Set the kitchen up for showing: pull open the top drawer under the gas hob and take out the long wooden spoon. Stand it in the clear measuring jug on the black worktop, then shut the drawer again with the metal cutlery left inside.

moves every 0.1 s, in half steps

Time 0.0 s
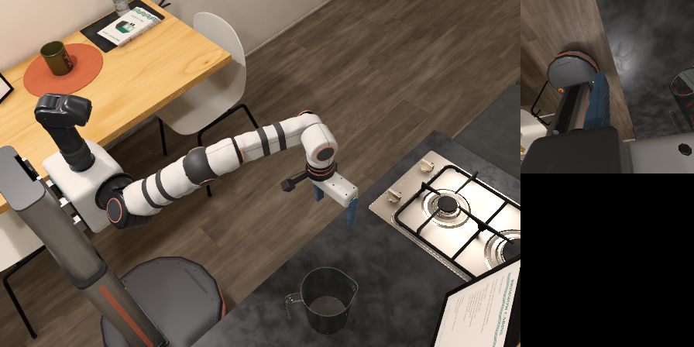C552 R510765432500600500568500427096e442717427

R496498500
hold
R496502496497498501500
R493506488492496503500
R489508481487494505500
R486510473481490506500
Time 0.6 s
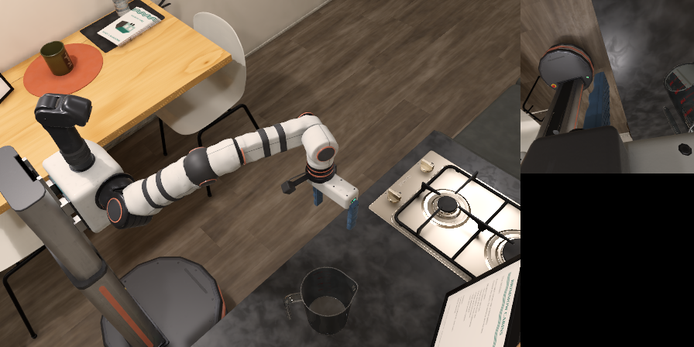C552 R509766429497600493571497429096e442717427

R484510465479486507500
R485510459474484507500
R488504452470484507500
R492498449466484506500
R500490446462482504500
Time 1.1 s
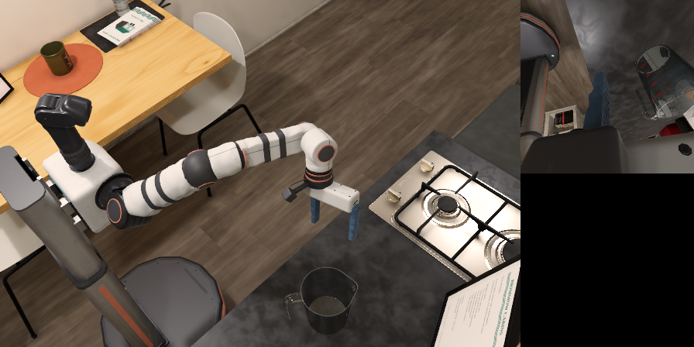C552 R507768416494593465581484444096e442716425

R505480445459480502500
R509472446457480501500
R512464448456476498500
R519458453454472498500
R524452461450470498500
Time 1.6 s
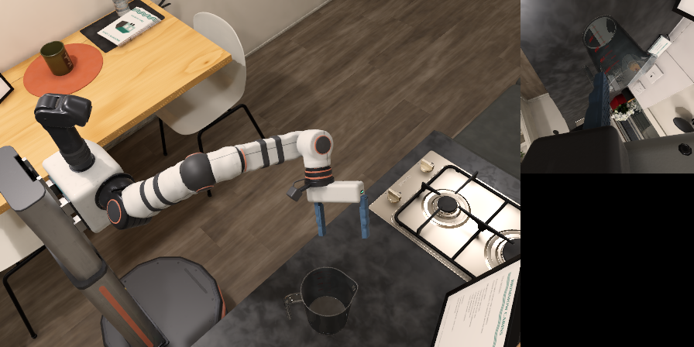C552 R511759402507571430591466475096e441716422

R528446474447468498500
R533440487445464498500
R535434502445462495500
R535432520445458493500
R534432539445454490500
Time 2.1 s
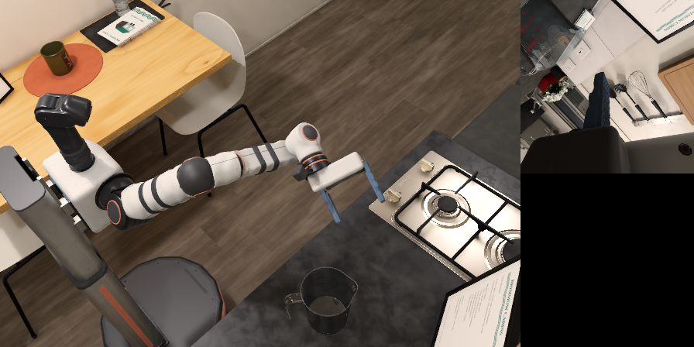C552 R521741402540527412588462528096e440715418

R530430562443452490500
R524432583444450488500
R515428597450448480500
R508408602462446464500
R497380601479442447500
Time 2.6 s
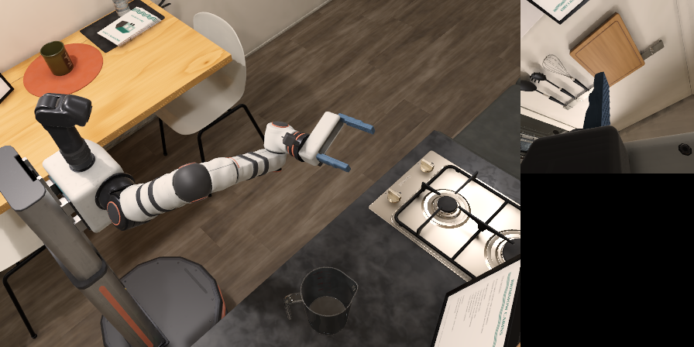C552 R526719427577477440552469579096e438714413

R480362599487438440500
R458360599486438437500
R438370599485438439500
R418386598482440442500
R399402595476442444500
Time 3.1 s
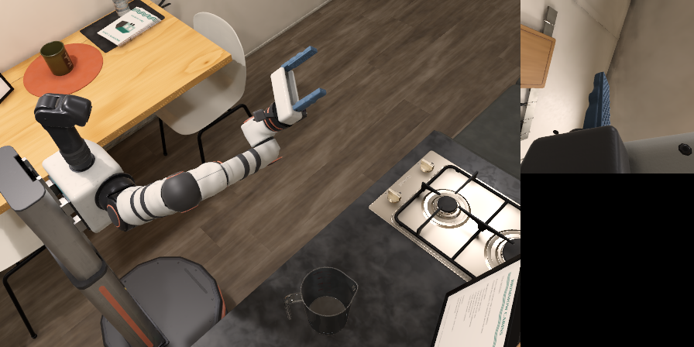C552 R513687452573433487487469594096e434712406

R387420589472444444500
R380442581468448446500
R378464576464452451500
R377484569461456452500
R381502560460462454500
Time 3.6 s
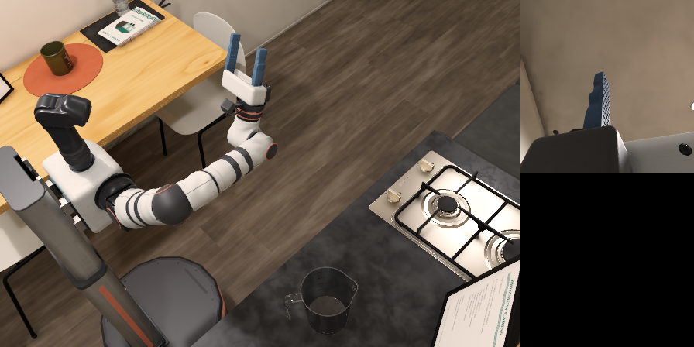C552 R477674475523412543437520575096e430712398

R390520551459468457500
R403534543458474459500
R416544534459480462500
R430554528460484464500
R445558522460490464500
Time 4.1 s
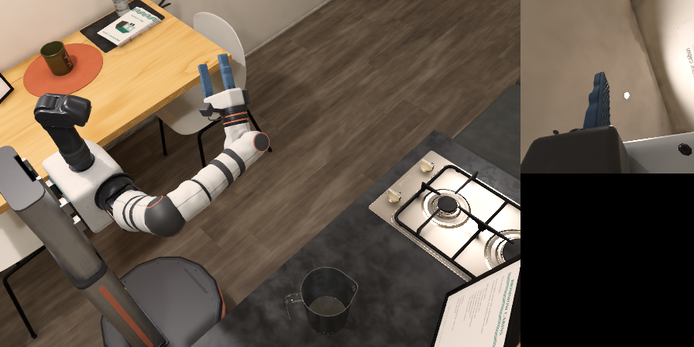C552 R455685484485432572439563547096e426713391

R460560518461494465500
R471558513464498469500
R483556507467502472500
R492554503470504474500
R501548503472506475500
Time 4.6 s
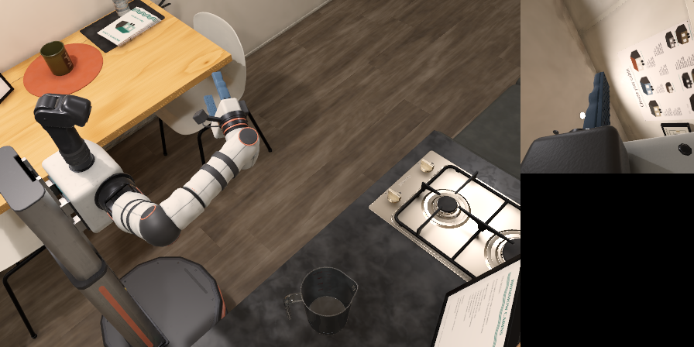C552 R449703486469469590463591519096e424715387

R506542501476508477500
R510536498479508479500
R513530497482508482500
R515524496484510483500
R513520497487508487500
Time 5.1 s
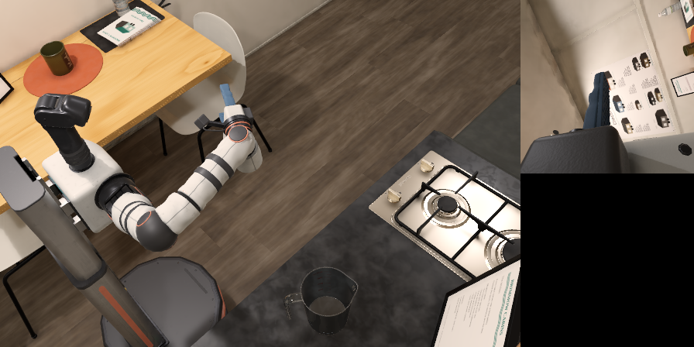C552 R453712485473491596482598504096e422716385

R511516496490506488500
R510512498493506492500
R507506499494504495500
R504504502496502496500
R501502503499502497500
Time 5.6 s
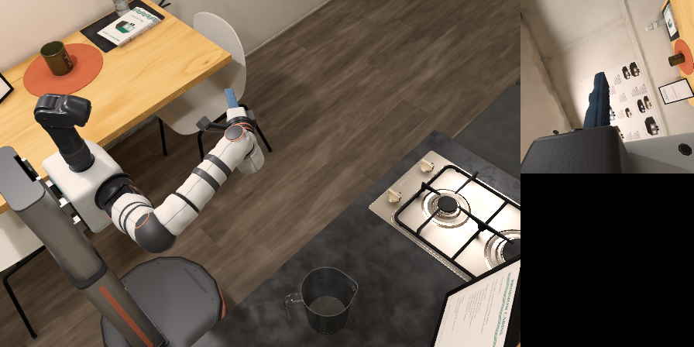C552 R455714484476498597488599499096e421716384

hold
hold
hold
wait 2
R496500503
R496498504
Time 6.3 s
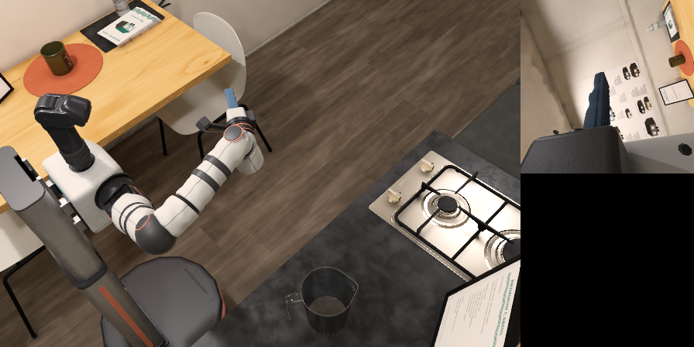C552 R455714484476498597488599499096e422717383

R497498505
hold
hold
hold
R496500503
R493500505502498501500
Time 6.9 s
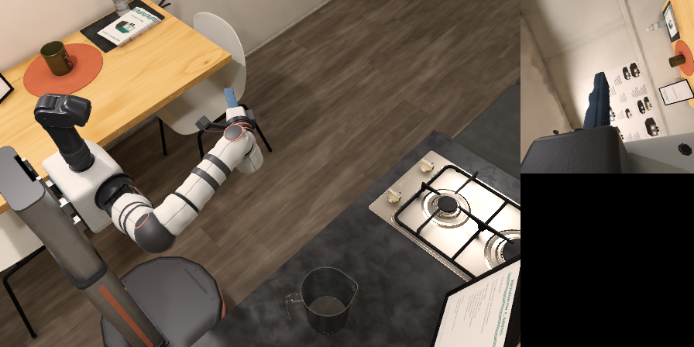C552 R455714484476498597488599499096e421716384

R488500510507494504500
R481500515511492505500
R480498519515492505500
R477494520521492508500
R480490522526492511500
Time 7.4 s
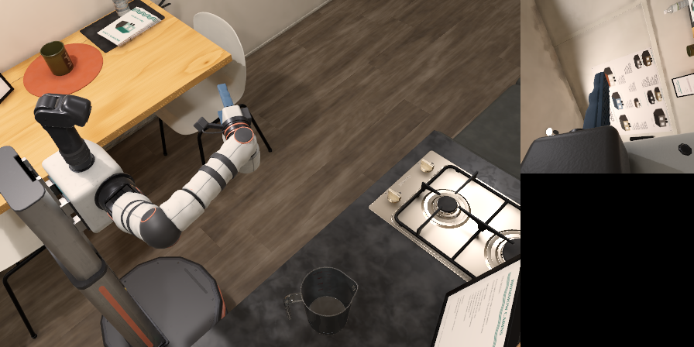C552 R450713489470481594481597513096e424716386

R488486521530496512500
R500484522533504514500
R515482519536512518500
R537482516537524520500
R558488513536534522500
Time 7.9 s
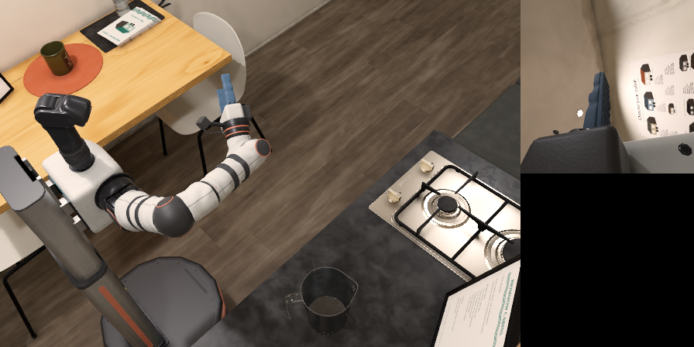C552 R455708494487448584471583547096e430716393

R579500508531546524500
R599518502522556527500
R615540492513566529500
R626564484501572530500
R627588473491574531500
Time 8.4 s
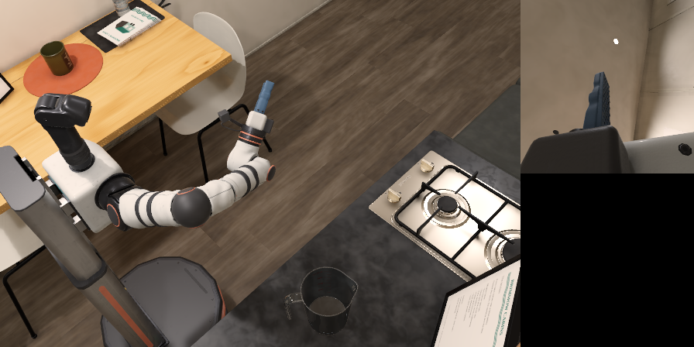C552 R485719492546441566489570570096e438720400

R620608461480576532500
R607624450470574534500
R591634442463568535500
R572634435458562535500
R553628433457554532500
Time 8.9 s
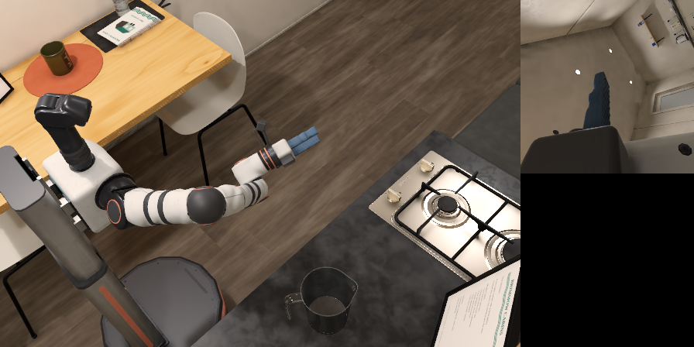C552 R511754477591478534505589544096e444726406

R535620433458546531500
R522604437462538528500
R510584447468532524500
R502562459477524520500
R500540473484514514500
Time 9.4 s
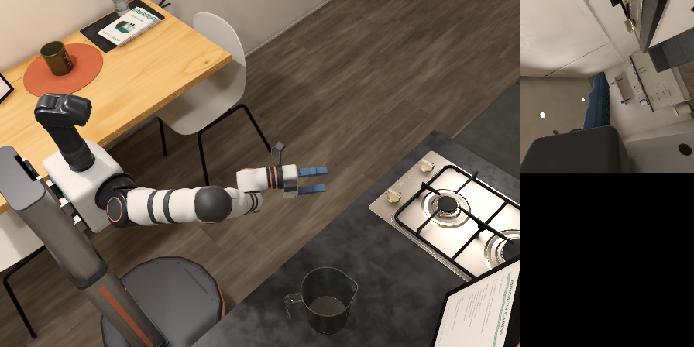C552 R516777462600505509494599515096e447730409

R498520486492508507500
hold
hold
hold
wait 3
R498498499
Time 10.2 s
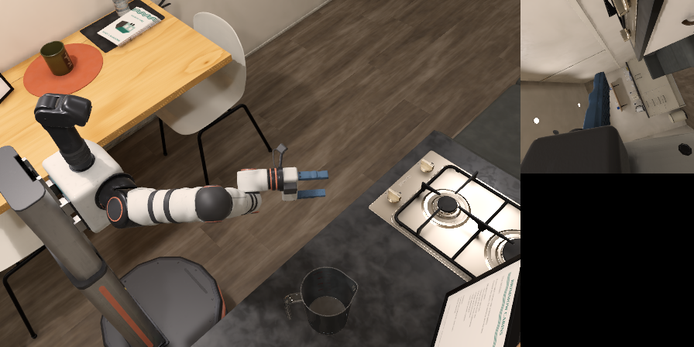C552 R516779461600507506492599513096e447730410

hold
R498496499
hold
hold
R496500498504500502497
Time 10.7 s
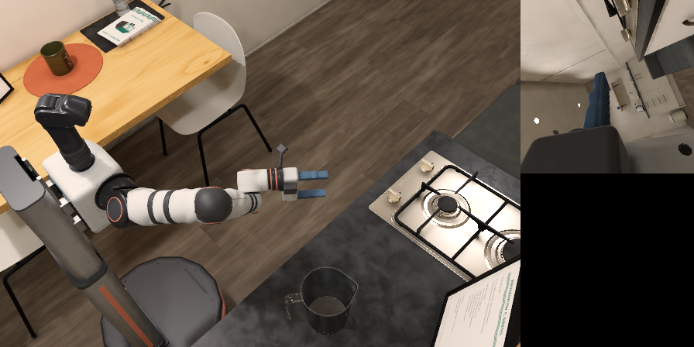C552 R516779461600507506492599513096e447731409

R496500494510500503490
R495500487519498503500
R495500482526498502490
R495500478530498502500
R494502477534498503492
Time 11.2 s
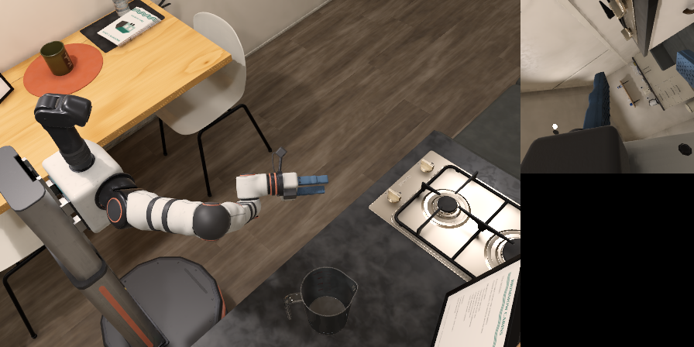C552 R516779457599508509489594532076e445736399

R495502479536498504500
R495502484537500503494
R495502487537500503500
R495502487537500503494
R495502487537500503500
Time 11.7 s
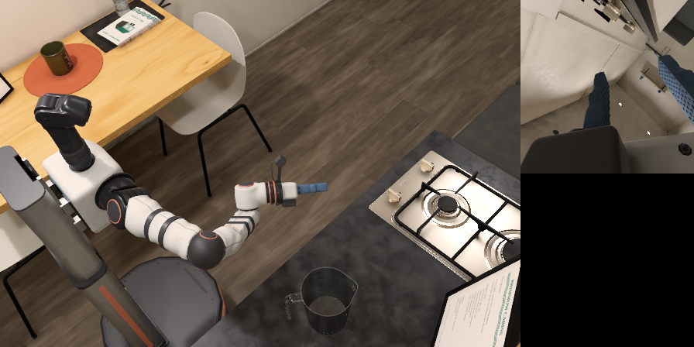C552 R515780452599508512486576563056e441747388

R496502489536500504495
R497502492536500504500
R497504492537500503494
R497502492537502503500
R497502492536502504495
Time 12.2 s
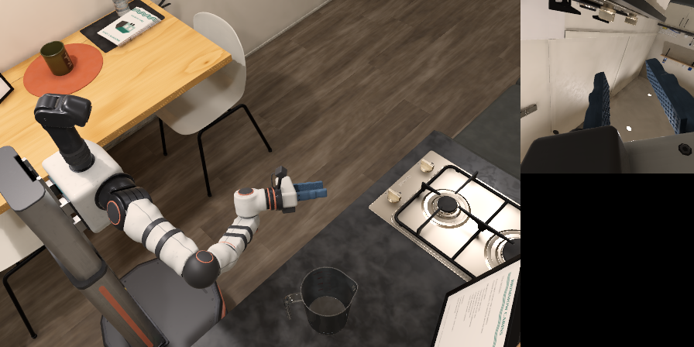C552 R514781449599508514484548586045e437757382

R496502494536500504500
R498504495537500503495
R497504496537502503500
R497506496536502504497
R497504496536500504500e475566497
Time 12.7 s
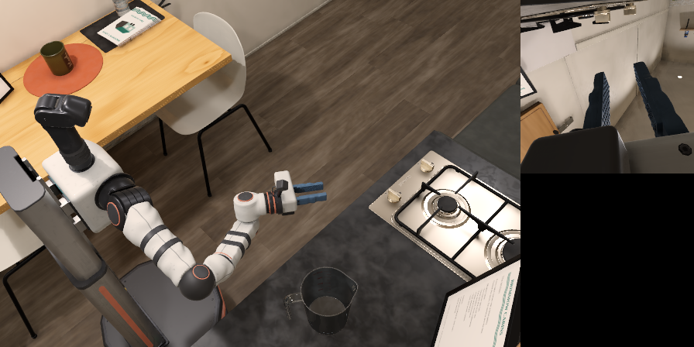C552 R514782447599507515484514598032e432768379

R498504499537500503500e483540498
R497506501537500503500e498504499
R500506500536502504500e501496498
R501506498536502504500
R499506497537502503500
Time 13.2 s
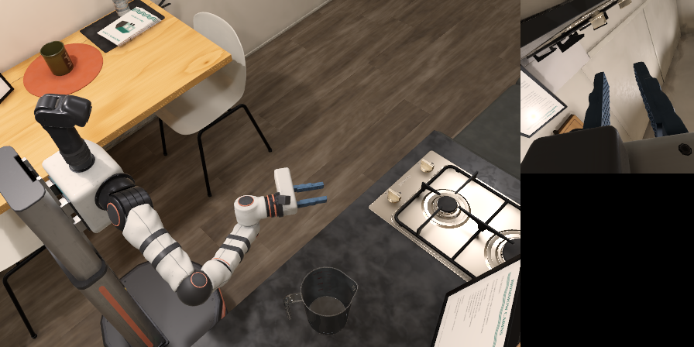C552 R514784446599505516485478596032e429774379

R498506499537502503500e474554507
R499506502536502504500
R500506504536502504500
R500506504537500503500
R500508504537500503500
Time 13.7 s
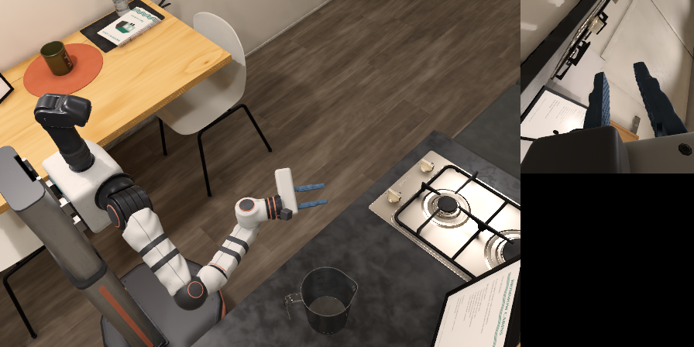C552 R514786446599503516488445583032e424787382

R499508506536502504500
R501508507538502505500
R503508508538502503500
R503510508537502503500
R502512510537502503500
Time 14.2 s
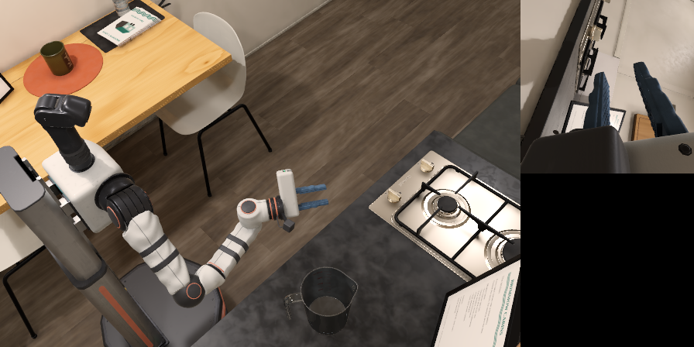C552 R515788448599501515492419558032e420798388

R505516518535504502500
R510522525529506501500
R516532539504508500500
R524544550483510498500
R538554559487512503500
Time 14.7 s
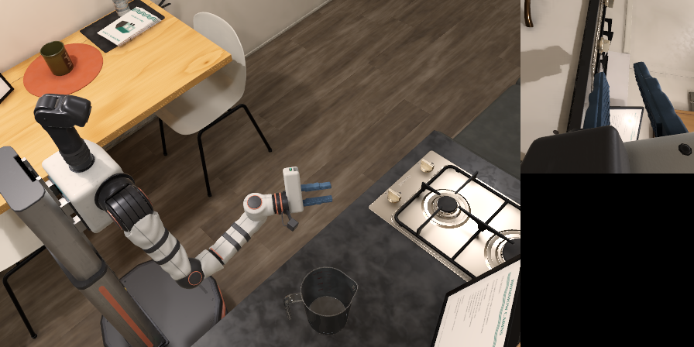C552 R519796456600499508496412547032e415812410

R546560561503512508500
R544554551518510509500
R540544537529508510500
R536536527536506509500
R533532519537506507500
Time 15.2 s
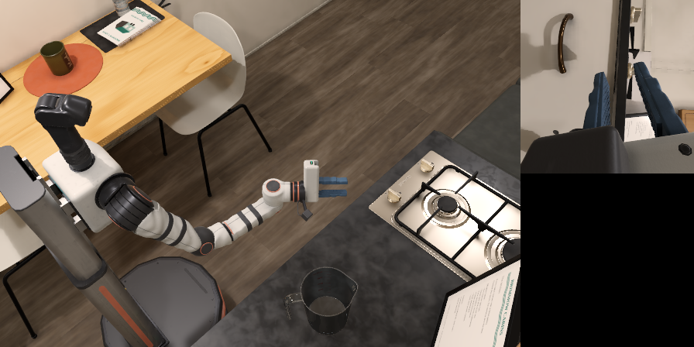C552 R531810469600507499507405530032e422810433

R530528517537506507500
R527524513536506509500
R522520509532506507500
R516516508529504505500
R510510507519502503500
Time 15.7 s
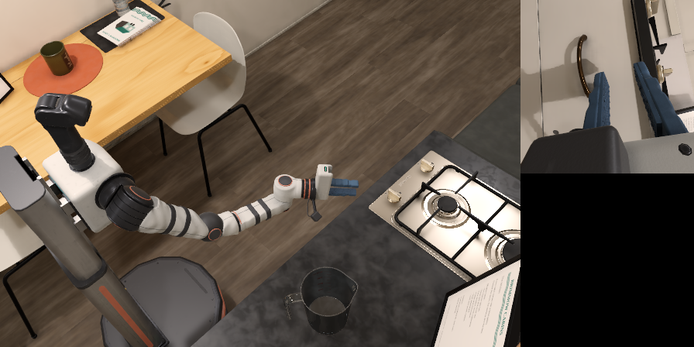C552 R539817473599514497514401497032e428804440

R507506504512502504500
hold
hold
hold
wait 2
R497508501e500508500
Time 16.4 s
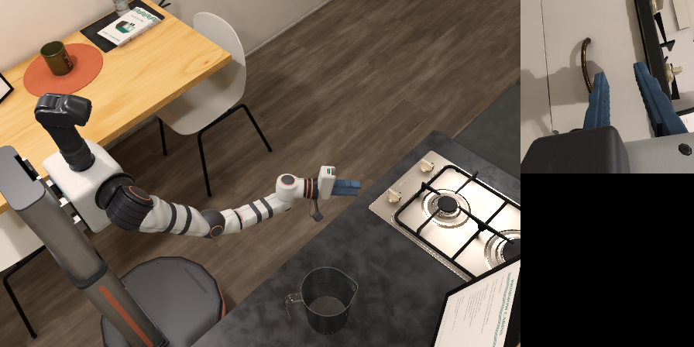C552 R540818474599516497516402492032e429803442

R497524501e500526500
R498538499e502538501
R498546499e503540499
R498546499e502538501
R497540501e502538501
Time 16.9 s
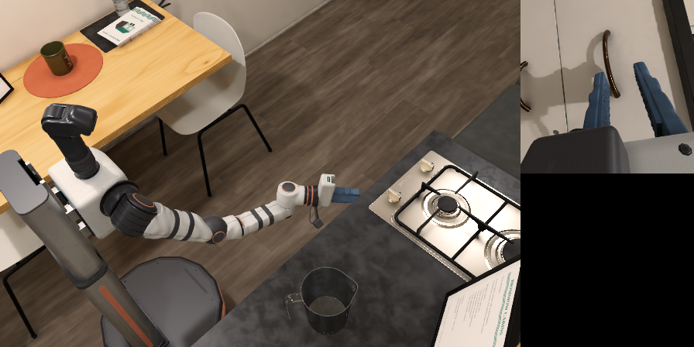C552 R540829474599516497515402492032e429812442

R497528501e500540500
Re500528500
hold
hold
hold
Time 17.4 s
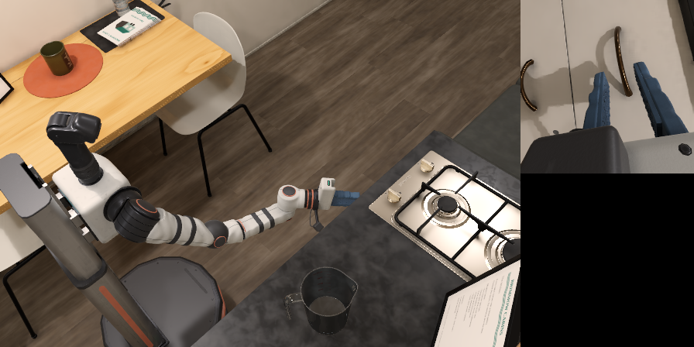C552 R540833474599516497515401492032e429818442

hold
R504500497
R512500493501502503500
R521500488502502505500
R529498487502500505500
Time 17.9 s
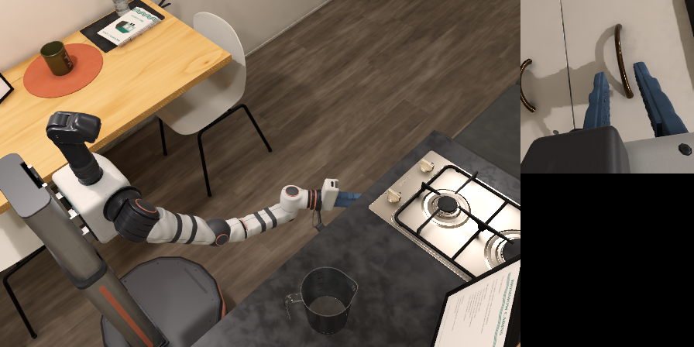C552 R543833472598518496517402491032e431815442

R531498486503500504500
R529496487501500503500
R523494489
R515492492
R506490496
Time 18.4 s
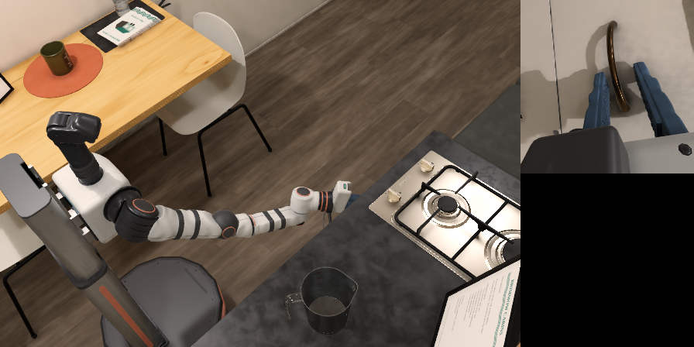C552 R550833469598520496520402491032e438807444

R501492498
hold
hold
R499494497502500501469
hold
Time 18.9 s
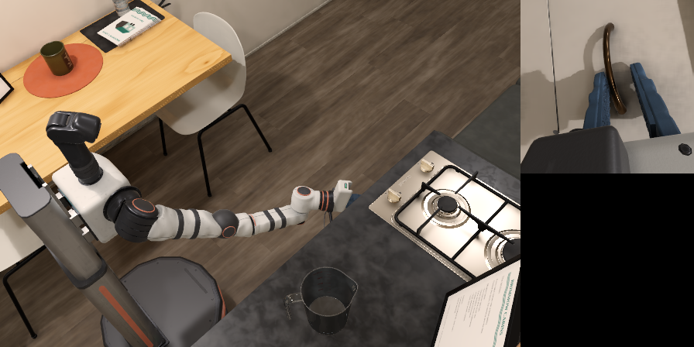C552 R551832469598520497520403490018e438807444

R499498497
hold
hold
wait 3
R495500502
R492500507498502499500
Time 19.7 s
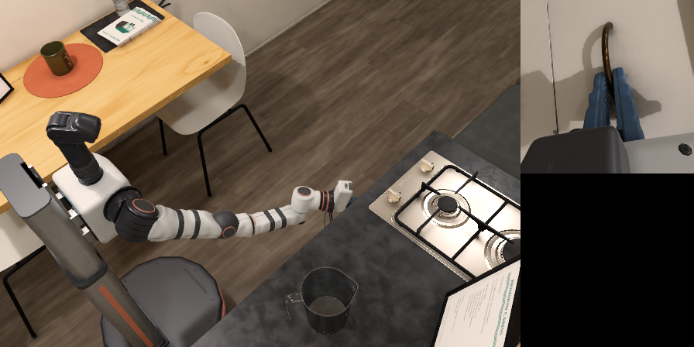C552 R551832469598520496520402490009e438807443

R482500518499502497500
R470500530499502497500
R459500542497502496500
R447500552498502495500
R441500560498500495500
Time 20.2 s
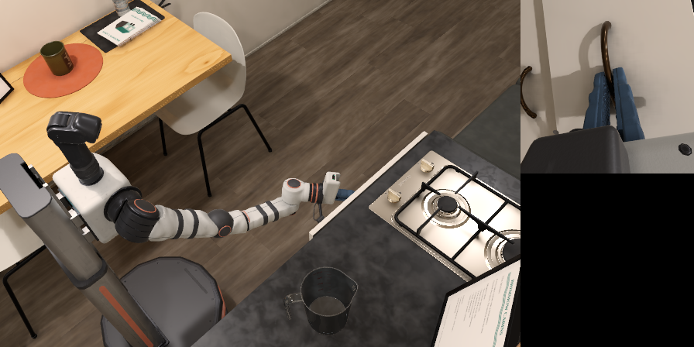C552 R542831479598516493516402492009e433812447

R437500565498500495500
R434500570496500494500
R431500571498500495500
R431500573498500495500
R431500571498500495500
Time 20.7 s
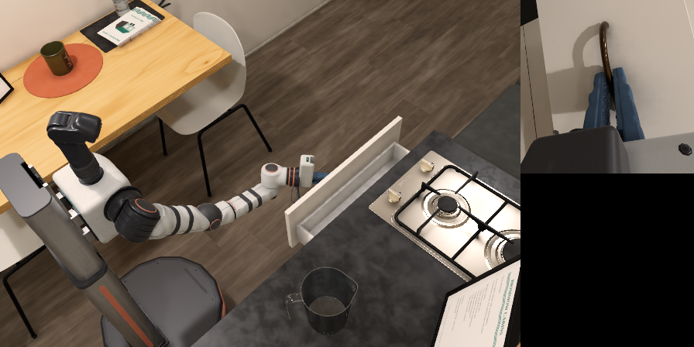C552 R525831497599510492510401495009e423816456

R431500571
R431500571499498497500
R435500568498498495500
R439500564
R448500555
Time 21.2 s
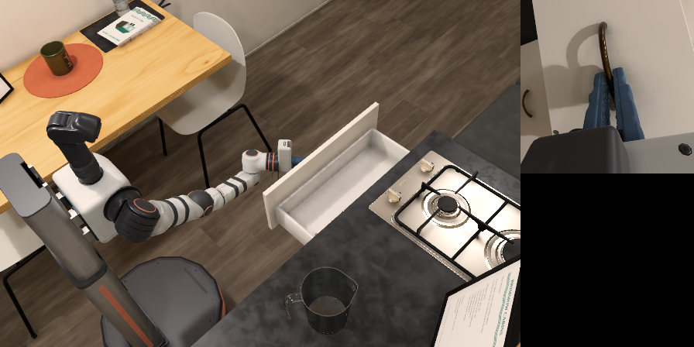C552 R508831515599507492507400497009e417812466

R458500544499498497500
R469500531
R479500521
R485500513
hold
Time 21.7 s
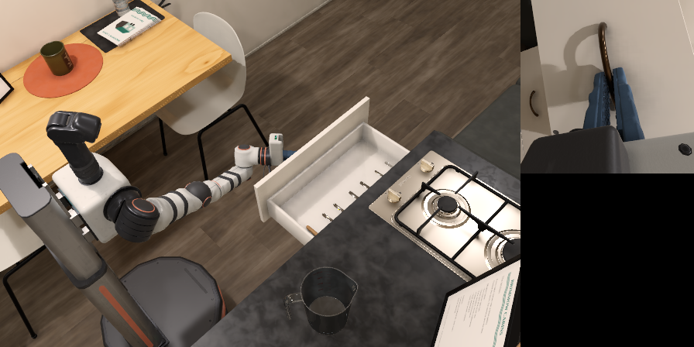C552 R503831521600506492505400497009e416808471

hold
hold
R497498501500500500500
hold
hold
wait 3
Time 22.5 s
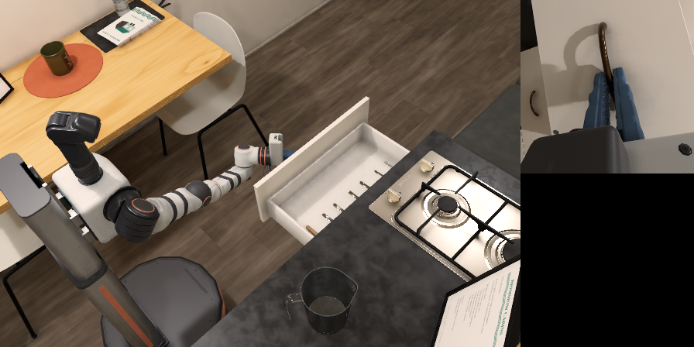C552 R503831521600506492505400497009e416807471

hold
hold
R497498501500500500521
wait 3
R498498499
hold
hold
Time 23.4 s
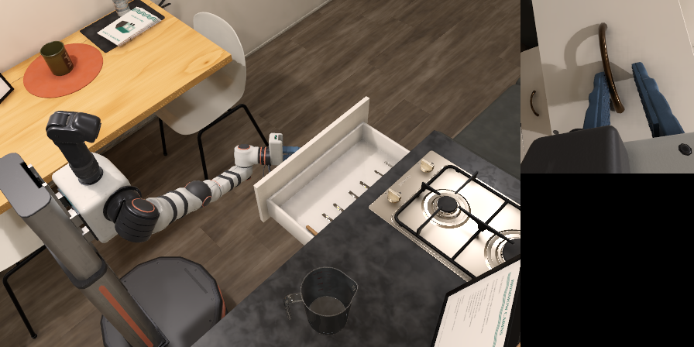C552 R503831521600506492506400497030e416807471

R496502500
R490504502500498500500
R477508502499500497500
R465506503499504497500
R464478509504510496500
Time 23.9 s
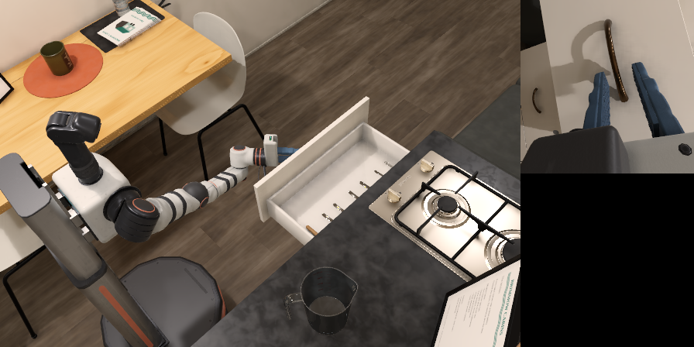C552 R498832522599505490504400497030e413809472

R472446515511514496500
R495422515518514500500
R512412508523516503500
R513416497527520504500
R505426489526522506500
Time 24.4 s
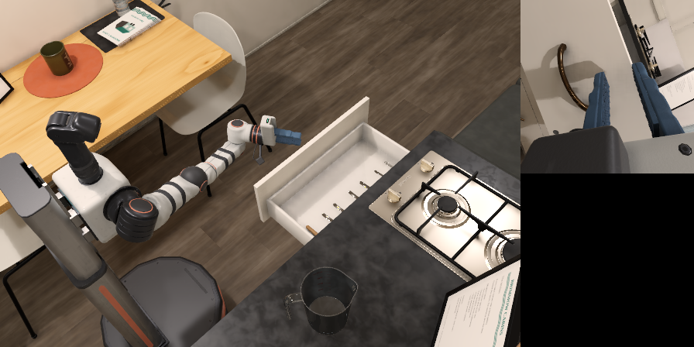C552 R498813524597508478504402479030e414798479

R500436482526522506500
R496444476526524506500
R496454471525524508500
R496462467525526508500
R496470462525526508500
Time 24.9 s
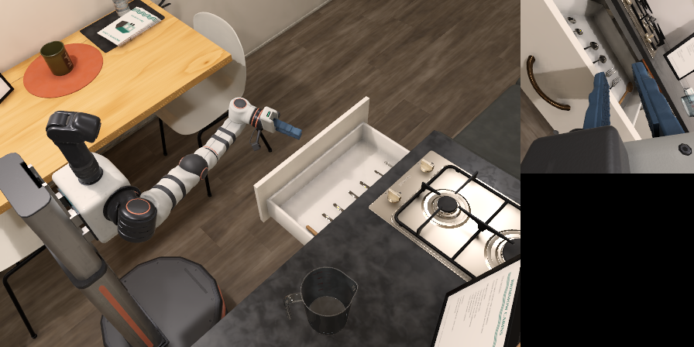C552 R498799517588525459502412452030e416788482

R500478460525526508500
R504486455525526508500
R506490452523526507500
R509496451525524508500
R509502451525524508500
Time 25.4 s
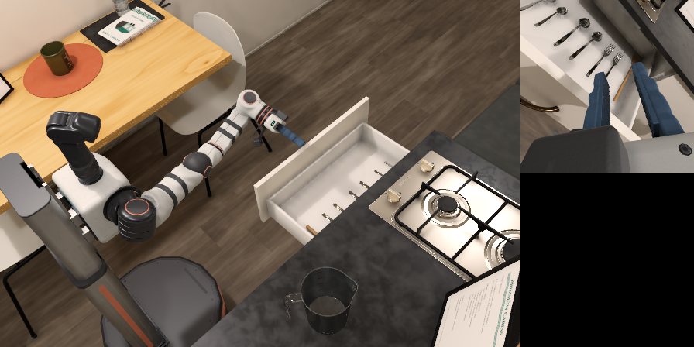C552 R500796504574543448495427432030e420785481

R510506449522526509500
R511506452522526509500
R511508452525526508500
R511512450525526508500
R511512450524524510500
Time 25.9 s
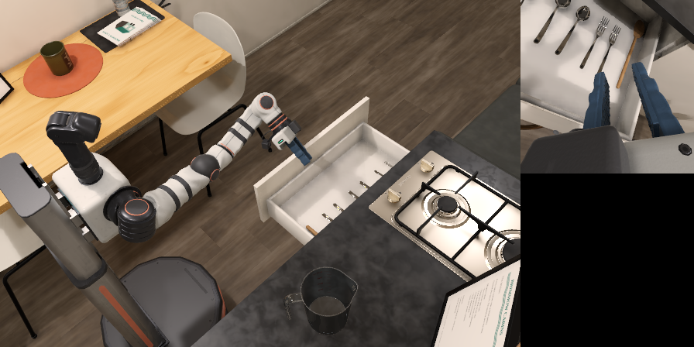C552 R504800490557561445482443419030e426783477

R509512451524524510500
R508514453525524508500
R511514452523526507500
R511516452523526507500
R510518453525524508496
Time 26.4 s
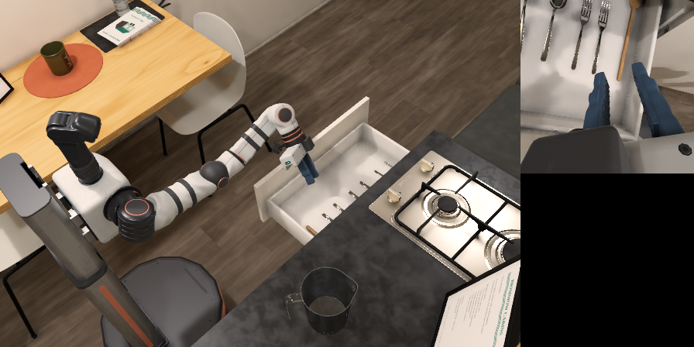C552 R508804478540576449468460414030e433784471

R510520453525524508500
R507524454524526510494
R506532456522524509500
R506538456523524507500
R505544458524526505500
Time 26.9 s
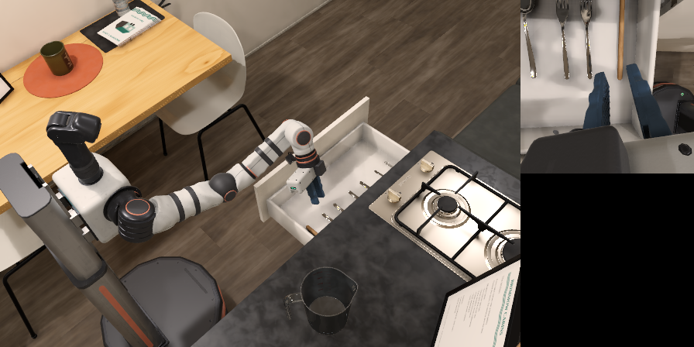C552 R511814465522590463448479417024e440786461

R503550462523526507500
R503556463523526507500
R502558465523526507500
R499554470520522505500
R496544476516518504500
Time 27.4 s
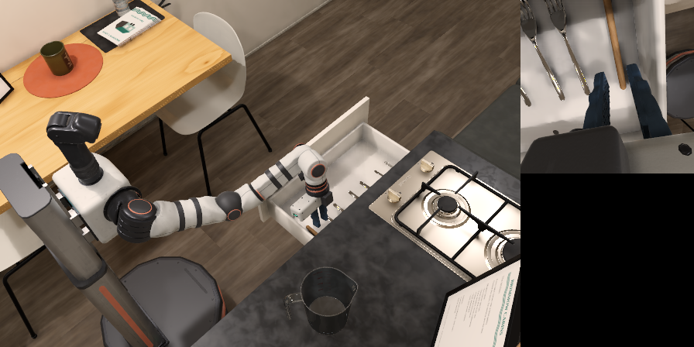C552 R512829455510597479430492429024e444793450

R497530483512512504500
R498516490508508502500
R498506495
hold
hold
hold
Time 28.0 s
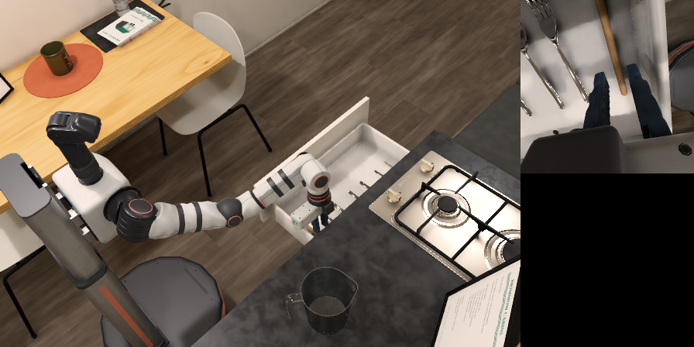C552 R512833453508598484427494432024e444796446

R498506499
R497516496
R498530495
R501540494
R502544492
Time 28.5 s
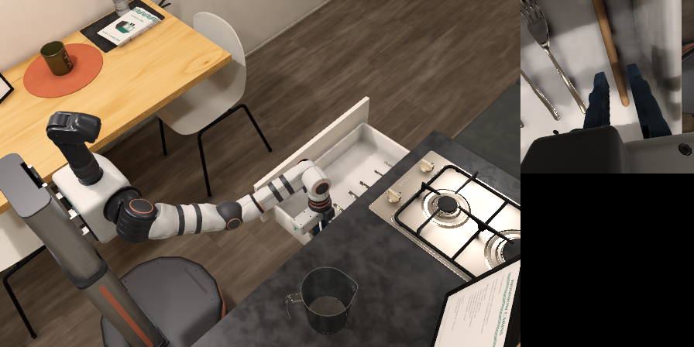C552 R512841452507598484427494432024e444798445

R502540492
R500530496
R499522497
R498512499
R498504499
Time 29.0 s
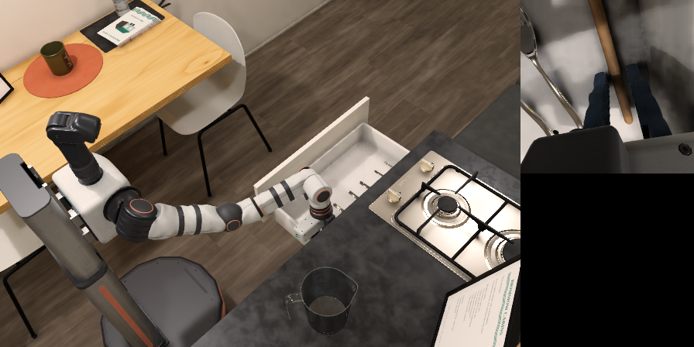C552 R513847451508598484427495432024e443799444

R498504499
hold
hold
R498504499499500502476
hold
hold
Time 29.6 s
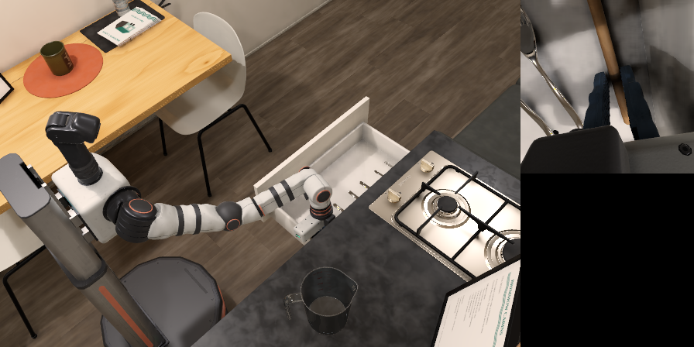C552 R513847451507598484427494432012e443798445

hold
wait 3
R497500501
R499494502
R500480504501502498500
R499466511501500498500
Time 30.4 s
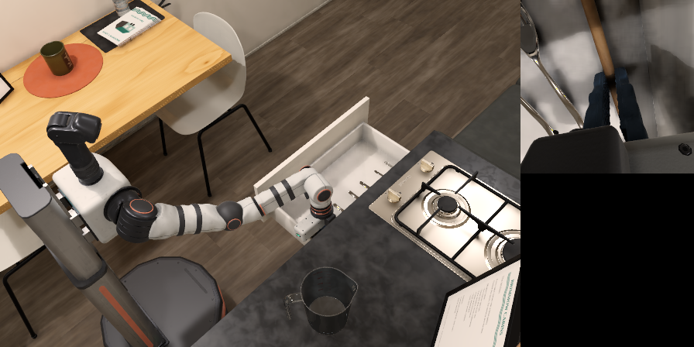C552 R513847451507598484427494432011e444798445

R494456517498492504500
R489450526496482507500
R483452530493474510500
R480454531492468512500
R480456531494466513500
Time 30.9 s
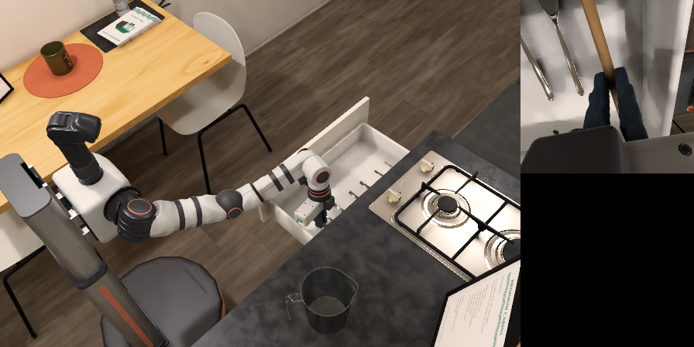C552 R511834458503598481441486420011e444791451

R479456530494468513500
R479456530492468512500
R478458531492466512500
R477462533491466509500
R477466533489468508500
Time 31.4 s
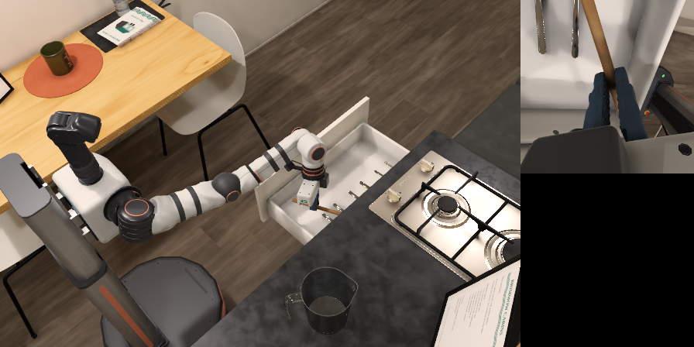C552 R505822467499597474472475407011e443781459

R476470535489466508500
R479470534488466505500
R480468531487468505500
R485462526487468503500
R491456518486466502500
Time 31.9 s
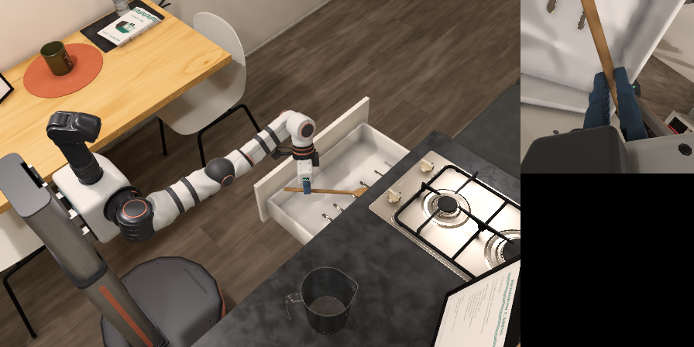C552 R501813476504593464505463407011e439774466

R498448508485468499500
R508436493483468498500
R518426478481470497500
R526418461482472496500
R528414447482474496500
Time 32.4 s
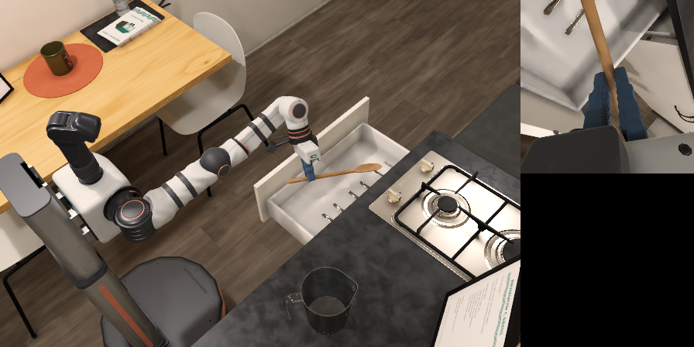C552 R505795472517586452531449420011e438765468

R527418435480480499500
R526422428480484499500
R521424426482486500500
R516426423481490502500
R511426419481492502500
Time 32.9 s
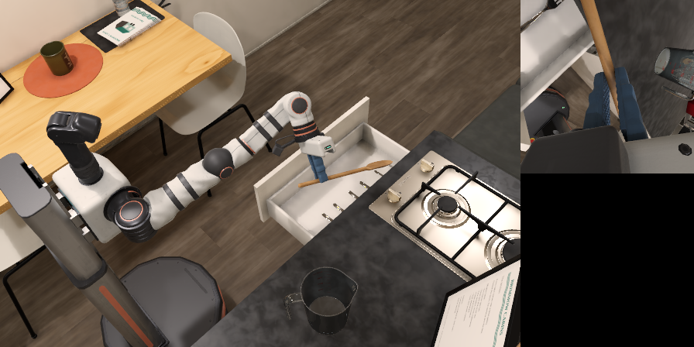C552 R512774453524577441544437436011e442758461

R508428417482494505500
R501430418481494506500
R494428417481496506500
R489428419483498507500
R484428419482498509500
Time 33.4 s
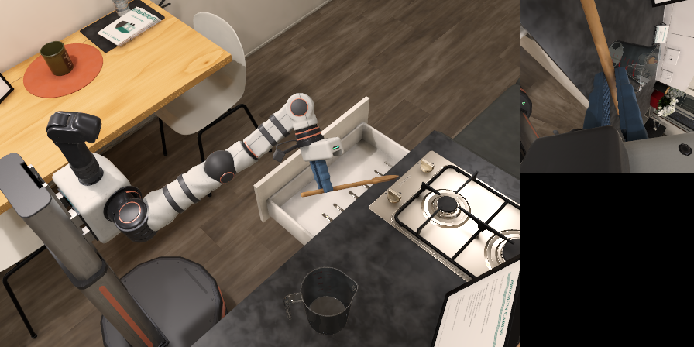C552 R512754430523568430552431449011e445751453

R477428420482498509500
R472428421484500510500
R467428426483502512500
R463428426483502512500
R460428427483502512500
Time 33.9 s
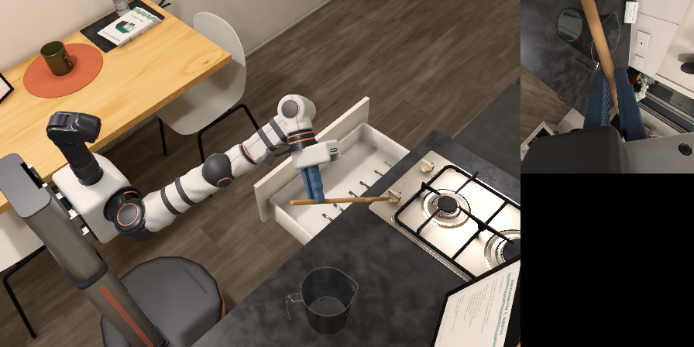C552 R505735408516559421560430460011e446744444

R459428426482502513500
R456430427482502513500
R454432426484502514500
R452432425483504516500
R453434423483504516500
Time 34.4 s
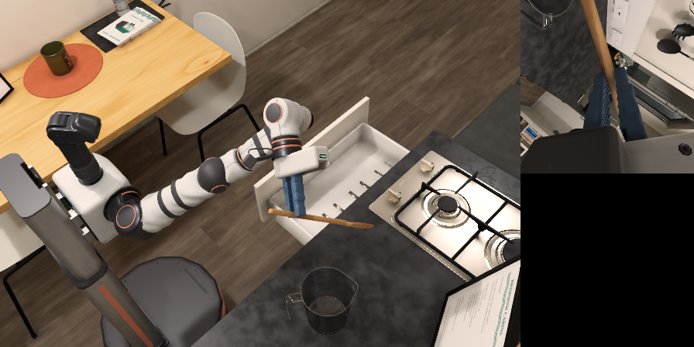C552 R495717389507549413568434469011e445737435

R454442422482502518500
R456452418482502522500
R468476429486504524500
R482502442491504522500
R494518463496504516500
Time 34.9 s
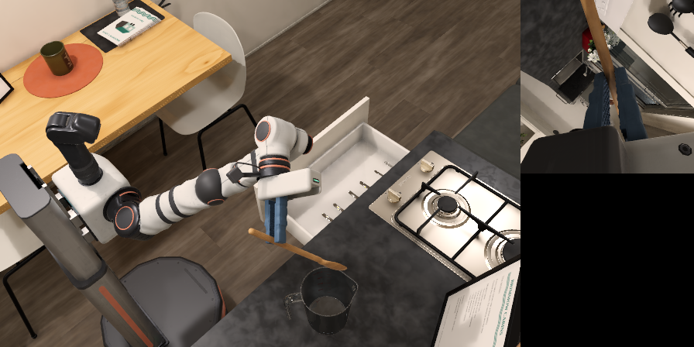C552 R484707366495536407581447475011e445737426

R497520483500504509500
R497512496500500504500
hold
hold
hold
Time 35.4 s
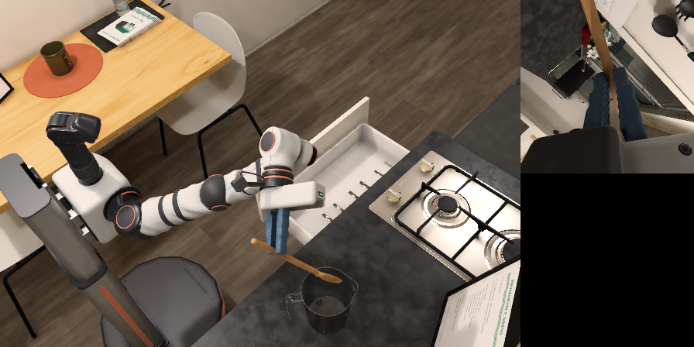C552 R484710364492536407583451474011e447740424

hold
hold
R500508500499502502500
R503522499501502503500
R507542499504502506500
R510560498505504509500
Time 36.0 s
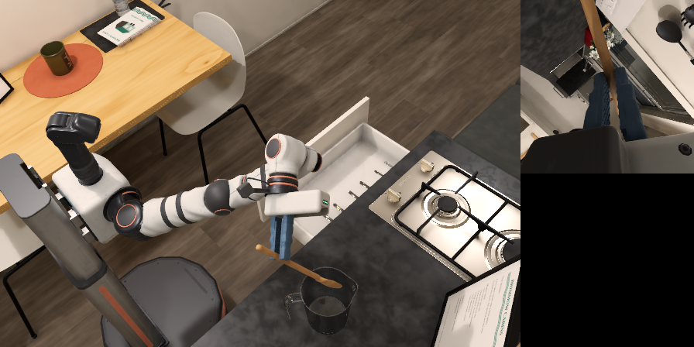C552 R486717364489537408585455472011e449745424

R511576496505504512500
R511582496507504512500
R511578496508506511500
R508572497507504508500
R504562497506502505500
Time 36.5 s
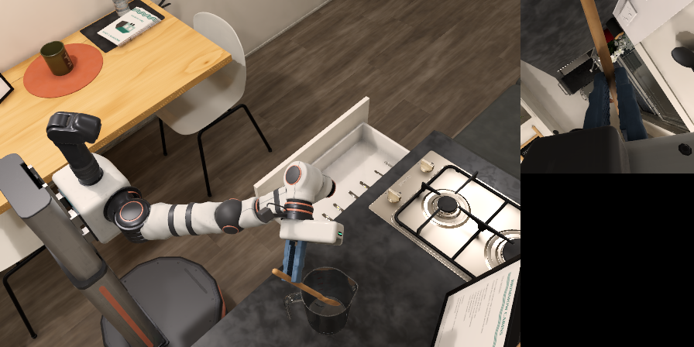C552 R490738362482540410588465467011e453761420

R504550497504502504500
R503540499505502503500
R502532501504502502500
R498522499
R498514499502500501500
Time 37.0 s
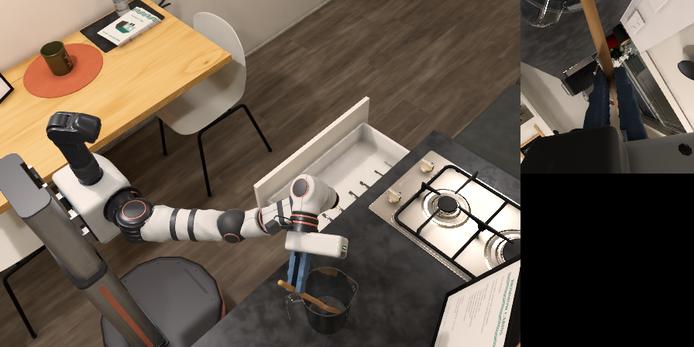C552 R491748361479542412588469464011e453768418

R498508499502500501500
R497504501502500501519
R497502501
R497500501500500500500
hold
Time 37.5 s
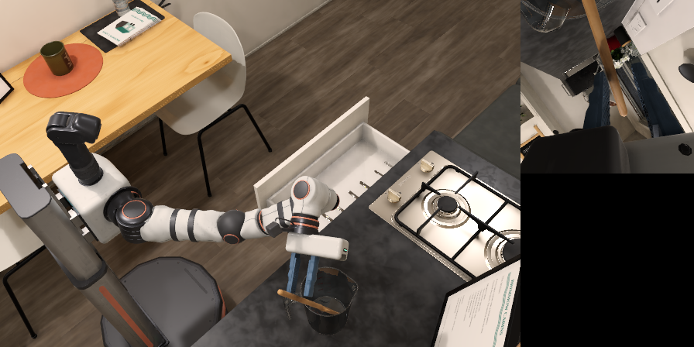C552 R491749361479542412588470464030e453768417

hold
hold
hold
hold
R496496507
R496494516
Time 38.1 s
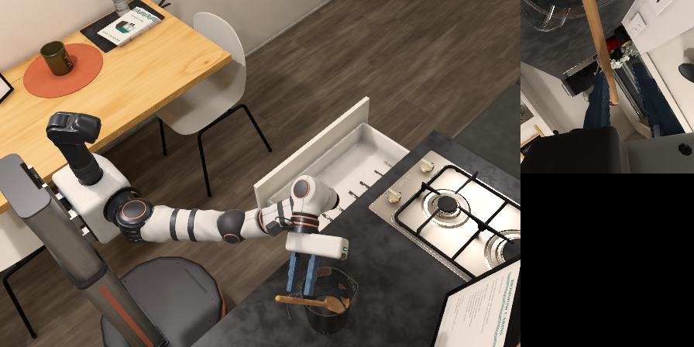C552 R491749362479542412588470464030e453768418

R499488529
R504486542498498499500
R520490563489490499500
R536498580483484498500
R538506595481482497500
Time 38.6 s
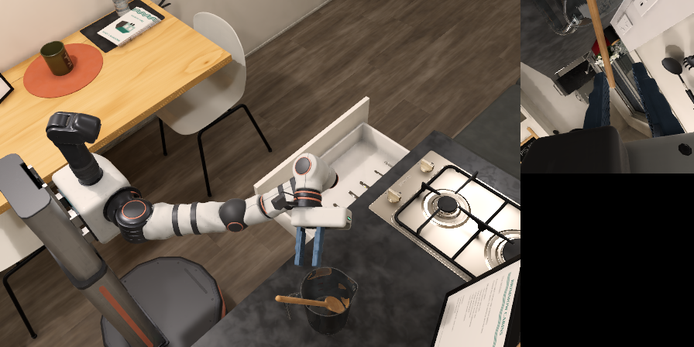C552 R497747379487535407591466475030e454769427

R529508599481482497484
R519512601484484496500
R511514604484484496500
R505516603484484496500
R500520603483484498500
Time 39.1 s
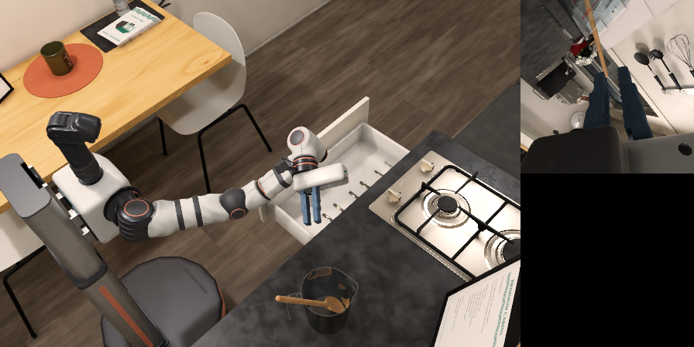C552 R502751408504519402592461496014e451779442

R496522603485484499500
R492522601486486497500
R488522601486486497500
R485524602485484499500
R482528600483484498500
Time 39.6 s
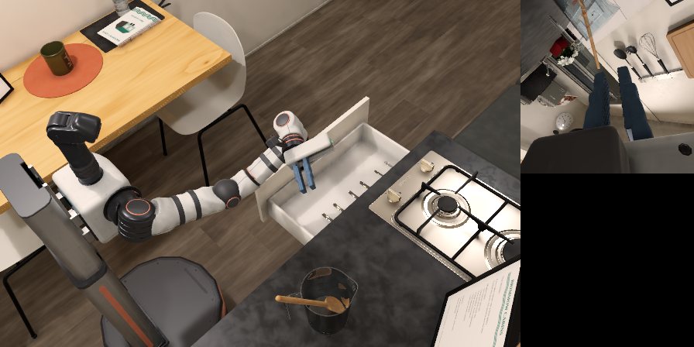C552 R500757434518506402591460514014e443787456

R480530599484486496500
R477534596484484496500
R474540592483484498500
R472546589481484497500
R468550587479482497500
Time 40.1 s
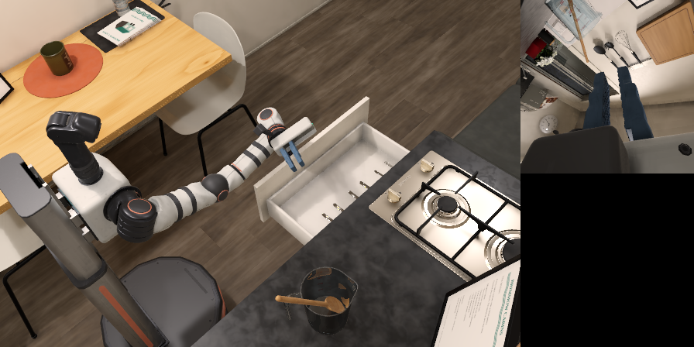C552 R494769463535487407585462537014e432795467

R466552583479482497500
R463556580479482497500
R458560575477480497500
R457562574477480497500
R455564569478478496500
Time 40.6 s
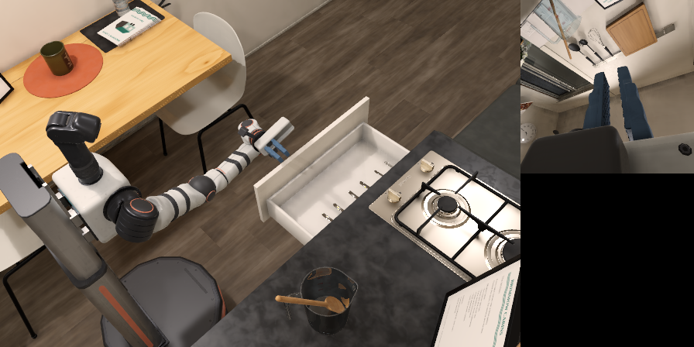C552 R483785485552468421574470560014e420802473

R453566564477478497500
R455572556475476497500
R457580546475474497500
R467592526476476499500
R483594503478478500500
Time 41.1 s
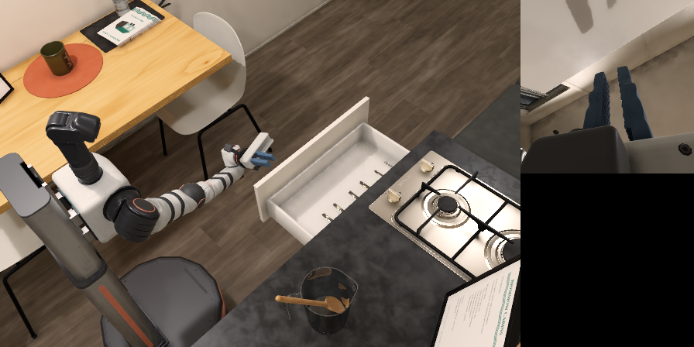C552 R472808497567451444556485581014e411810472

R504576478485484499500
R524552461491492500500
R537526452496498498500
R547508445
R564504429503504499500
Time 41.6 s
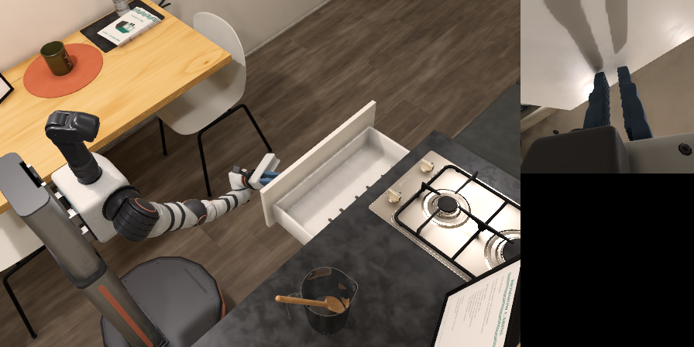C552 R481817486569446451551489585014e411819462

R573502420
R577500417503504499500
R575500416
R575500416502502501500
R574500418501502503500
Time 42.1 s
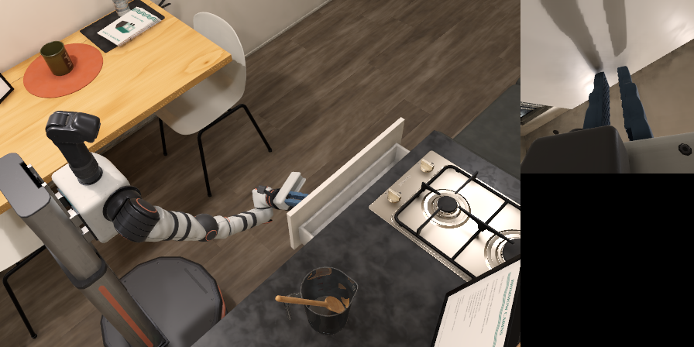C552 R502817463568447449553487584014e420821449

R573500420503502504500
R573500420502500505500
R570500425502498505500
R562498433502498505500
R544498452
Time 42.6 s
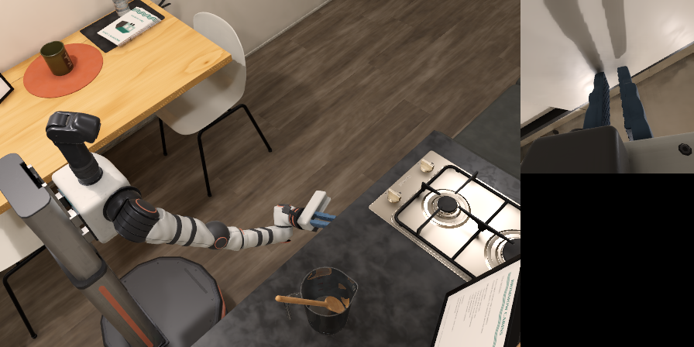C552 R521817443570451448554488584014e430817440

R525498472501498503500
R512498486
R504498493
R506498492
R506498492
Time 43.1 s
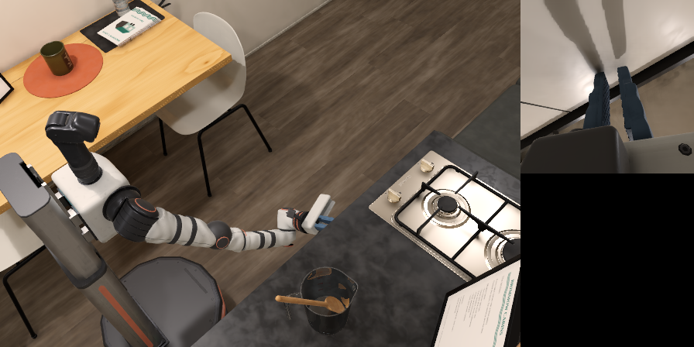C552 R523817441571451449553489584014e432816439

R506498492
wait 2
R502500496
R494502504
R481506515
R467508531500500500534
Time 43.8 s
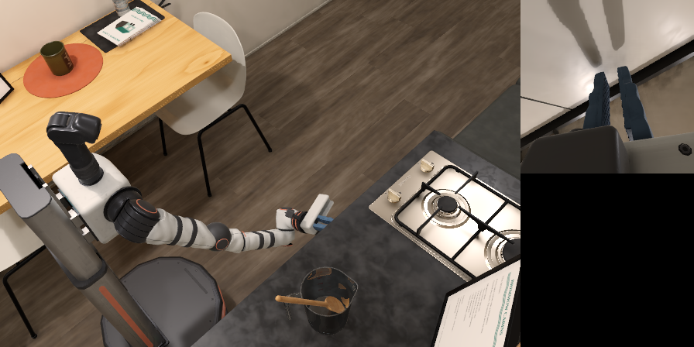C552 R521819442571452449553489584014e431817439

R453508546
R447508549499500497540
R452508543499500497528
R462506532
R471504522500502500500
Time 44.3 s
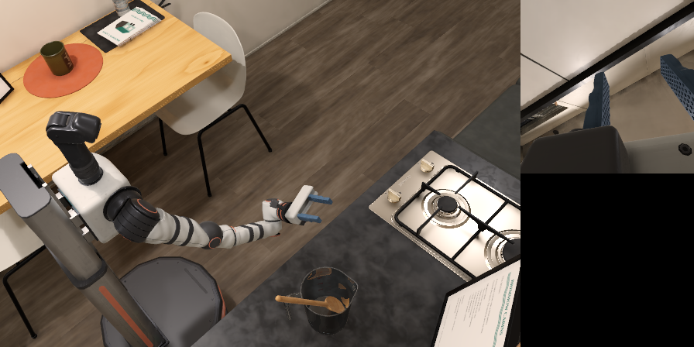C552 R509821454571451449553489584060e424821443

R479502514
hold
hold
hold
R497498501
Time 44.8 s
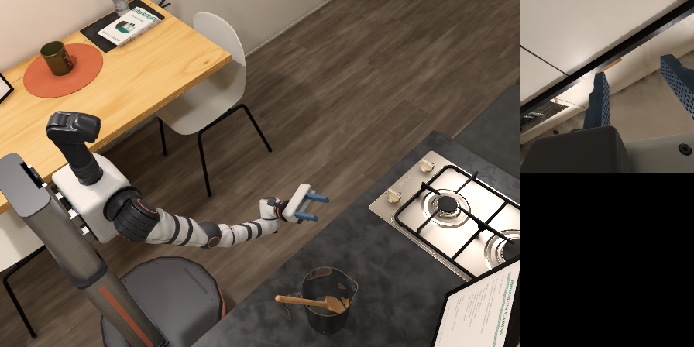C552 R507822455571451448553489584060e423822444

hold
hold
hold
hold
hold
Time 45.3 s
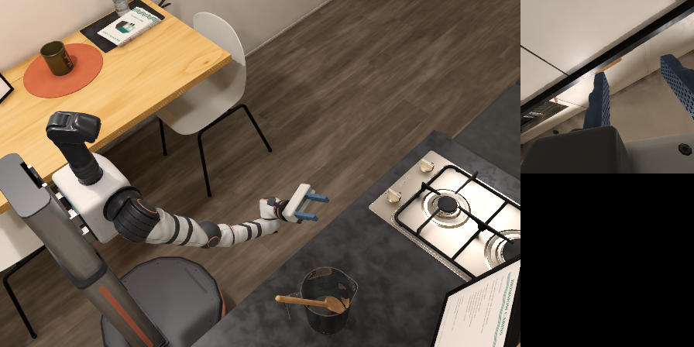C552 R507822455570451448553489584060e423822444

done
